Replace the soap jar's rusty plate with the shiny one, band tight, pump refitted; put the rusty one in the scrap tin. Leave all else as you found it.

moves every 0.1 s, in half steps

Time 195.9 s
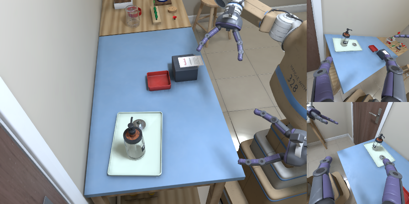C547 R546640436465553423408498540126t500426646i500574647e569634532 L556649352424535554539459582126t500575646i500426647e631652274

R502498501 L502498501
R502494501 L502494501
R504482502e493490495 L504482502e496492500
R504468500e492478492 L504468500e497478503
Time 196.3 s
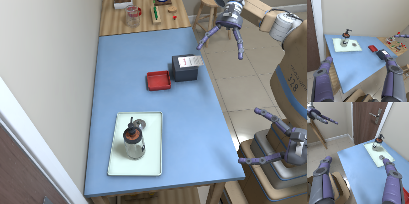C547 R546637436465553423408498540126t500426646i500574647e569633532 L556647352424535554539459582126t500575646i500426647e631651275

R504456500e493466491 L504456502e496466505
R503448499e491460490 L502448501e494458504
R502450501e495460491 L502448501e496460505
R502454501e496460494 L503454499e498462504
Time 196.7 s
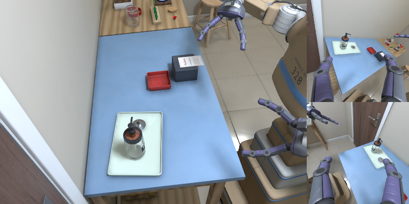C547 R546628436465553423408498540126t500426646i500574647e568625530 L556637352424535554539459582126t500575646i500426647e630642275

R502452501e498458495 L502452501e498460504
R504448502e498456495 L502448501e498456504
R504452502e499456497 L502450501e499456502
R503452499e499456497 L504452502e499458502
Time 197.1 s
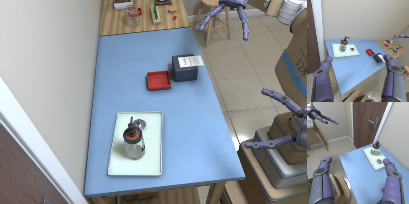C547 R546619436465553423408498540126t500426646i500574647e567616529 L556628352424535554539459582126t500575646i500426647e630633276

R503456499e499460497 L504456502e499462502
R503458499e497464497 L502458501e499464502
R502458501e497464497 L502458501e499464502
R502456501e497462497 L502456501e499462502
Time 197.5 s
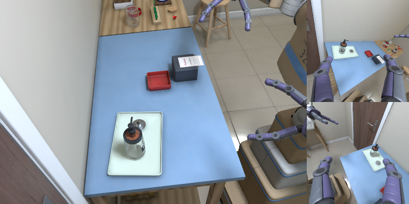C547 R546609436465553423408499540126t500426646i500574647e567607529 L556619352424535554539459582126t500575646i500426647e630625276

R502456501e497460497 L503456499e499462502
R503460499e499464497 L503460499e501464503
R502468501e500470500 L502470501e504470502
R502484501 L502484501
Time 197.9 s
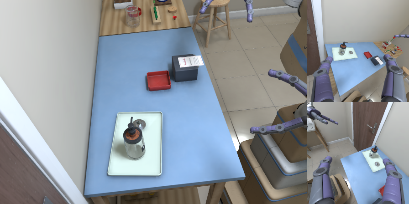C547 R546602436465553423408498540126t500426646i500574647e567600529 L556612352424535554539459582126t500575646i500426647e631617276

hold
hold
hold
hold
hold
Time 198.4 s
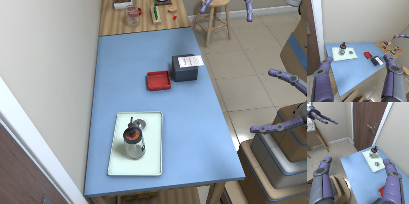C547 R546602436465553423408498540126t500426646i500574647e567599529 L556612352424535554539459582126t500575646i500426647e631617276

B503499503
B510496509
B519493518
B529490527
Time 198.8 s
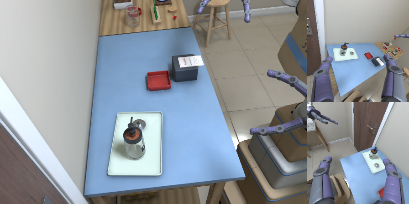C547 R542602434467553422407498538126t500426646i500574647e560599527 L554612350422535552537459583126t500575646i500426647e630617277

B536487534
B540485539
B543485541
B542486539
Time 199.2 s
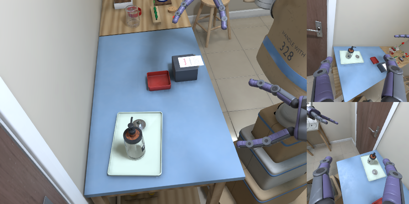C547 R522602424476553419404499528126t500426646i500574647e531599518 L543612342417536543528459587126t500575646i500426647e628617277

B539487537
L504496500 B532489531
B525491524
B515494515
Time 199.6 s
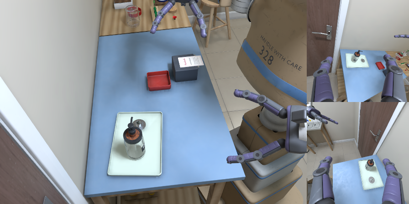C547 R507602413484553417402499519126t500426646i500574647e507599509 L536612334414536535519459589126t500575646i500426647e626616277

hold
hold
hold
hold
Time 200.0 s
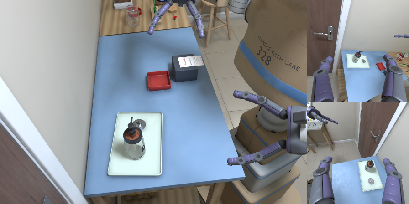C547 R506602412484553417402498517126t500426646i500574647e505599507 L536611333413535534519459589126t500575646i500426647e626616277

hold
R500498500
hold
hold
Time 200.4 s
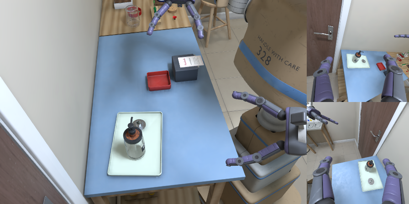C547 R506602412484553417402499517126t500426646i500574647e505599507 L535612333413535535519459589126t500575646i500426647e626617277

hold
hold
R505500498498502488500t500502500i500498500e502502505 L498502504512498496500t500498500i500503500
R509502495494504474500t500512500i500488500e510504517 L492506508526496489500t500488500i500512500
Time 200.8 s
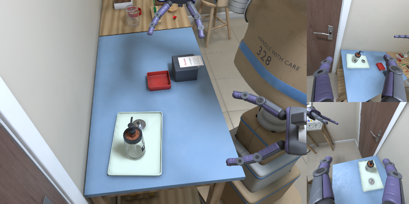C547 R506602412486553417402502518126t500426646i500573647e505599508 L535612334413535535518456588126t500574646i500427647e626617277

R511502489490506455500e513508525 L486512514544492483500t500488500i500512500
R512504487488508441500t500510499i500489499e512518522 L482516518557488478500t500489500i500511500
R514506486486510434500t500507499i500490499 L479520519565488475500t500493500i500510500
R514506486487510432500t500506500i500489500 L480520518566488475500t500494500i500504500
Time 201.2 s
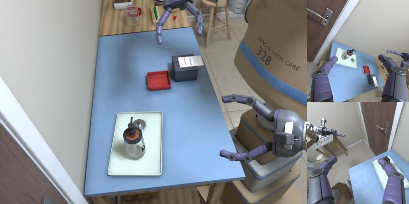C547 R509604409501549413411540522102t500440646i500558647e507602512 L531616337416534542503425566102t500560646i500441647e623622278

R514508486487510432500t500506500i500488500e502548505 L480522518567488474500t500495500i500504500
R514508486488510430500t500506500i500487500e503546508 L478522517567486474500t500502500i500506500
R512508486490510429500t500507500i500488500 L477522519568486472500t500490501i500525499
R512508487492508430500t500508500i500488500 L478524517564486470500t500498500i500501500
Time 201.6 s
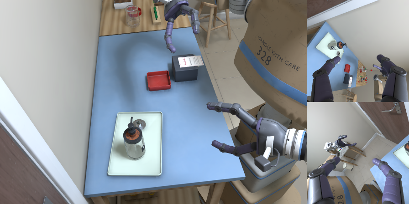C547 R511605406516538409444580523080t500448646i500544646e508611514 L526621341418528549481404522089t500556647i500451647e621631281

R510508487492508430500t500508500i500488500 L480524518564488470500t500488500i500513500
R507508488494508430500t500508500i500489500 L480524518565488468500t500503499i500488500
R507508488495508429500t500508500i500495500 L479526515565488468500
R506508490497506428500t500508500i500496500 L479526515565488468500
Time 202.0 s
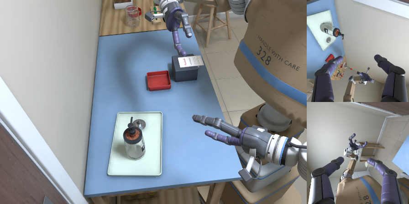C547 R513607403526524406486597521060t500456646i500533647e510619516 L522625344419523554461410480080t500550647i500454647e619640285

R505508489497504429500t500512500 L479524515563488468500
R505510489497504428500t500503500i500493499 L477526514565488464500
R502512490498504430500t500514497i500477493 L477528514564488466500
R499512491499504428500t500504499i500495499 L479528515564488466500
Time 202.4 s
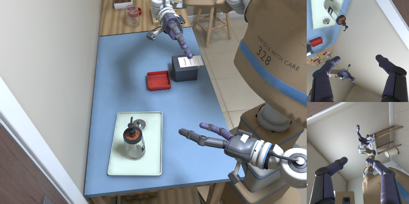C547 R513609401531506405542588519040t500467646i500524645e513627516 L516632347419517556445446437091t500554646i500446647e617648291

R497514490497502428500t500515497i500485496 L479528515564488466500
R496514490499502428500t500497502i500513504 L479528513562488465500
R494516489499500428500i500512503 L479532515563488463500
R493516491499500428500t500493502 L479532515565490464500
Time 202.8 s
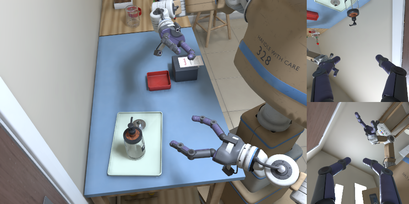C547 R512612398528489405582555518035t500472646i500524646e516637515 L511639350418512556443496418091t500554646i500446647e615656298

R491518490497500428500 L479532513563490463500
R490520492497498429500i500502500 L481532514563488463500
R489522491497498428500 L481532516563488463500
R489524491497498429500 L481534516563488463500
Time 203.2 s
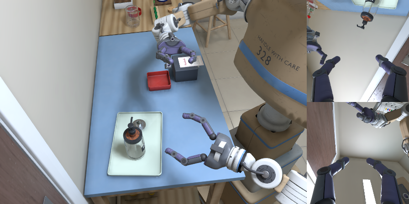C547 R509616397520475405598508519044t500470646i500530647e522647513 L506646353417509554455547424091t500554646i500446647e614663306

R487526490496498427500 L479536515564488461500
R484528491495496429500 L479536513563488463500
R484530491495496429500 L481536514563488463500
R484532491493496428500 L482538517563488463500
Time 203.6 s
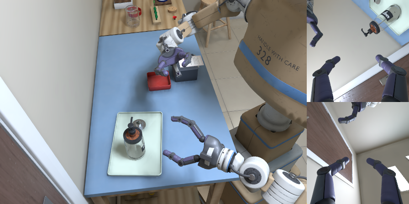C547 R504623395506464407588458522044t500470646i500530647e529657510 L501654356415508551479586453092t500554646i500446647e612669315

R484532491492496430500 L484538517560488464500
R482534492490496431500 L484538517561488462500e492522557
R482538492488498430500 L482540517563488463500e491520559
R482540492488498430500 L484540517563486463500
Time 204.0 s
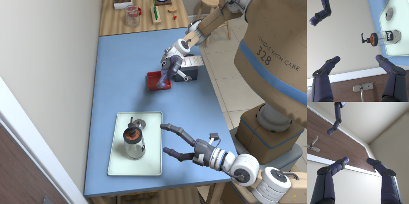C547 R500630393489459410556422528044t500470646i500530647e538666506 L497662360413509548507600494092t500554646i500446647e611673327

R482542492486498429500 L483542519563486463500
R481544494484498429500 L485542520563486463500
R481548494483500430500 L485542520563484463500
R481548494482500432500 L488542519560484464500
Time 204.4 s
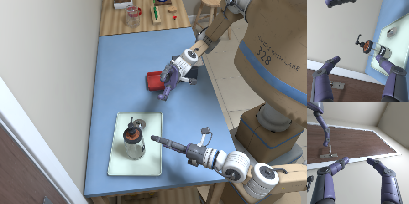C547 R494640392468460414511408539044t500470646i500530647e549673500 L493672364411512544531586541092t500554646i500446647e610676338

R482550497481502431500 L488542519560484464500
R482552497478502433500 L489542521560482464500
R484552498477504434500 L489544521560482464500e493498544
R484556498476506432500 L489544521563482463500e495498524
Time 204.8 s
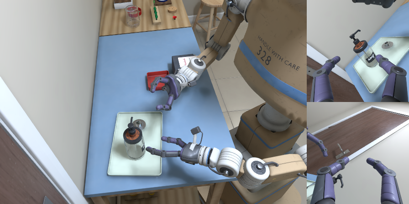C547 R490652392449467420468421553044t500470646i500530647e560678493 L490682368410517539542550576092t500554646i500446647e608676349

R486558498474508433500 L491542522559482466500e494498504
R486562498472510432500 L492538520554482468500e493498495
R487560499473512435500 L495528513542486476500e494496493
R487560499472512437500 L499520508528492484500e494496493
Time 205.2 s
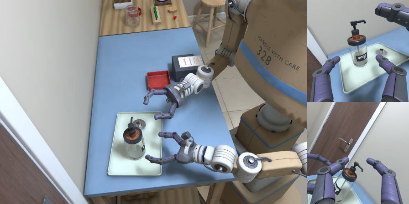C547 R486665392432481429442456568044t500470646i500530647e571680484 L487690372410523536539507592092t500554646i500446647e607676349

R487558501473512439500 L500508504515496491500e495498496
R488554502475512444500 Le497500497
R493540501481510456500 L502496501
R495526502488506471500
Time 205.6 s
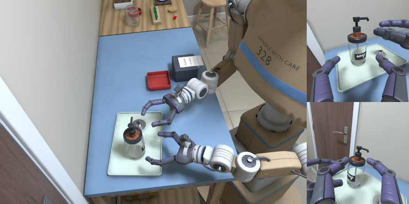C547 R483677392422499437437494578044t500470646i500530647e578680475 L487692373410524536537500593092t500554646i500446647e607676348

R497512501493502486500
hold
hold
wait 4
R504496502 L503496499
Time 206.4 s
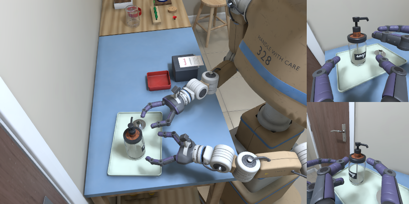C547 R482679392422501438438500578044t500470646i500530647e578680474 L487692373410524536537500593092t500554646i500446647e607676348

R504494502 L503494499
hold
hold
hold
R486496486t500503499i500496499 L489496506498500495500e482492492
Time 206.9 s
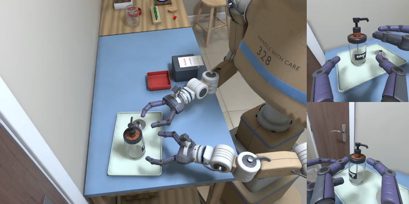C547 R482679393422501438438500578044t500470646i500530647e579680475 L487691373410524536537500593092t500554646i500446647e607676348

R473496476t500507499i500489498 L476496512497500492500e466484482
R478496480t500503499i500495499 L479496509497500492500e471484466
R492496492501500498500t500499501i500502501 L492498503e483488452
Rt500497501i500505501 L502498501500500500500e492490447
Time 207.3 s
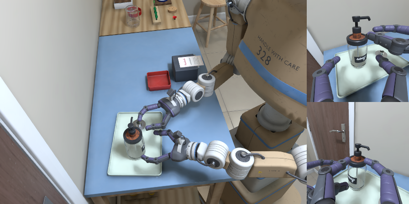C547 R478679389422502438438500578034t500473645i500524646e575681471 L483692374411529536537500593092t500554646i500446647e602673342

L504496500e490486446
Le487482447
R499498497 L499496502500500500500t500495500i500504500e482478454
R479498483 L479500509498500495500e462472482
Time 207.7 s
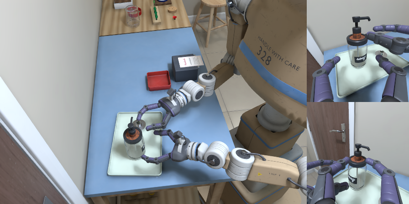C547 R478679389422502438438500578039t500472646i500528646e574681471 L483691374411529536537500593090t500553646i500447647e600670331

R458496465 L454504518496500490500t500496500e440464514
R452496463 L442510526i500503500
R462496471 L442514526498500495500t500489500i500517500
R483494484 L457514519t500499500i500506500
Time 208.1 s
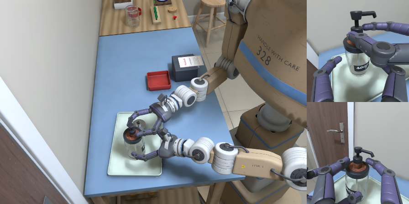C547 R469679382422502438438500578039t500472646i500528646e566680464 L472694378413534535537500593078t500547646i500453647e587662337

R496494494 L472508515t500489499i500519498
L489502506t500506500i500492500
L497498503i500490500
Lt500506500i500488499
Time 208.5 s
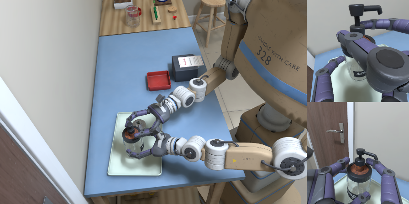C547 R468678381422502438438500578039t500472646i500528646e565680463 L468696380413534535537500593076t500548646i500455647e583659341

Rt500505500i500495500 Lt500496500i500504500
Ri500490500 Lt500487500i500511500
Rt500505500i500495500 Li500512500
Rt500505500i500495500 Lt500501500i500506500
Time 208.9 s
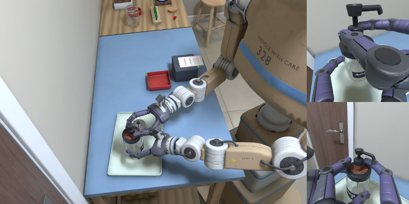C547 R468678381422502438438500578029t500476646i500522647e565680463 L468696381413534535537500593069t500542647i500457647e583659341

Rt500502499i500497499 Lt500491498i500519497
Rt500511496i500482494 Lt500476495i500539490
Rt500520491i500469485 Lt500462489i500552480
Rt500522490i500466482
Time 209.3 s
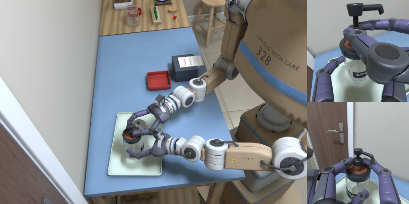C547 R468678381422502438438500578020t500482645i500518646e565680463 L468696380413535535537500593066t500542646i500459646e583659341

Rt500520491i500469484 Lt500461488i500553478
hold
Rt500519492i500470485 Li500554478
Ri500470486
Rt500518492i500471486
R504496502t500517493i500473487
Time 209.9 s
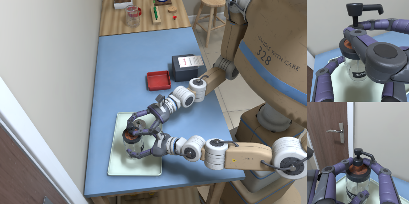C547 R468678381422502438438500578019t500482644i500518646e565680463 L468696380413535535537500593065t500541646i500459646e583659341

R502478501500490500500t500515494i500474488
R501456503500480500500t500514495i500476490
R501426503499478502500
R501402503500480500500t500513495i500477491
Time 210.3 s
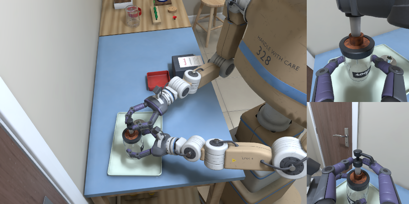C547 R468668381430502429429500570019t500481645i500517646e560680468 L468696381413535535537500593065t500541646i500459646e583659341

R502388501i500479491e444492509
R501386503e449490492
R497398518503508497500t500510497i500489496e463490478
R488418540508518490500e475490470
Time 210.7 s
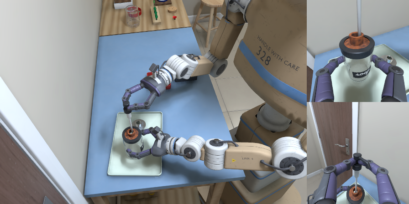C547 R467647384429505429429500571003t500488643i500508643e551679467 L468696380413535535537500593065t500541646i500459646e583659341

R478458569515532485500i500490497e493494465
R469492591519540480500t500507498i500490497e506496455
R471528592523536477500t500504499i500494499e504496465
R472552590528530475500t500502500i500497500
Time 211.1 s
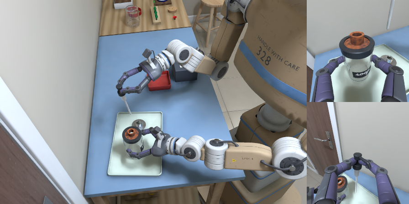C547 R461647402417525450448498586003t500489644i500509645e550678461 L468696380413535535537500593065t500541646i500459646e583659341

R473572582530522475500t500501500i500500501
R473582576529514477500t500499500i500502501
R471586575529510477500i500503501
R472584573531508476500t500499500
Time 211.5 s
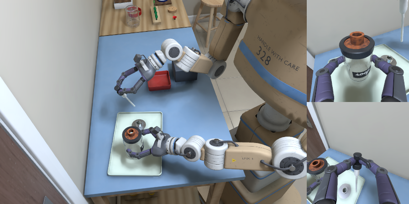C547 R455665418419547465455488589006t500487645i500510645e549678463 L468696381413535535537500593065t500541646i500459646e583659341

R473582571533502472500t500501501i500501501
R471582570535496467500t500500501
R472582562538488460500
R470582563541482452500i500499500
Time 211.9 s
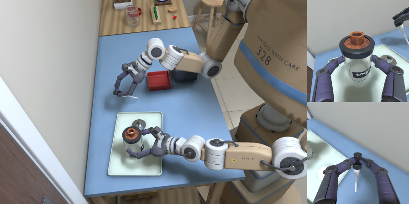C547 R449683433436573477446478581007t500487646i500511646e544676462 L468696380413535535537500593065t500541646i500459646e583659341

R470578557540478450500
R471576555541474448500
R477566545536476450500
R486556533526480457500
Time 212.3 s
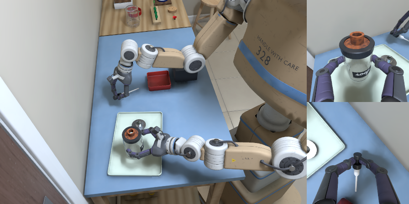C547 R444700444470595492426482565007t500487646i500511646e526667462 L468696381413535535537500593065t500541646i500459646e583659341

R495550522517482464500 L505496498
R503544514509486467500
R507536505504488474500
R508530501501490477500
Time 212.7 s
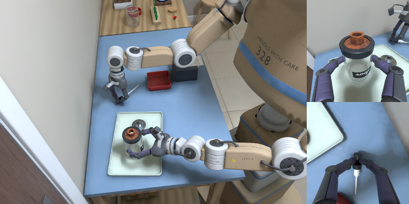C547 R444710446493600496417496555007t500487646i500511646e516658461 L468696380413535535537500593065t500541646i500459646e583659341

R506518500t500497500i500503500
R504502500500498496500t500492500i500509500
R504496500t500489500i500513500
Rt500490500i500511500
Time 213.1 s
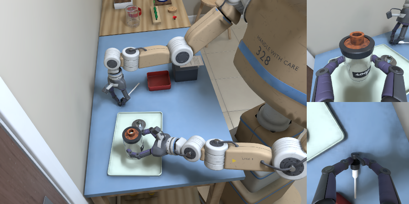C547 R444712446497600496416500554024t500479646i500519646e514655460 L468696380413535535537500593065t500541646i500459646e583659341

Rt500493500
Rt500495500
hold
hold
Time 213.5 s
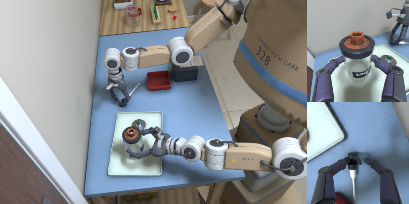C547 R444712446497600496416500554035t500472646i500524646e514655460 L468696380413535535537500593065t500541646i500459646e583659341

hold
Rt500501500
R505496498t500501501
Rt500502501
hold
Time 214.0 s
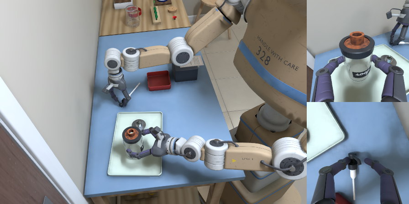C547 R445712446497600496416500554034t500474647i500524646e514655460 L468696380413535535537500593065t500541646i500459646e583659341

Rt500502500
hold
hold
hold
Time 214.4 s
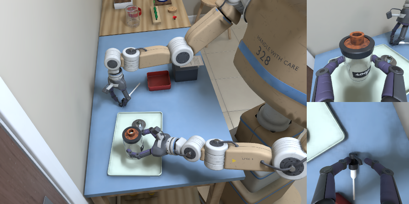C547 R445712446497600496416500554032t500475646i500524646e514655460 L468696380413535535537500593065t500541646i500459646e583659341

R504474500501500507500t500497499i500504500
R505452498500502515500t500494499i500506500
R511428485498508521500t500482499i500517500
R511414468495514522500t500479500i500521500
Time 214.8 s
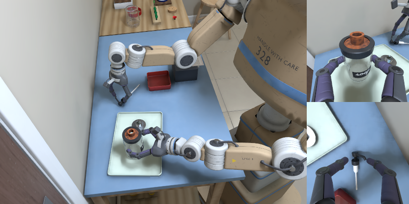C547 R445701444486599495419491557054t500464646i500534647e518659461 L468696380413535535537500593065t500541646i500459646e583659341

R513412443491526518500
R514420424485534511500
R514426413482538508500
R516428409481540505500i500502500
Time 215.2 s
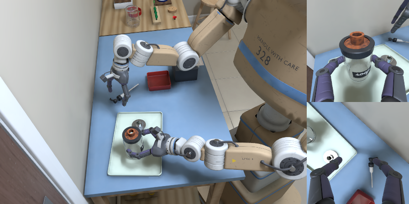C547 R447685428475596490436492576079t500452646i500547646e518659457 L468696380413535535537500593065t500541646i500459646e583659341

R522434410485540500500
R528444406489540495500
R537454399493542491500
R544466397498542484500
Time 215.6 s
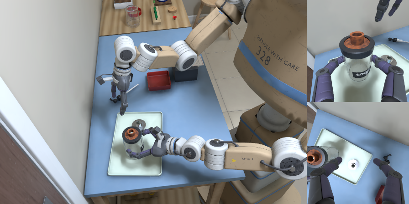C547 R452676411475596490457499590079t500452646i500548647e515652449 L468696380413535535537500593065t500541646i500459646e583659341

R549478397502542479500
R552488400504540476500
R552492405504538474500
R548494414504534474500
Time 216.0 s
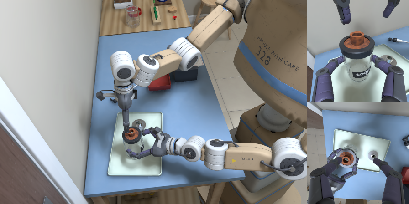C547 R463673387493600499489501599079t500452646i500548647e515637432 L468696380413535535537500593065t500541646i500459646e583659341

R537504437503526482500
R525512465502514490500
R513508488
hold
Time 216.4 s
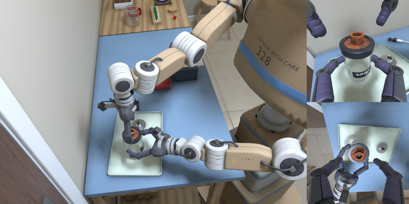C547 R467675380500600500499500600080t500451646i500548647e518624422 L468696380413534535537500593065t500541646i500459646e583659341

R505498504
R505498504500500500500
hold
hold
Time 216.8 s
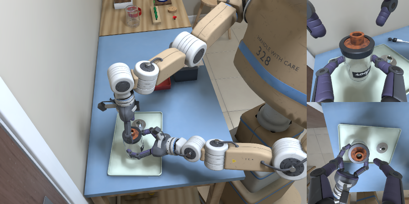C547 R467675380500600500499500600080t500451646i500548647e518624422 L468696380413535535537500593065t500541646i500459646e583659341

hold
hold
R504498506
R505498509
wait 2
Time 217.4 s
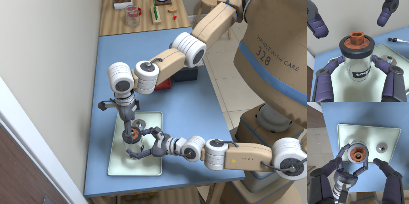C547 R467675381500600500499500600080t500451646i500548647e518625423 L468696380413535535537500593065t500541646i500459646e583659341

hold
R504516506t500501500i500499500
R502534505
R502540505
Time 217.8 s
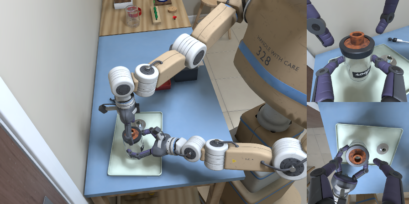C547 R467680381500600501499500600078t500452646i500547646e518627423 L468696380413535535537500593065t500541646i500459646e583659341

R503534503
R503520503
hold
hold
Rt500505500i500494500
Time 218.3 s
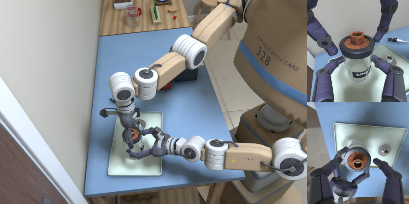C547 R467684381500600500499500600078t500452646i500547647e519627423 L468696380413535535537500593065t500541646i500459646e583659341

Rt500511500i500488500
Rt500511500i500488500
Rt500502500i500499500
Rt500512498i500482497
Rt500526494i500462489
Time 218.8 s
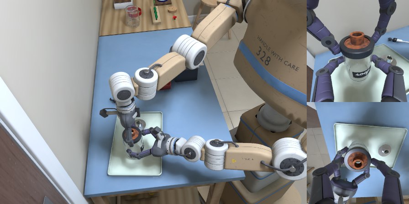C547 R467684381500600500499500600063t500459646i500539646e519627423 L468696380413535535537500593065t500541646i500459646e583659341

Rt500537489i500449479
Rt500536489
Rt500539487i500448477
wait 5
R505494504
hold
hold
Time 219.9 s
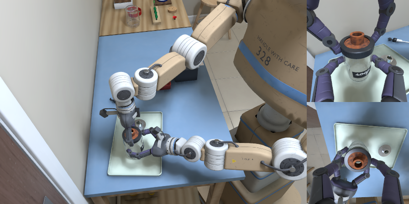C547 R466684381500600500498500600061t500461645i500538646e519627423 L468696380413534535538500593065t500541646i500459646e583659341

R507494505500478500500
R507494505500450500500
R507494505500418500500
R505494504500398500500
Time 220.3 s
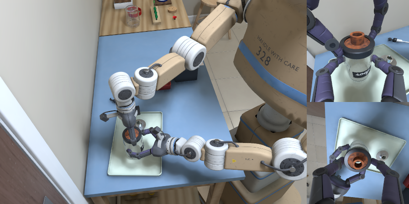C547 R467684381500600501467499594061t500461645i500538646e519630424 L468696380413534535537500593065t500541646i500459646e583659341

R505494504498388499500
R505494504498386499500
R505494504500388500500
R506494502500388500500
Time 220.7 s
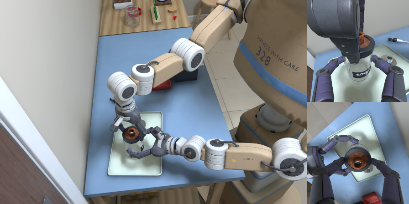C547 R466684381500600500409499541061t500461645i500538646e518633426 L468696380413534535537500593065t500541646i500459646e583659341

R506494502498388499500
R506494502498388499500
R506494502501386498500e482466506
R506494502501386498500
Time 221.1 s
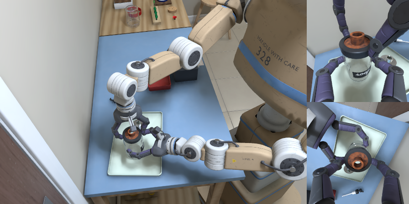C547 R466684381499600500408499461061t500461645i500539646e516631428 L468696380413535535537500593065t500541646i500459646e583659341

R507494503501390498500
R507494503498388499500
R507494503499388497500
R507494503501390498500
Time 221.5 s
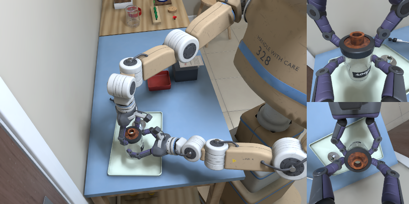C547 R466684381500600499464499407061t500461645i500539646e512624429 L468696380413534535537500593065t500541646i500459646e583659341

R507494505500388500500
R508494506500390500500e495480502
R508494506500408500500e499496497
R507494503502430501500t500529493i500458486e502494496
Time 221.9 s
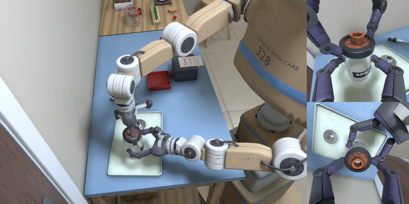C547 R466683381500600499538499407061t500461645i500539646e511619429 L468696381413534535537500593065t500541646i500460646e583659341

R507494503500462500500t500510499i500485498e500496500
R507494503500488500500t500499500i500501500
Rt500497500i500503500
R507496503500506500500t500499500i500501500
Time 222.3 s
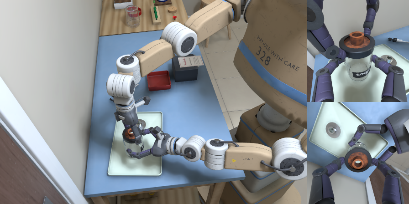C547 R466683381500600500553500415066t500459645i500542647e511619429 L468696380413534535537500593065t500541646i500459646e583659341

R507496503500534500500t500498500i500501500
R507496503500566500500t500494500i500505500
R507496503500590500500i500506500
R507498505500600500500i500504500
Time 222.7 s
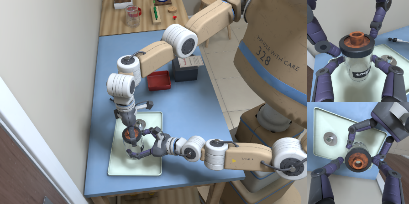C547 R467683381500600500516500401075t500454646i500546647e512621429 L468696380413535535537500593065t500541646i500459646e583659341

R505498504500606500500i500501500
R506498502500606500500
R507496503500604500500
R507496503500602500500t500500501
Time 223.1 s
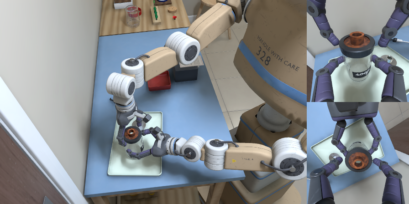C547 R467683381500600500443500418078t500453645i500547647e514628428 L468696380413535535537500593065t500541646i500459646e583659341

R506496502502604501500
R504496502502604501500
R506498502499604502500
R506498502499604502500
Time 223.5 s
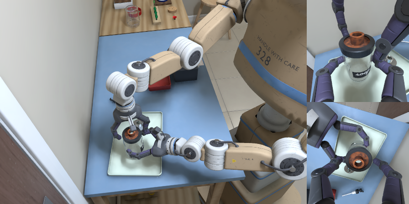C547 R467683381500600500402500479078t500453646i500547647e517632427 L468696380413535535537500593065t500541646i500459646e583659341

R506496502500604500500
R504496502502604501500
R504496502502604501500
R504496502502604501500
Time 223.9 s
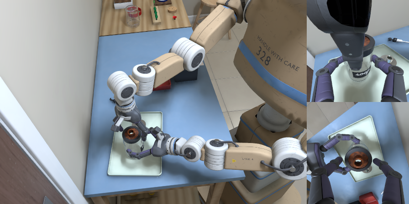C547 R467683381500600500415500552078t500453646i500547647e518632425 L468696380413535535537500593065t500541646i500459646e583659341

R503496503500604500500
R505496504499604502500
R506496502501604503500
R506496502502602501500t500505500i500494500
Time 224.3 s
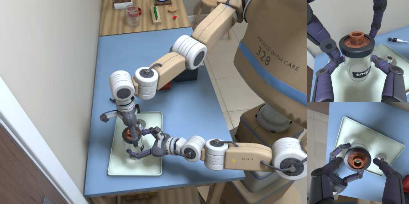C547 R466683381500600500475500597078t500453646i500547647e519627422 L468696380413535535537500593065t500541646i500459646e583659341

R505496504500586500500t500511500i500488500
R507496503500566500500i500488500
R507496505502536501500t500506500i500499500
R505496504502512501500t500508498i500487498
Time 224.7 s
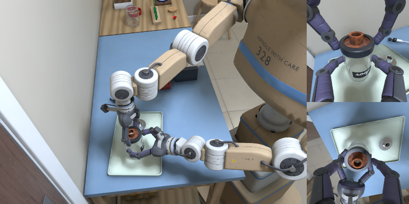C547 R467683381500600500523500597064t500459647i500540647e519621420 L468696380413534535537500593065t500541646i500459646e583659341

R505496504500502500500t500523495i500466491
R507496505500496500500t500535489i500449479
R504496506500476500500t500536489i500450479
R505496504500450500500t500539487i500448477
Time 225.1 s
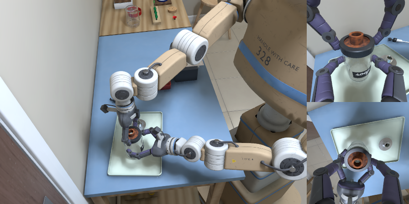C547 R467683381500600500518499598060t500461646i500538646e519621420 L468696380413534535537500593065t500541646i500459646e583659341

R507496505500422500500
R507496505499404502500
R505494504499394502500
R505494504500392500500
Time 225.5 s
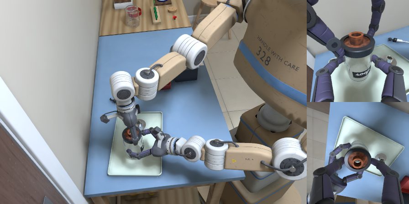C547 R467683381499600500455499589060t500461646i500538646e519628423 L468696380413535535537500593065t500541646i500459646e583659341

R505494504501394498500
R505494504498392499500
R505494504498392499500
R505496504500392500500
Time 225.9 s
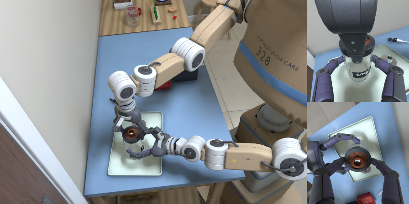C547 R467683381500600500405500531060t500461646i500538646e518632426 L468696380413535535537500593065t500541646i500459646e583659341

R506494502500394500500
R506494502499392497500
R506494502499394497500
R507494503500394500500
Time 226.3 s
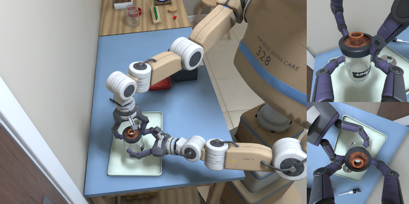C547 R466683381500600500410500456060t500461646i500538646e517632427 L468696380413535535537500593065t500541646i500459646e583659341

R507494503500392500500e482472506
R506496502501392498500
R506496502501392498500
R507494505501390498500
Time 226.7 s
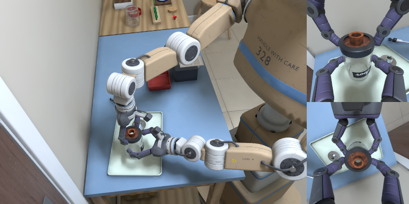C547 R466683381499600500467500406060t500461646i500538646e514627428 L468696380413534535537500593065t500541646i500459646e583659341

R507494505501392498500
R507496505500394500500
R507496505500410500500
R507494505500434500500
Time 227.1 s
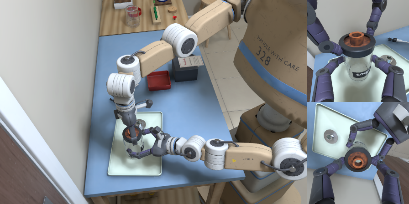C547 R466683381500600500538500408060t500461646i500538646e511620429 L468696381413534535537500593065t500541646i500459646e583659341

R507496505500462500500
R507496505500486500500
hold
hold
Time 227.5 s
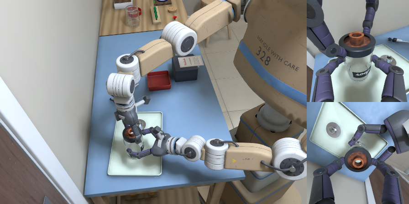C547 R466683381500600500554500416060t500461646i500538646e511618429 L468696381413534535537500593065t500541646i500460646e583659341

R507496503500500500500
hold
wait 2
R507496505500504500500t500533490i500454482
Rt500514498i500479496
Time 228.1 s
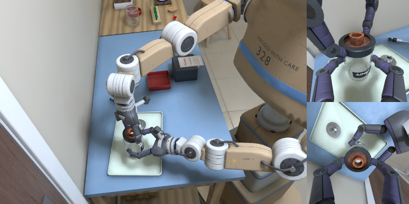C547 R466683381500600500554500416060t500461646i500538646e511618429 L468696381413534535537500593065t500541646i500460646e583659341

R506496502t500499500i500501500
R504496502500508500500
R506496502500536500500t500497500i500502500
R506496502500568500500t500496500i500503500
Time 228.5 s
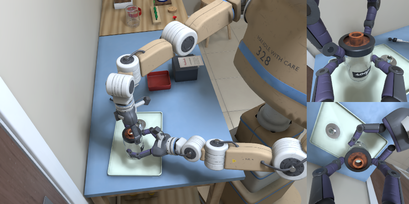C547 R466683381500600500545500411066t500459646i500541646e511618429 L468696380413535535537500593065t500541646i500459646e583659341

R506496502500590500500t500493500i500506500
R505496504500600500500
R507498505500606500500t500497500
R507496503502606501500i500501500
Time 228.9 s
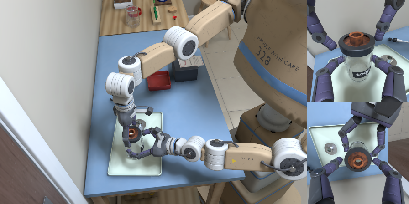C547 R466682381500600499479500402077t500452646i500546647e512623428 L468696380413535535537500593065t500541646i500459646e583659341

R507496503502606501500t500501500
R506496502500606500500
R506498502499606502500
R506498502501606503500
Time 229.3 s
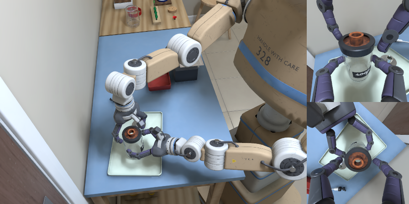C547 R466682381500600500417500444077t500453646i500547647e515630427 L468696380413535535537500593065t500541646i500459646e583659341

R506498502502606501500
R506496502500606500500
R503496503499606502500
R505496504499602502500
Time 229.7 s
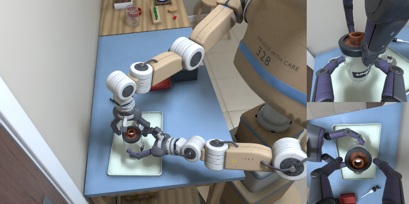C547 R466683381500600500402500518077t500453646i500547647e517632426 L468696380413535535537500593065t500541646i500459646e583659341

R506496502500604500500
R506496502502604501500
R504496502502604501500
R504496502500606500500
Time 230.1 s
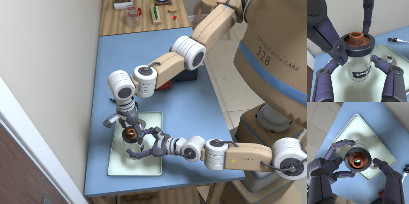C547 R466683381500600500441500581077t500453646i500547647e518629424 L468696380413535535537500593065t500541646i500459646e583659341

R506496502500604500500
R505496504502600501500t500505500i500494500
R507496505502586501500t500511500i500488500
R507496505500566500500t500511500i500488500
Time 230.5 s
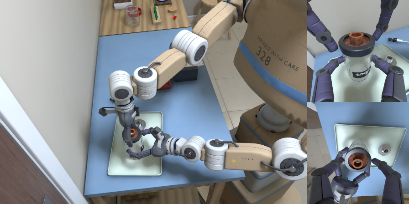C547 R466682381500600500507500600068t500458646i500542647e519621421 L468696380413535535537500593065t500541646i500459646e583659341

R507496505500538500500t500504500i500494500
R505496504t500516497i500475495
Rt500530492i500457485
R505496504499494502500t500536488i500448478
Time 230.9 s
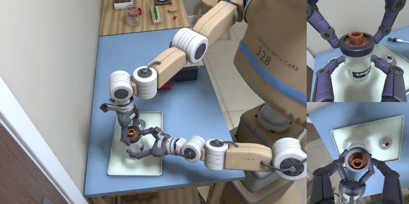C547 R466683381501600500524500597061t500461646i500539646e519619420 L468696380413534535537500593065t500541646i500459646e583659341

R507496505499468502500i500449479
R507496505500436500500t500538487i500447477e499522508
R505494504500412500500
R505494504500404500500
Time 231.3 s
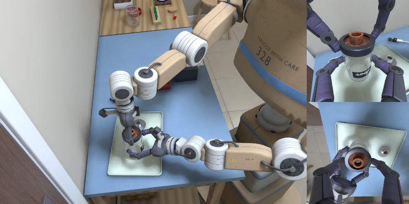C547 R466683381500600500486500599060t500462645i500539646e519624421 L468696380413534535537500593065t500541646i500459646e583659341

R505496504500400500500
R507496505500398500500
R507494505500400500500
R505494504498400499500
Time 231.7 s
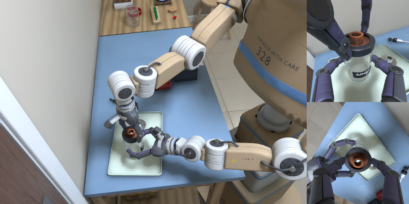C547 R466682381500600501424499565060t500462645i500539646e518629424 L468696380413535535537500593065t500541646i500459646e583659341

R505494504498400499500
R505496504498400499500
R506496502500400500500
R506494502500402500500
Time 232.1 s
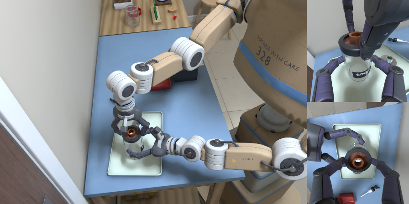C547 R466682381500600500400500498060t500462645i500539646e517632426 L468696380413535535537500593065t500541646i500459646e583659341

R504494502500402500500
R504494502498406499500
R506494502498424499500
R505492504500450500500
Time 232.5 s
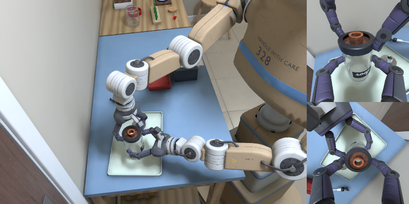C547 R466682381500600500419500442060t500462645i500539646e516630427 L468696380413535535537500593065t500541646i500459646e583659341

R505492504500474500500
hold
hold
hold
hold
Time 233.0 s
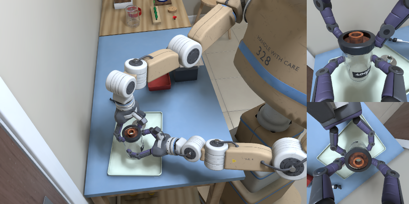C547 R466681381500600500429500429060t500462645i500539646e515630427 L468696380413535535537500593065t500541646i500459646e583659341

R504496500
R504498500
hold
hold
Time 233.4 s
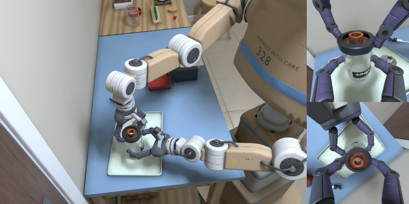C547 R466682380500600500429500429060t500462645i500539646e515629427 L468696380413535535537500593065t500541646i500459646e583659341

hold
R506478502
R504460506499502502500
R492454529493512506500
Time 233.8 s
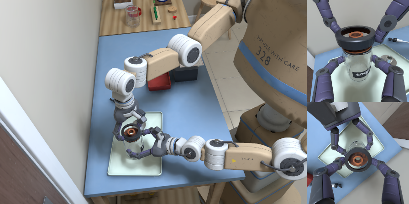C547 R466678381499600499429499430060t500462645i500539646e515629427 L468696380413535535537500593065t500541646i500459646e583659341

R478464558488526513500
R464478582484540517500
R459492594481546520500
R459500600480550522500
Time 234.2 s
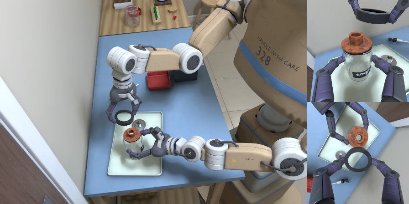C547 R459673395487599490415483450060t500462645i500539646e518644434 L468696380413535535537500593065t500541646i500459646e583659341

R462508599481550520500 Lt500462489i500554477
R474522595483550515500
R486540596485552509500
R506554585488550502500
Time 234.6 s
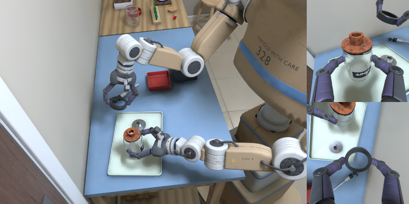C547 R452677413472595485406470483060t500462645i500539646e523658446 L468696380413535535537500593065t500541646i500459646e583659341

R520562577493548497500
R532562574496548490500e534540538
R541558573497548481500
R552554573500548474500
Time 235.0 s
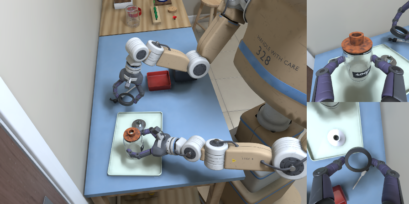C547 R458692432473596490406476523060t500462645i500539646e530667454 L468696380413535535537500593065t500541646i500459646e583659341

R556548569502546473500
R550550557504538476500
R537550541504528480500
R521550524503516482500
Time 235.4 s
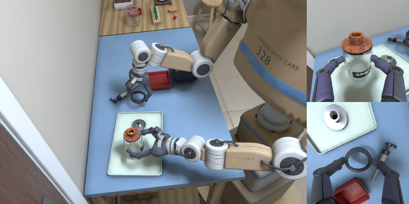C547 R468703444489599497413492548060t500462645i500539646e535672460 L468696380413535535537500593065t500541646i500459646e583659341

R506542507503506486500
R501534498503500486500
R501528498505498489500t500529493i500458486
R503516499503498493500t500510499i500484498
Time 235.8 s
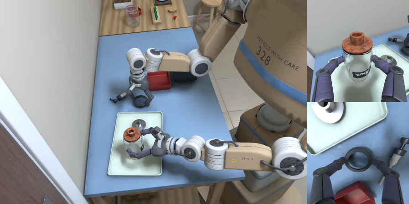C547 R468711445499600500413499550060t500462645i500539646e533671461 L468696380413535535537500593065t500541646i500459646e583659341

Rt500499500i500501500
Rt500497500i500503500
Rt500496500i500504500
hold
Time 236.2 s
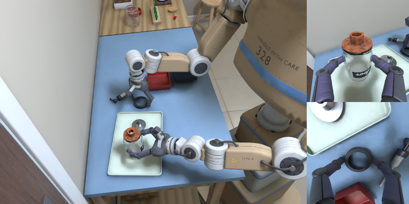C547 R468712445500600500413500549067t500458646i500542646e532670461 L468696380413535535537500593065t500541646i500459646e583659341

hold
Rt500499500
hold
hold
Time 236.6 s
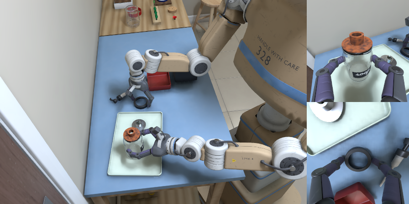C547 R468712445500600500413500549070t500457646i500544647e532670461 L468696380413535535537500593065t500541646i500459646e583659341

hold
R501496498
R500496496
hold
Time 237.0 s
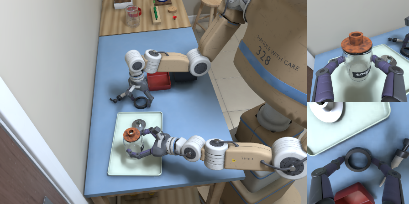C547 R468712445500600500413500549070t500456646i500544647e532670461 L468696380413535535537500593065t500541646i500459646e583659341

hold
hold
R504480500497500514500t500495500i500504500
R504460495492502525500t500506500i500494500
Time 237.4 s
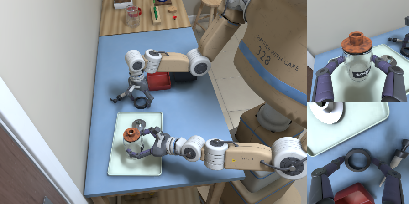C547 R468711445497600499413498549072t500456646i500544647e534671461 L468696380413535535537500593065t500541646i500459646e583659341

R503440471489506526500t500512500i500488500
R497430445487508521500i500488500
R493424423488510514500
R490424414487512510500t500509499i500486498
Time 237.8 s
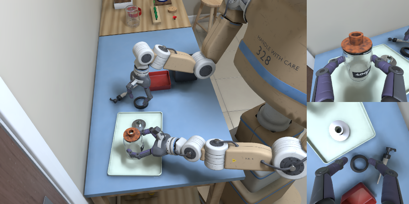C547 R467698435481598491417489554050t500467646i500534647e536671457 L468696380413535535537500593065t500541646i500459646e583659341

R491428412489514506500t500504500i500496500
R492426410487514505500t500510498i500485496
R492426408487512505500t500499501i500502501
R495430407487510505500
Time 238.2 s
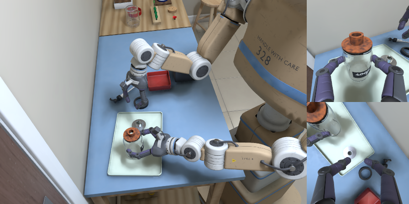C547 R464683416476596485423490563031t500475645i500523645e529665449 L468696380413535535537500593065t500541646i500459646e583659341

R504440402486506503500
R511450399487502501500
R521464403487498499500
R525476407486494498500
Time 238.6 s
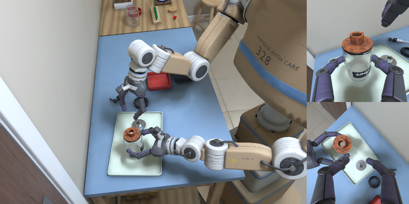C547 R465673395475594478425495566041t500471646i500529647e526657439 L468696380413535535537500593065t500541646i500459646e583659341

R524488430487494499500
R520492452492494499500
R512496477
hold
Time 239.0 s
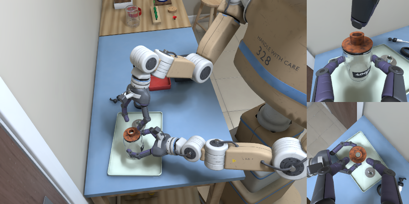C547 R469672384477593471422500563041t500471646i500529647e528655434 L468696380413535535537500593065t500541646i500459646e583659341

hold
R502496501
hold
hold
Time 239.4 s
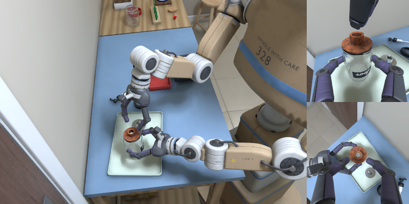C547 R469672384477593471422500563041t500471646i500529647e528655434 L468696380413535535537500593065t500541646i500459646e583659341

hold
R498514495t500502499i500497499
R494532489t500506499i500492498
R491538485t500502500i500497500
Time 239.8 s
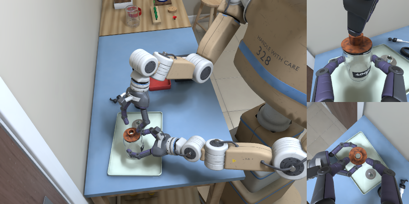C547 R468675382477593471422500563037t500473645i500526646e528655434 L468696380413535535537500593065t500541646i500459646e583659341

R493534486t500504499i500494499
R497518492t500499501i500502501
Rt500504501i500497501
Rt500503501i500497501
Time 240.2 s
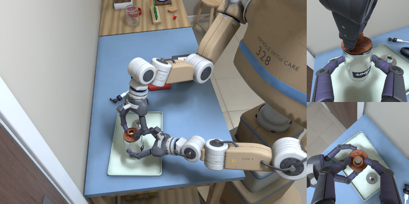C547 R467680381477593471422500563032t500475646i500524646e529656435 L468696380413535535537500593065t500541646i500459646e583659341

Rt500505500
Rt500506500i500495500
Rt500503499i500497499
Rt500505498i500492497
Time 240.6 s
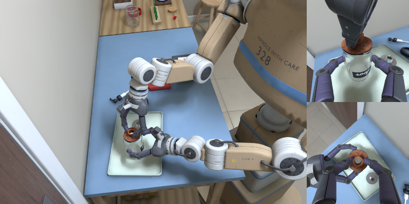C547 R467680381477593471422500563023t500481646i500520647e529656435 L468696380413535535537500593065t500541646i500459646e583659341

Rt500507497i500487495
Rt500508497
Ri500488496
hold
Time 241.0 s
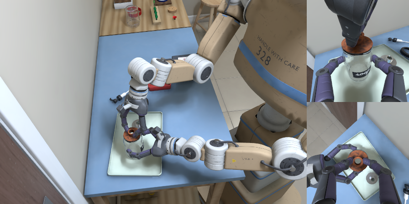C547 R467680381477593471422500563020t500481645i500519646e529656435 L468696380413535535537500593065t500541646i500459646e583659341

hold
R505480504499500502500
R507466514497504501500
R513472547494518504500
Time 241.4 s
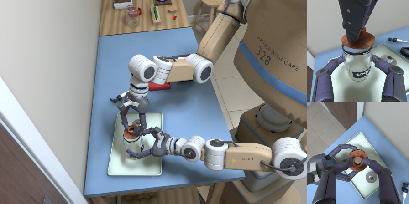C547 R467677382476592470423500564020t500481645i500518646e529656435 L468696380413535535537500593065t500541646i500459646e583659341

R522492578491532507500
R527502598488538508500e538564561
R526506604489538506500
R528512606491536505500
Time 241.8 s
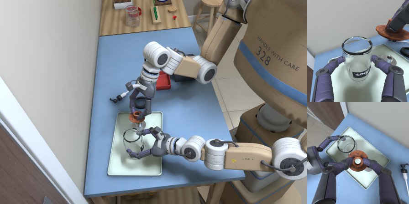C547 R471676400464588470441503581020t500481645i500518646e536668447 L468696380413535535537500593065t500541646i500459646e583659341

R527518602497530501500
R527522602501526498500
R525526603502522494500
R526528604505520493500
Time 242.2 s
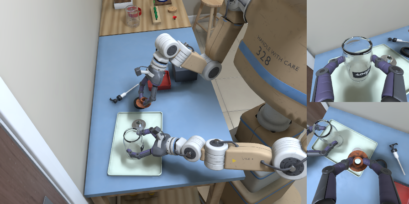C547 R476681421459588476457504590020t500481645i500518646e544676460 L468696380413535535537500593065t500541646i500459646e583659341

R527528602505520493500
R526528599504520495500
R525528601505520493500
R526528599507518494500
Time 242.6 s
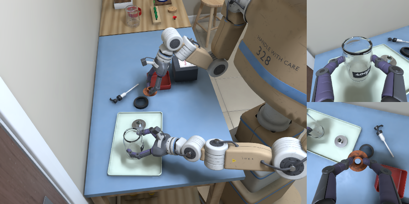C547 R481687443460590484470504595020t500481645i500518646e553679469 L468696380413535535537500593065t500541646i500459646e583659341

R526528599507518494500
R525528601505520493500
R525528601505520493500
R525526592504518495500
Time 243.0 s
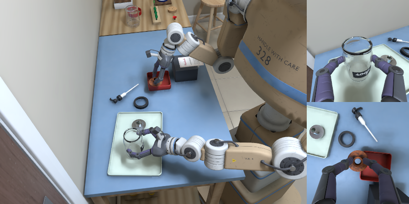C547 R486694464463592491483502599020t500481645i500518646e562681475 L468696380413535535537500593065t500541646i500459646e583659341

R521522585504516495500
R516516565504512495500
R513510542503508497500
R508506523
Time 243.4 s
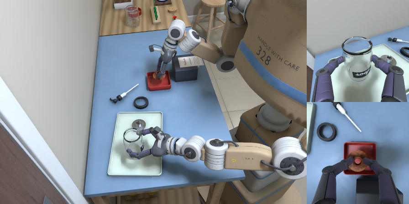C547 R490698478465594496492501600020t500481645i500518646e566681478 L468696380413535535537500593065t500541646i500459646e583659341

R504500506
hold
R503496499502502501500
hold
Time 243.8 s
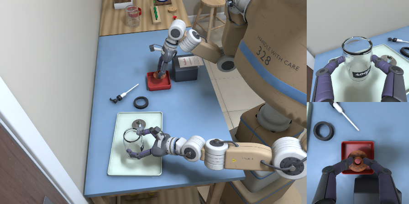C547 R490699479465594497493500600020t500481645i500518646e567681478 L468696380413535535537500593065t500541646i500459646e583659341

hold
hold
R503510499500498500500
R503522499
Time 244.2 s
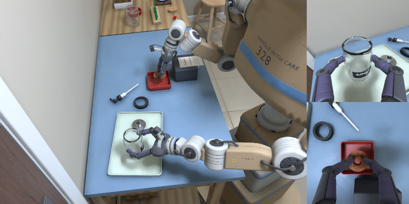C547 R490699479465594497493500600020t500481645i500518646e567681478 L468696380413535535537500593065t500541646i500459646e583659341

R503534499
R502536501500498500500
R503532499
R503522499t500506498i500491498
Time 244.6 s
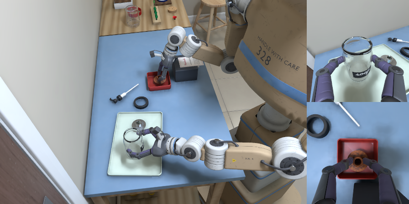C547 R490707479465594497492500600020t500481645i500518646e571681474 L468696380413535535537500593065t500541646i500459646e583659341

R503512499t500502499i500497499
Rt500499500i500501500
Rt500497500i500503500
Rt500497500i500503500
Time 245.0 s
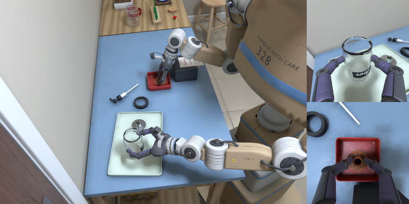C547 R490709479465594497492500600024t500480646i500520646e572681474 L468696380413535535537500593065t500541646i500459646e583659341

hold
Rt500498500
Rt500498500i500501500
Ri500501500
R502494501t500494500i500506500
R503478499
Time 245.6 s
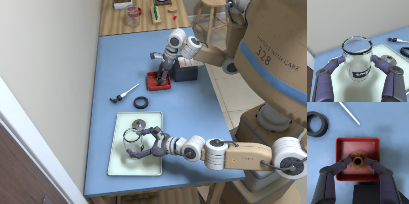C547 R490709479465594497492500600032t500475646i500524646e572681474 L468696380413535535537500593065t500541646i500459646e583659341

R501462492500498500500i500505500
R492454466500494500500
R482456439498492499500
R477470415498490499500
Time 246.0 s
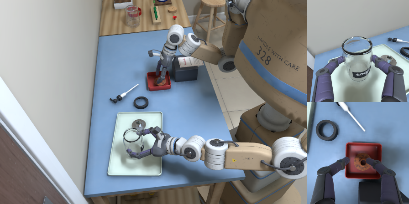C547 R488701473465594496488500599041t500471646i500528646e566681477 L468696380413535535537500593065t500541646i500459646e583659341

R475484403498486499500
R473490398498482499500
R472492395498480499500
R471496397497474501500
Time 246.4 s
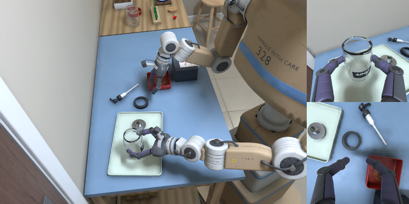C547 R482699452467594492477500597041t500471646i500529646e556680474 L468696380413535535537500593065t500541646i500459646e583659341

R471498397497470501500
R472500395497464501500
R474502396499460502500
R474502401499460502500
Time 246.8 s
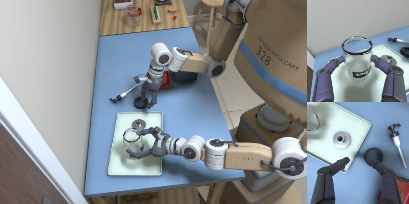C547 R475700431470594484454501589041t500471646i500529646e548678464 L468696380413535535537500593065t500541646i500459646e583659341

R476502412499464502500
R482500432499472502500
R489500454499480502500
R497498477499490502500
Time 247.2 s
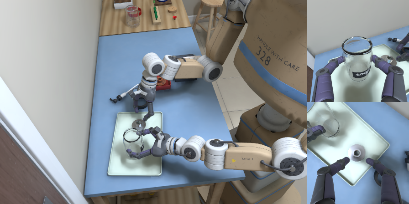C547 R471701416473594478437500577041t500471646i500529646e543674455 L468696380413535535537500593065t500541646i500459646e583659341

hold
hold
hold
hold
R498514495t500501500i500498500
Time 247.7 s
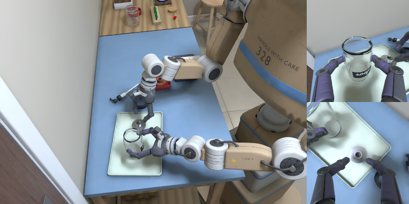C547 R471701415473594478436500577041t500471646i500529646e543674454 L468696380413535535537500593065t500541646i500459646e583659341

R491532490t500504499i500493498
R490538487t500501500i500498500
R491532490t500504500i500494499
R496518494t500500501i500500501
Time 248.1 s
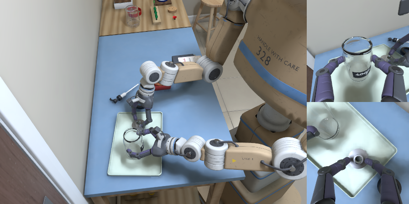C547 R469707413474594478436500577035t500473645i500525646e543674454 L468696380413535535537500593065t500541646i500459646e583659341

Rt500504499i500494499
Rt500504501i500497501
Ri500497501
Rt500503501i500497501
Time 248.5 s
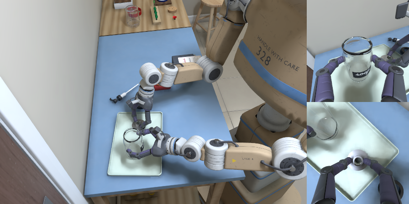C547 R468709413473594478436500577026t500478646i500521646e543674454 L468696380413535535537500593065t500541646i500459646e583659341

Rt500505500i500496500
Rt500504499i500495499
Rt500507498i500491497
Rt500509497i500486495
hold
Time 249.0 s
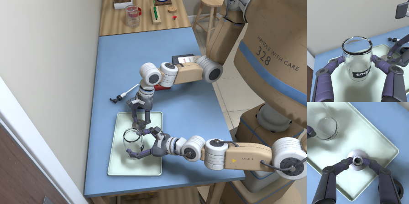C547 R468709413473594478436500577021t500481646i500518646e543674454 L468696380413535535537500593065t500541646i500459646e583659341

Rt500509497
hold
R503492499
R503476499
R501454498
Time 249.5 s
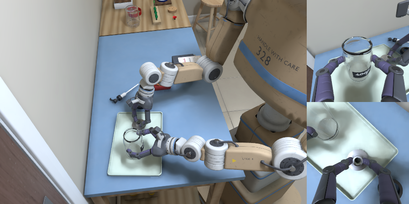C547 R468707413473594478436500577020t500481646i500518646e543674454 L468696380413535535537500593065t500541646i500459646e583659341

R493428495
R485408489502502501500
R479394483504504502500
R482394475504504502500
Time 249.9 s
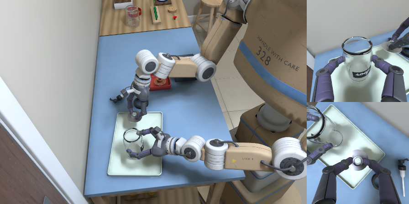C547 R465690411472594479437499578020t500481646i500518646e534669451 L468696380413535535537500593065t500541646i500459646e583659341

R498408452502494501500
R516426431500484500500
R532454416499476497500
R541478417496474498500
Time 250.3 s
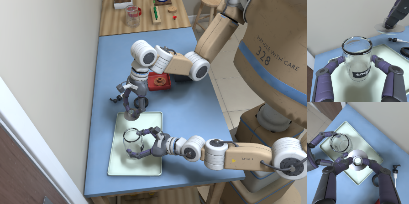C547 R467675398474594477430498571020t500481646i500518646e527660442 L468696380413535535537500593065t500541646i500459646e583659341

R536492435496478498500
R526496457498484499500
R514496477
R508496492498496499500
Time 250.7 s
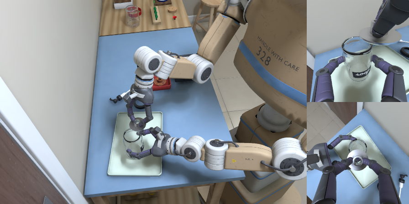C547 R472675388478594473422500563020t500481646i500518646e529659437 L468696380413535535537500593065t500541646i500459646e583659341

hold
hold
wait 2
R502498501
R501498503
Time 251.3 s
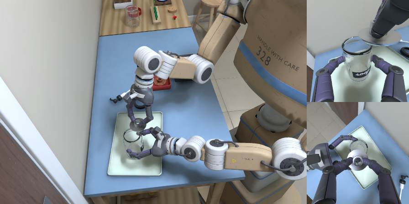C547 R472675388479594472422500562020t500481646i500518646e530659437 L468696380413535535537500593065t500541646i500459646e583659341

hold
hold
hold
R494498489
R483500478
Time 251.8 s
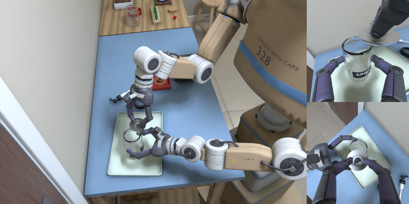C547 R471675387479594472422500562020t500481646i500518646e529658436 L468696380413535535537500593065t500541646i500459646e583659341

R477502471
R477506471
R485510479
R494514489
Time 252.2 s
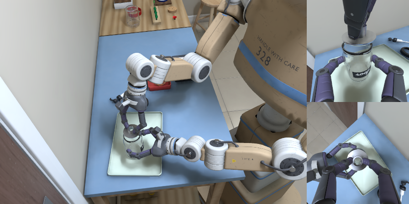C547 R466677381479594473422501562020t500481646i500518646e527654434 L468696380413535535537500593065t500541646i500459646e583659341

R501516498
R502516501t500507498i500490497
Rt500502499i500497499
Rt500499500i500501500
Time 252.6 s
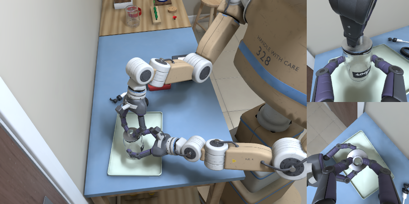C547 R466680381479594473422500562021t500481646i500518646e528655434 L468696380413535535537500593065t500541646i500459646e583659341

Rt500497500i500503500
Rt500496500i500505500
hold
hold
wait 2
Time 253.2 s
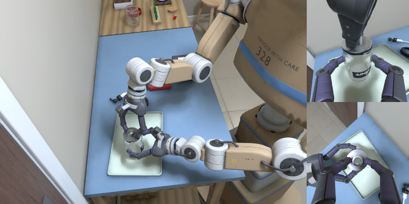C547 R466680381479594472422500562031t500476646i500523646e528655434 L468696380413535535537500593065t500541646i500459646e583659341

R504478502t500494500i500506500
R504462510499500502500t500482500i500518500
R505468545498504506500t500477500i500524500
R504488584496506509500i500519500
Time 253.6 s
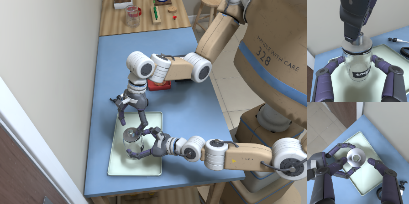C547 R466675385477593472422500563060t500461647i500537647e527656436 L468696380413534535537500593065t500541646i500459646e583659341

R506504606496506509500e529550544
R506512611496504509500
R506526606500500511500
R505540604504496510500
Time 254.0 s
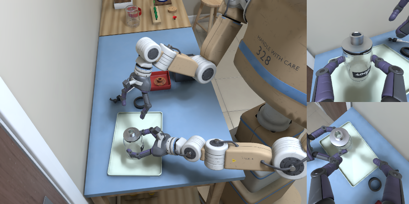C547 R467678407469590470424496565079t500452646i500547647e535666445 L468696380413535535537500593065t500541646i500459646e583659341

R505552597510494508500
R506560596514492503500
R505562588519490497500
R504562586524488488500
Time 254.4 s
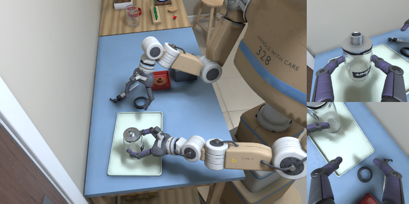C547 R467690427469592475420489559079t500452646i500547647e542673453 L468696380413535535537500593065t500541646i500459646e583659341

R503560581530488480500
R501554576532490474500
R500538558527492476500
R502524538518496482500
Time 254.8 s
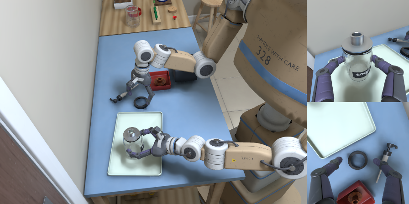C547 R468702443485599493414491551079t500452646i500547647e537673460 L468696380413535535537500593065t500541646i500459646e583659341

R503510519511498489500
hold
hold
hold
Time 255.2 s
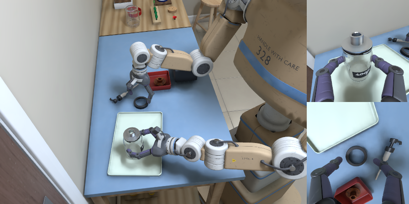C547 R468704445490599497413493549079t500452646i500547647e535672462 L468696380413535535537500593065t500541646i500459646e583659341

hold
hold
hold
R503496497
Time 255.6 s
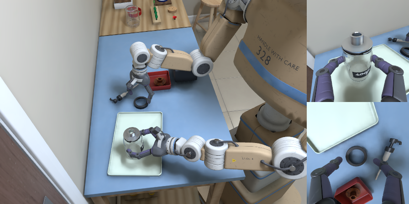C547 R468704445490599497413493549079t500452646i500547647e535672462 L468696380413535535537500593065t500541646i500459646e583659341

hold
R503496497
hold
hold
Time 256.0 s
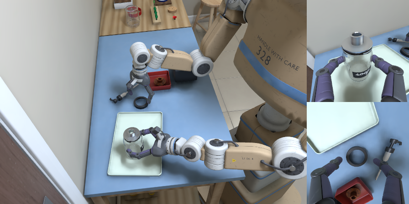C547 R468704445490599497413493549079t500452646i500547647e535672462 L468696380413535535537500593065t500541646i500459646e583659341

R503514499502500494500i500499500
R503532499503500488500
R502538501503500486500
R504530502503500488500
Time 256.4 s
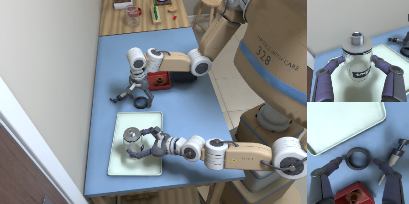C547 R468711445498600499413499549078t500452646i500547647e533671462 L468696380413535535537500593065t500541646i500459646e583659341

R504516500
R504504500
hold
Rt500505500i500494500
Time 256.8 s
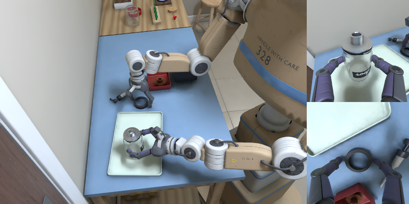C547 R468712445500600500413500549078t500452646i500547647e533671462 L468696380413535535537500593065t500541646i500459646e583659341

Rt500511500i500488500
Ri500488500
Rt500510500i500495500
Rt500505499i500490499
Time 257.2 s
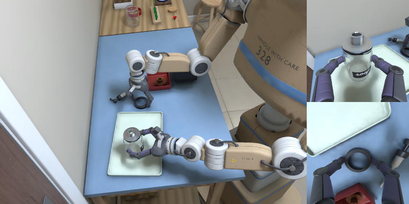C547 R468712445500600500413500549064t500460647i500541647e533671462 L468696380413535535537500593065t500541646i500459646e583659341

Rt500519496i500469492
Rt500532490i500450481
Rt500536488i500448477
Rt500538487i500447477
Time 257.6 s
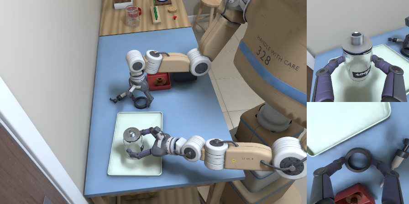C547 R468712445500600500413500549060t500461646i500538646e533671462 L468696380413535535537500593065t500541646i500459646e583659341

Ri500447476
hold
hold
R503476499499500508500
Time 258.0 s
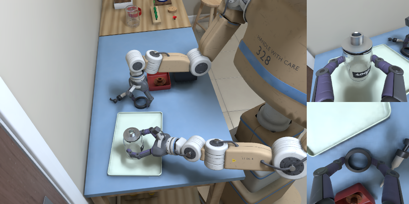C547 R468712445499600500413500549060t500462646i500539646e533671462 L468696380413535535537500593065t500541646i500459646e583659341

R503452497496498516500
R499426487495492524500
R492412473495482528500
R477416450498464525500
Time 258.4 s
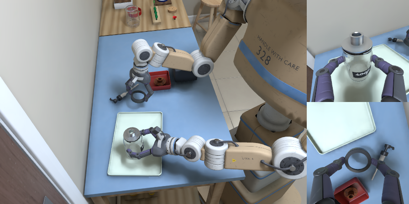C547 R467697441482598495410486541060t500462646i500539646e535672461 L468696380413535535537500593065t500541646i500459646e583659341

R465426427503450519500
R461432417507446516500
R460432414507444516500
R462432413505442513500
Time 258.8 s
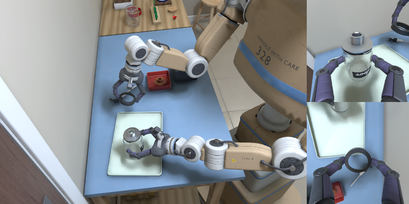C547 R459685426475596491403475508060t500462646i500539646e527664452 L468696380413535535537500593065t500541646i500459646e583659341

R470436410506440511500
R486444403509436504500
R504454396512434496500
R523468393516436487500
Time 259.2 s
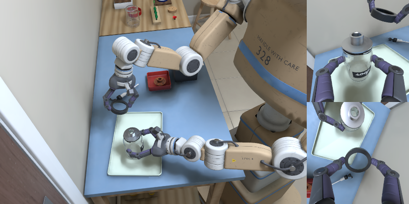C547 R455673403479597487413476458060t500462646i500539646e519651440 L468696380413535535537500593065t500541646i500459646e583659341

R539480395520440482500
R547488401521444481500
R548494409519450480500
R538502438513464484500
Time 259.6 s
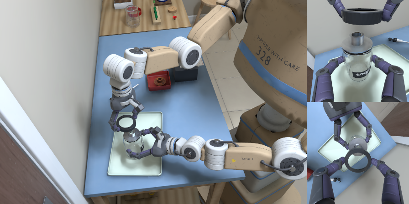C547 R464672383497600498434496425060t500462646i500539646e515633429 L468696380413535535537500593065t500541646i500459646e583659341

R525510465508478490500
R514508486
R507502499500498500500
hold
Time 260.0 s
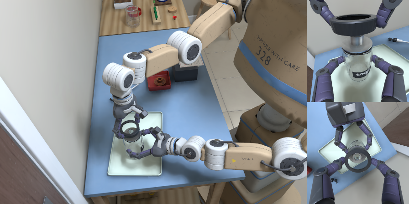C547 R466674380500600500439500421060t500462646i500539646e515625426 L468696380413535535537500593065t500541646i500459646e583659341

hold
hold
hold
hold
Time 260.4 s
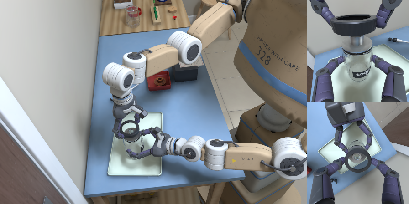C547 R466674380500600500439500421060t500462646i500539646e515625426 L468696380413535535537500593065t500541646i500459646e583659341

R507496505
R508496508
hold
hold
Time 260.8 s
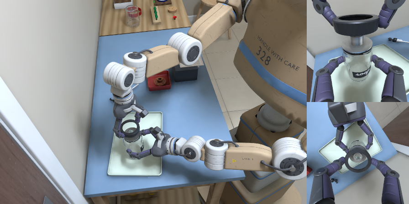C547 R466674381500600500439500421060t500462646i500539646e515627427 L468696380413535535537500593065t500541646i500459646e583659341

hold
R508508501
R510522502
R507528503
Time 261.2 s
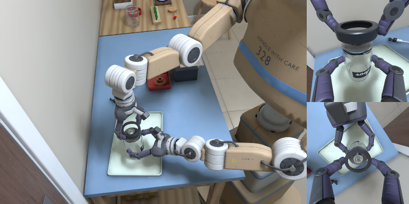C547 R467676381500600500439500421060t500462646i500539646e516628427 L468696380413535535537500593065t500541646i500459646e583659341

R506526502
R506522502
R506518502
R505510504
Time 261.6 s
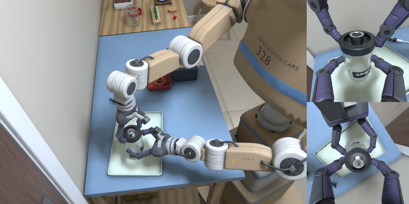C547 R467682381500600500439500421060t500462646i500539646e516630427 L468696380413535535537500593065t500541646i500459646e583659341

R505502504500504500500
R506498502500524500500
R506498502500550500500
R504498502500576500500
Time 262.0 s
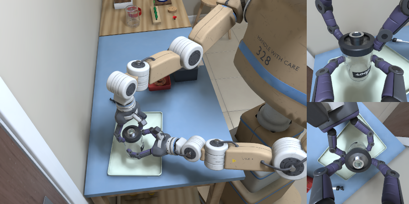C547 R467682381500600500422499438060t500462646i500539646e516631427 L468696380413535535538500593065t500541646i500460646e583659341

R504498500500594500500
R504498500500604500500
R504498500500606500500
R504498502500606500500
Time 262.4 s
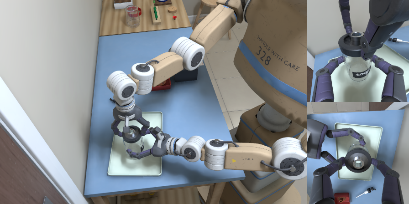C547 R466682380500600499400500507060t500462646i500539646e518631426 L468696380413535535537500593065t500541646i500459646e583659341

R504498502500606500500
R504498502500604500500e499474487
R504498502500604500500
R503498503500606500500
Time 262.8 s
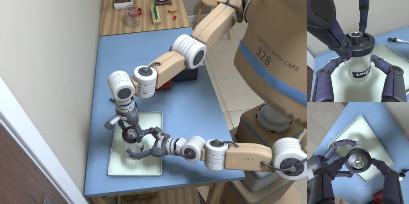C547 R466683380500600500433500574060t500462646i500539646e518628423 L468696380413535535537500593065t500541646i500459646e583659341

R503498503500604500500
R503498503500604500500
R505498504500602500500 Li500553476
R505498504500588500500e497490501
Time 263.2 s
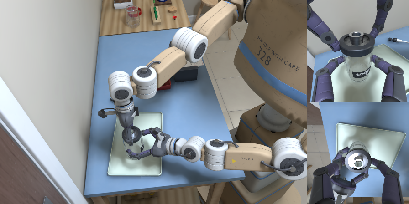C547 R466683380500600500493500600060t500462646i500539646e518619420 L468696380413535535537500593065t500541646i500459646e583659341

R505498504500566500500t500528493i500457486
R505498504500538500500t500510499i500484498
Rt500499500i500501500
R507498505t500497500i500502500
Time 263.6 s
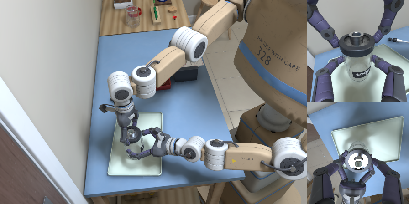C547 R466683380500600501524499597064t500461646i500542646e518618421 L468696380413535535537500593065t500541646i500459646e583659341

R508498506497494501500t500498500i500499500
R508498506500466500500t500497500i500501500
R508498506500434500500t500494500i500505500e500524506
R505496504500408500500t500494500i500506500e497534514
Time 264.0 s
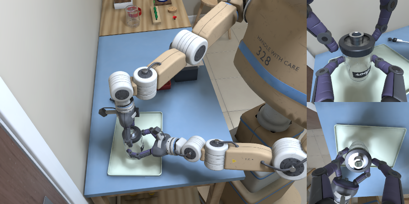C547 R466683380500600500493500600072t500456646i500544646e519621421 L468696380413534535537500593065t500541646i500459646e583659341

R507496505500398500500
R504496506500394500500i500501500
R504498506498394499500
R505496504498392499500
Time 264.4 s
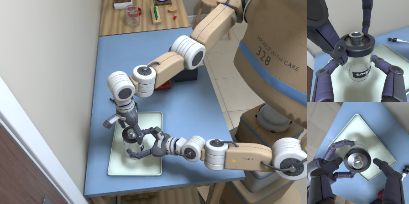C547 R466683381500600500426500567077t500453646i500547646e518629424 L468696380413535535537500593065t500541646i500460646e583659341

R506496502498390499500
R506496502500392500500
R506496502500394500500
R506496502500392500500
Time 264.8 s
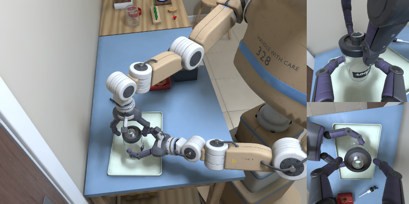C547 R466683381500600501400500494077t500453646i500547646e517631426 L468696380413535535537500593065t500541646i500460646e583659341

R505498504498394499500
R503498503498394499500
R504496502500392500500
R506496502500392500500
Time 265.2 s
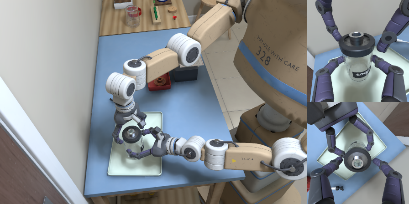C547 R466683381499600500433500426077t500453646i500547646e515629428 L468696380413535535537500593065t500541646i500460646e583659341

R506496502500392500500
R507496503500394500500
R507494503501392498500
R507496505501394498500
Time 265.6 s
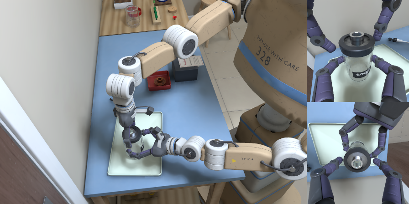C547 R466683380500600500503500400077t500453646i500547646e512621428 L468696380413535535537500593065t500541646i500460646e583659341

R506496507500398500500t500506500i500494500e495480502
R507498505500420500500t500512500i500488500e500498500
R506500502500450500500t500512500i500488500e503502499
R507500503500474500500t500504500i500494500
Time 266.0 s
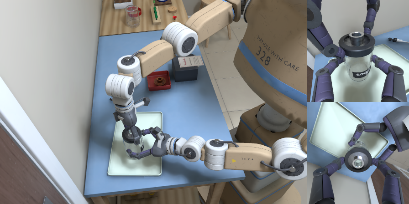C547 R466683381500600500552500415064t500460646i500541647e511619428 L468696380413535535537500593065t500541646i500459646e583659341

R507498503t500516497i500475495
Rt500529492i500456485
Rt500536489i500448479
Rt500535489
Rt500538487i500447477
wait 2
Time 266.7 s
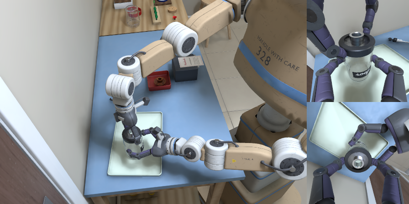C547 R466683381500600500553500415060t500462645i500539646e511619428 L468696380413535535537500593065t500541646i500459646e583659341

R509496504
hold
hold
hold
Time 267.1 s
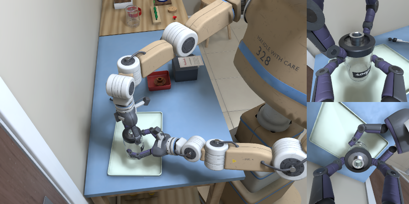C547 R466683381500600500553500415060t500462645i500539646e511619428 L468696380413535535537500593065t500541646i500460646e583659341

R507498505500524500500
R507498505500552500500
R507498503500580500500
R507498503500598500500
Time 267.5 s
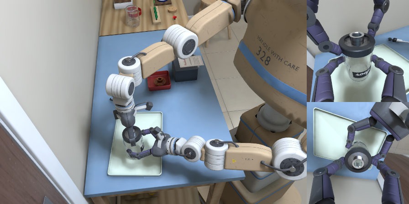C547 R466683381500600500514500401060t500462645i500539646e512621428 L468696380413535535537500593065t500541646i500459646e583659341

R507498503499606502500
R507498503499608502500
R507498503500608500500
R506498502500606500500
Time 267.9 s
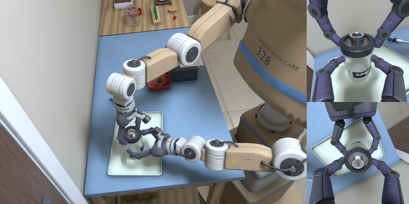C547 R466683381500600500449500414060t500462645i500539646e515628428 L468696380413535535537500593065t500541646i500459646e583659341

R506498502500608500500
R506498502499608502500
R506498502502608501500
R506498502502610501500
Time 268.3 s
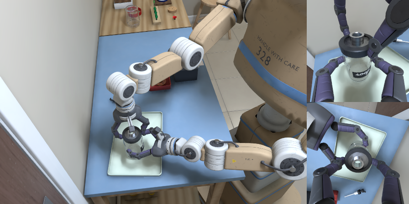C547 R466684381500600500401500485060t500462645i500539646e517632427 L468696380413535535537500593065t500541646i500459646e583659341

R504498502500608500500
R504498502499606502500
R504498502501606503500
R506498502502606501500e501476487
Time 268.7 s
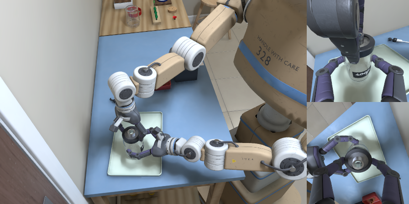C547 R466684381500600500418500558060t500462645i500539646e518630425 L468696380413535535537500593065t500541646i500459646e583659341

R505498504500608500500
R503498503500610500500
R505498504500608500500
R505498504502606501500
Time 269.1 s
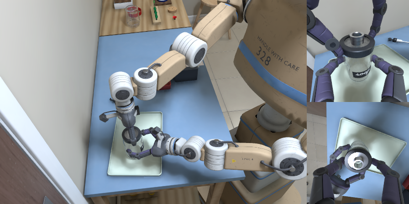C547 R466684381500600500483500599060t500462645i500539646e519624422 L468696380413534535537500593065t500541646i500460646e583659341

R505498504502590501500
R505496504502568501500t500529492i500458486
R505496504499538502500t500510499i500485498
Rt500499500i500501500
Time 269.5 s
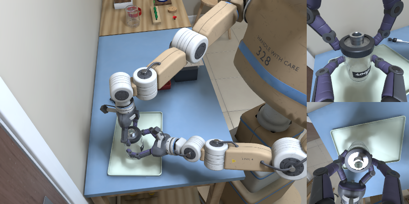C547 R466684380500600500524500597062t500462645i500540646e519619420 L468696380413534535537500593065t500541646i500460646e583659341

Rt500497500i500503500
R507498505500494500500t500499500i500500501
R507498505500466500500t500498500i500501500
R507496505500434500500t500493500i500505500
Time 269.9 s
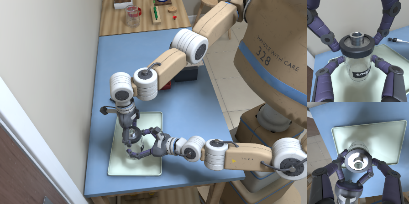C547 R466684381500600500509500600067t500458646i500542647e519620420 L468696380413535535537500593065t500541646i500460646e583659341

R505496504500412500500t500492500i500505500e498526510
R505496504500400500500t500495500i500503500
R506498507500396500500t500499500i500501500
R507496505500392500500
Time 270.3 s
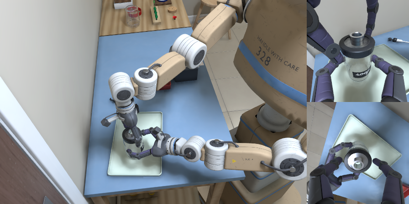C547 R466684381500600500448500585077t500452646i500546647e519627423 L468696380413535535537500593065t500541646i500460646e583659341

R507496505500396500500
R505496504500396500500
R505498504498398499500
R506498502498396499500
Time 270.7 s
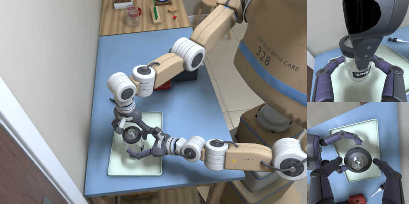C547 R466684381500600500401500517077t500453646i500546647e518632425 L468696380413535535537500593065t500541646i500460646e583659341

R504496502500396500500
R504496502500398500500
R506496502498396499500
R505496504498394499500
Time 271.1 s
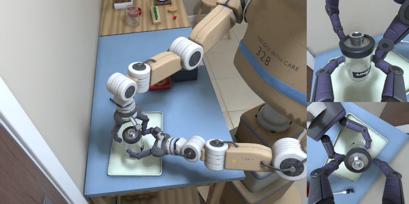C547 R466684381500600500417500444077t500453646i500546647e517632427 L468696380413535535537500593065t500541646i500460646e583659341

R505496504500396500500
R506496502500396500500
R506496502500394500500
R506496502500396500500
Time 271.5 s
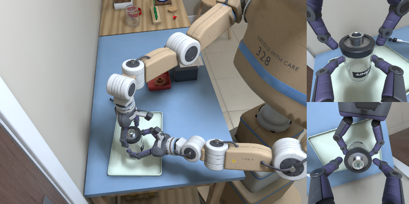C547 R466684381500600500478500402077t500453646i500546647e514628428 L468696380413535535537500593065t500541646i500460646e583659341

R506496502500394500500
R507496505500400500500t500506500i500494500
R507496505500414500500t500513500i500488500
R507496505500432500500i500488500
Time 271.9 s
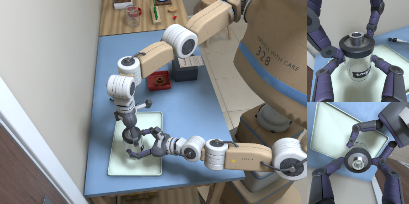C547 R466684381500600500544500410065t500459646i500541647e511621429 L468696380413535535537500593065t500541646i500460646e583659341

R506496502500462500500t500504500i500494500
Rt500516498i500474495
Rt500529492i500455485
Rt500536488i500448478
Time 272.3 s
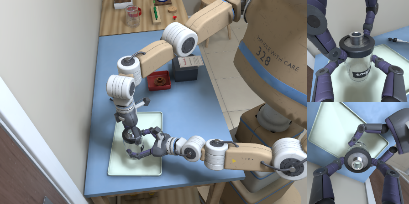C547 R466684381500600500554500416062t500460646i500539647e511619429 L468696380413534535537500593065t500541646i500460646e583659341

R507496505500506500500i500450479
R507496505500526500500t500538487i500447477
R507496503500550500500
R507496503500574500500
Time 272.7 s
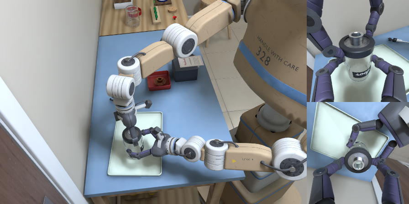C547 R466684381500600500532500405061t500462645i500539646e511620429 L468696380413535535537500593065t500541646i500459646e583659341

R507496503500590500500
R506496502500600500500
R506496502500602500500
R507496503500602500500
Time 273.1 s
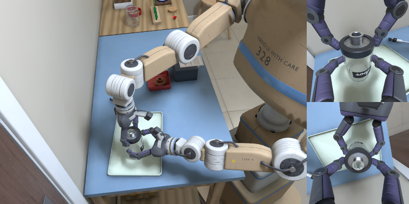C547 R466684381501600500463500407061t500462645i500539646e513626428 L468696380413535535537500593065t500541646i500459646e583659341

R507496503499600502500
R507496503501602503500
R506496502502598501500
R506496502500600500500
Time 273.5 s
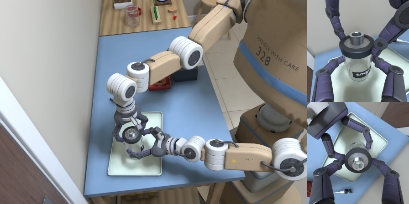C547 R466684381500600500410500456061t500462645i500539646e516632427 L468696380413535535537500593065t500541646i500460646e583659341

R506496502500600500500
R506496502500598500500
R504496502500600500500
R506496502502588501500
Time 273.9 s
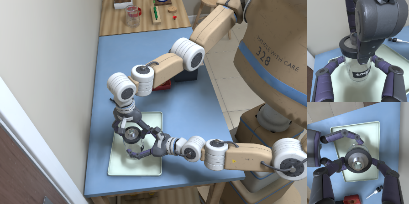C547 R466685381500600500403500526061t500462645i500539646e518632426 L468696380413535535537500593065t500541646i500460646e583659341

R505496504502576501500
R503496503500556500500
R503496503499544502500
R505496504499536502500
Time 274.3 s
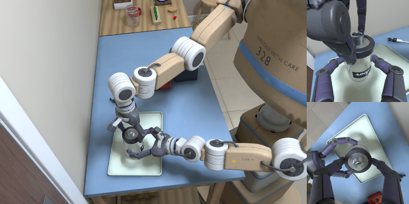C547 R466685381500600500421500561061t500462645i500539646e518630424 L468696380413534535537500593065t500541646i500460646e583659341

R505496504502534501500
R506496502502534501500
R506496502500534500500
R505496504500536500500
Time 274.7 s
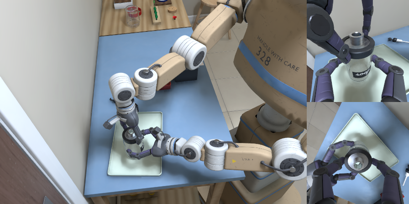C547 R466685381500600500438500579061t500462645i500539646e519628423 L468696380413534535537500593065t500541646i500460646e583659341

R505496504500538500500
R505496504500536500500
R505496504500534500500
R505496504499536502500
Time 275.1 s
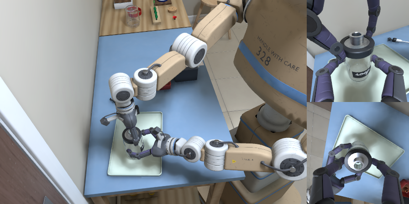C547 R466685381500600500460500592061t500462645i500539646e519625422 L468696380413535536538500592065t500541646i500459646e583659341

R505496504499536502500
R505496504500498500500 L504496502500500500500
hold
hold
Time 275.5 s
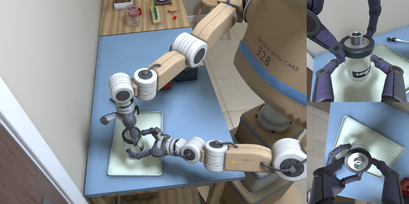C547 R466685381500600500461500592061t500462645i500539646e519625422 L468696380414535537539500592065t500541646i500460646e582659341

L504496502
R507496503
Rt500534490i500451481
Rt500516497i500476495
Rt500499500i500500501
Rt500497500i500502500
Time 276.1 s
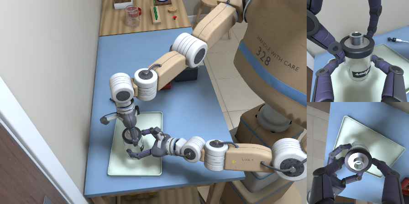C547 R466685380500600500462500592063t500461645i500541647e519625422 L468696380413535536538500592065t500541646i500460646e583659341

Rt500495500i500503500
Rt500491500i500508500
Ri500508499
R505482504i500505500
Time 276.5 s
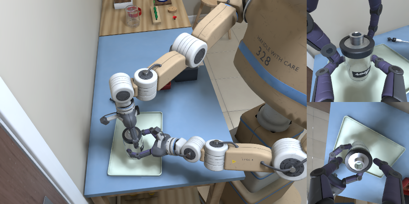C547 R466684380500600500462500592080t500452646i500549647e519625422 L468696380413535536538500592065t500541646i500460646e583659341

R504464506t500499500i500501500
R495452522498496504500i500499500
R482448544497492507500
R466462568495486513500
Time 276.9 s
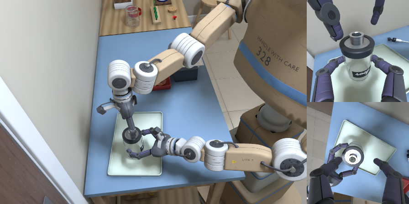C547 R463675386496600498458500591080t500451646i500548646e517627424 L468696380413535536538500592065t500541646i500460646e583659341

R453480587496480516500
R448494595495478517500
R445496596494478519500t500502500i500497500
R446496595494478519500t500511500i500488500
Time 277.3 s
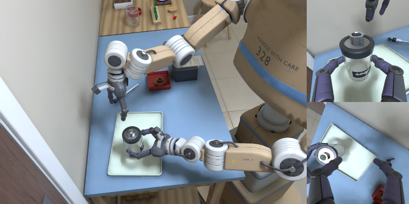C547 R451674405484598492444498583078t500452646i500547646e511639440 L468696380413535536538500592065t500541646i500460646e583659341

R446496595494478519500i500488500
R450502594496478516500t500510500i500488500
R454508596498478514500t500503500i500497500
R471526592504476510500t500511498i500484497
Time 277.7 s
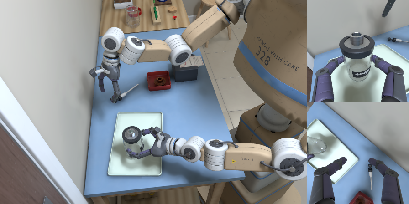C547 R440676424475596485432493573055t500463646i500535646e510647452 L468696380413535536538500592065t500541646i500460646e583659341

R491544589510476502500t500504500i500495500
R510562582515476495500t500504501
R524572573519478491500t500509499i500488498
R527578554517484490500t500500501i500501501
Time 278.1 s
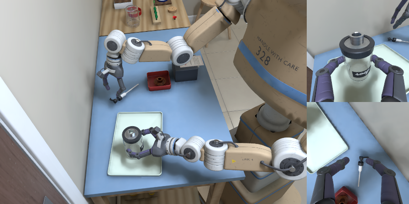C547 R442690441481598492420489559035t500473645i500524645e513654460 L468696380413535536538500592065t500541646i500460646e583659341

R524580540515488491500t500499500
R517568522509492495500t500496501
R510550508
R504526502
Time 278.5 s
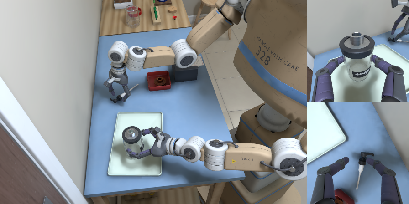C547 R444703446485599496417490555043t500469646i500529647e517658461 L468696380413535536538500592065t500541646i500460646e583659341

R503506499
hold
hold
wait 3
R501496498
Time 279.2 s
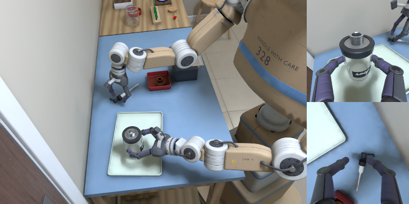C547 R444704445485599496417489555043t500469646i500530647e517659461 L468696380413535536538500592065t500541646i500460646e583659341

R500494496
hold
hold
hold
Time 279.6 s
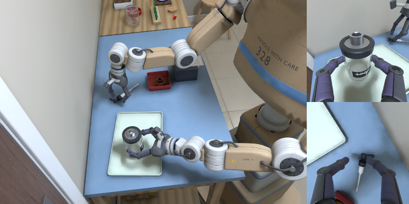C547 R444704445485599496417489555043t500469646i500530647e517658460 L468696380413535536538500592065t500541646i500460646e583659341

R500498515499508493500
R496504531497514486500t500505500i500495500
R494516536498516484500t500504499i500494498
R497526529497514486500t500504500i500496500
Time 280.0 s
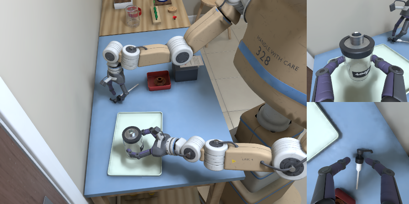C547 R443706450492600495421497561037t500473646i500526647e513654461 L468696380413535536538500592065t500541646i500460646e583659341

R500528515t500505499i500492498
R503526503t500499500i500500501
R504516500t500500501
Rt500499501i500503501
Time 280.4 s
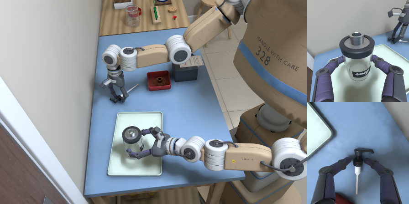C547 R442712452496600495423500564033t500474646i500524647e512652460 L468696380413535536538500592065t500541646i500460646e583659341

hold
Rt500505500i500495500
Rt500506500
Rt500506500i500495500
Rt500506500i500495500
Rt500503499i500495499
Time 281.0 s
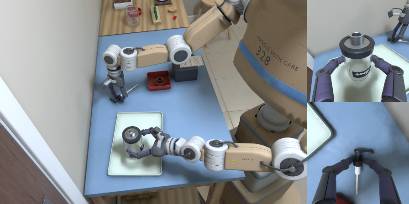C547 R442712452495600495423500564023t500481647i500520647e512653460 L468696380413535536538500592065t500541646i500460646e583659341

Rt500508497i500487495
Rt500513494i500479491
Rt500515494i500478490
Rt500515494i500478491
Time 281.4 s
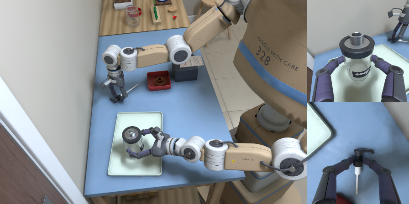C547 R442712452495600495423500564019t500482646i500518646e512653460 L468696380413535536538500592065t500541646i500460646e583659341

hold
hold
R500476500502506512500
R499456497503512525500
R504436484497518540500
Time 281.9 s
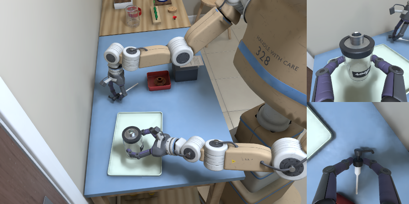C547 R441708452487599496426493567019t500482646i500518646e515656461 L468696380413535536538500592065t500541646i500460646e583659341

R512422470488522549500
R525416456478524554500
R531416446470526557500
R536418439466526557500
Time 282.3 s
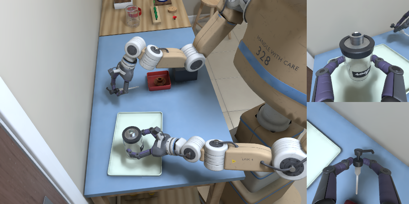C547 R444691443450586489444479580019t500482646i500518646e528669466 L468696380413535536538500592065t500541646i500460646e583659341

R535416436465522553500
R536414435465518548500
R533414431467512543500
R534414428470504537500
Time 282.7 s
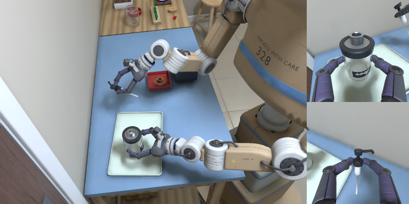C547 R450674430423560479462484591019t500482646i500518646e540675465 L468696380413535536538500592065t500541646i500460646e583659341

R532416429473498530500
R532416429474494526500
R530416426477492523500e518502466
R531418424477488523500
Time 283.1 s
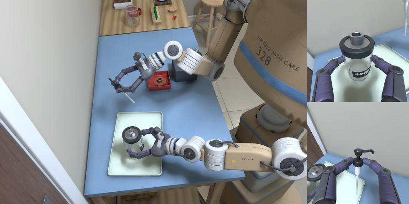C547 R455657415414539467462494592019t500482646i500518646e546676457 L468696380413535536538500592065t500541646i500460646e582659341

R529422423477484523500
R531438420477476523500e510510532
R534456412479466524500e496512561
R537480409480456522500e486508572
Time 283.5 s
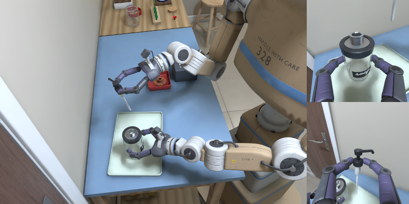C547 R460644398416518449449500586019t500482646i500518646e548677461 L468696380413535536538500592065t500541646i500460646e582659341

R537496409483452521500e476500564
R532506429487460516500
R523506449491468511500
R513504475496482505500
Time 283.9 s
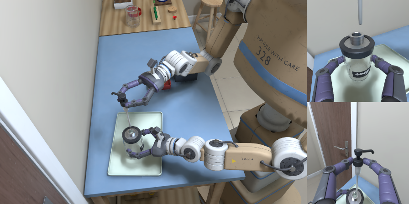C547 R467643382431503428427501569019t500482646i500518646e544677469 L468696380413535536538500592065t500541646i500460646e582659341

hold
hold
hold
hold
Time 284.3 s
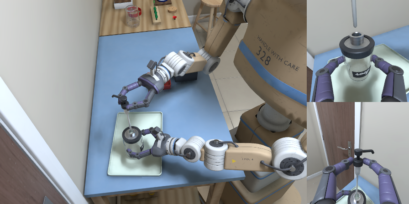C547 R467644381434502425425501566019t500482646i500518646e543677470 L468696380413535536538500592065t500541646i500460646e583659341

hold
hold
R503498499499500502500
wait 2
R503496499
hold
R503498499
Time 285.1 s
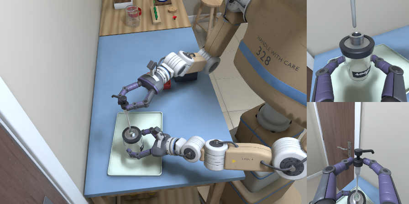C547 R467644381434502425425500566019t500482646i500518646e543677470 L468696380413535536538500592065t500541646i500460646e583659341

R504512502502500501500
R507530503
R506554502502500501500
R504570500
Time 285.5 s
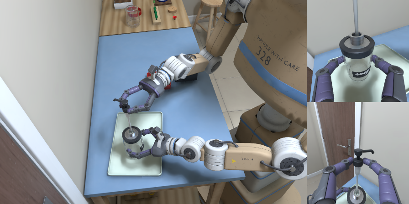C547 R467651381434502425425500566019t500482646i500518646e546678472 L468696380413535536538500592065t500541646i500460646e583659341

R504578500
R502576501
R503566499
R503550499
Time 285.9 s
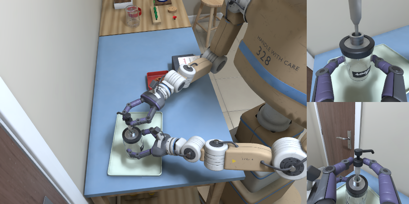C547 R467667381434502425425499566019t500482646i500518646e552679474 L468696380413535536538500592065t500541646i500460646e582659341

R504540500
R504536500
R503534499
R503530499
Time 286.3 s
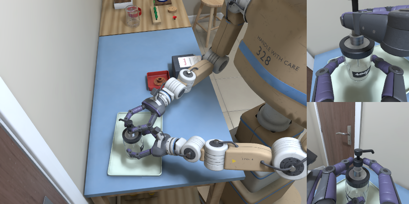C547 R467675381434502425425499566019t500482646i500518646e554680474 L468696380413535536538500592065t500541646i500460646e582659341

R503518499
hold
hold
hold
Rt500508497i500488496 Lt500478496i500533491
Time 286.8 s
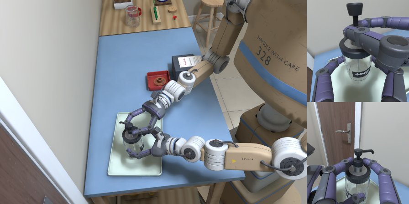C547 R467678381434502425425499566019t500482646i500518646e554680474 L468696380413535536538500592065t500541646i500460646e582659341

Rt500501500i500499500 Lt500498500i500503500
Rt500498500i500502500 Lt500502500i500498500
R506496502t500499500i500500499 Lt500504500i500497500
R515494515t500498500i500501500 Lt500504500i500497500
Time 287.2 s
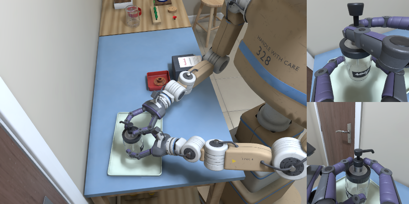C547 R468678382434502425425499566024t500480646i500521646e554680474 L468696380413535536538500592072t500545646i500456646e582659341

R531490530t500495500i500503500 L505496498t500501500i500499500
R545488549t500489500i500511500e533502552 L516490493t500509500i500491500
R554484559i500509500e540498562 L531482489t500508500
R549486550t500494500e537496552 L546474482
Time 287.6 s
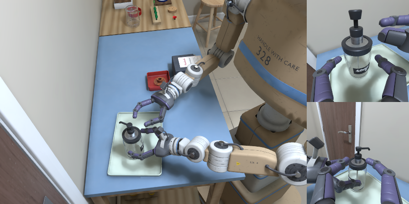C547 R477676392434503425425499566042t500470646i500529646e561680484 L472694379413535536538500592087t500553646i500449646e586661338

R534488533 L559468477i500497500
R517494516 L563466474
L562466476
L546474482
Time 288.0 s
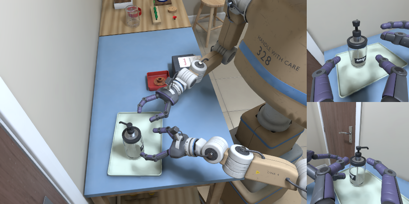C547 R480675395434502425425499566044t500469646i500530646e565679489 L484687374413535536538500592090t500554646i500447646e597667329

L531482489
L517490496
L508494497
hold
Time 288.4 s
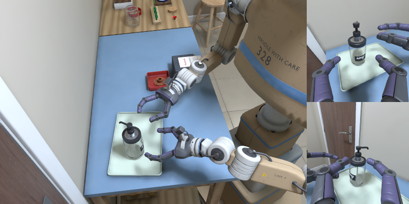C547 R480675395434502425425499566044t500469646i500530646e565679489 L487686373413535536538500592090t500554646i500447646e600669326

hold
hold
hold
hold
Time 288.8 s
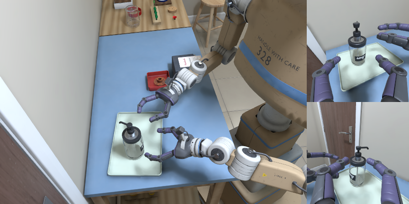C547 R480675395434502425425499566044t500469646i500530646e565679489 L487686373413535536538500592090t500554646i500447646e600669326

hold
hold
hold
hold
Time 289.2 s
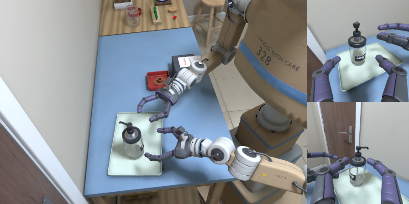C547 R480675395434502425425499566044t500469646i500530646e565679489 L487686373413535536538500592090t500554646i500447646e600669326

done
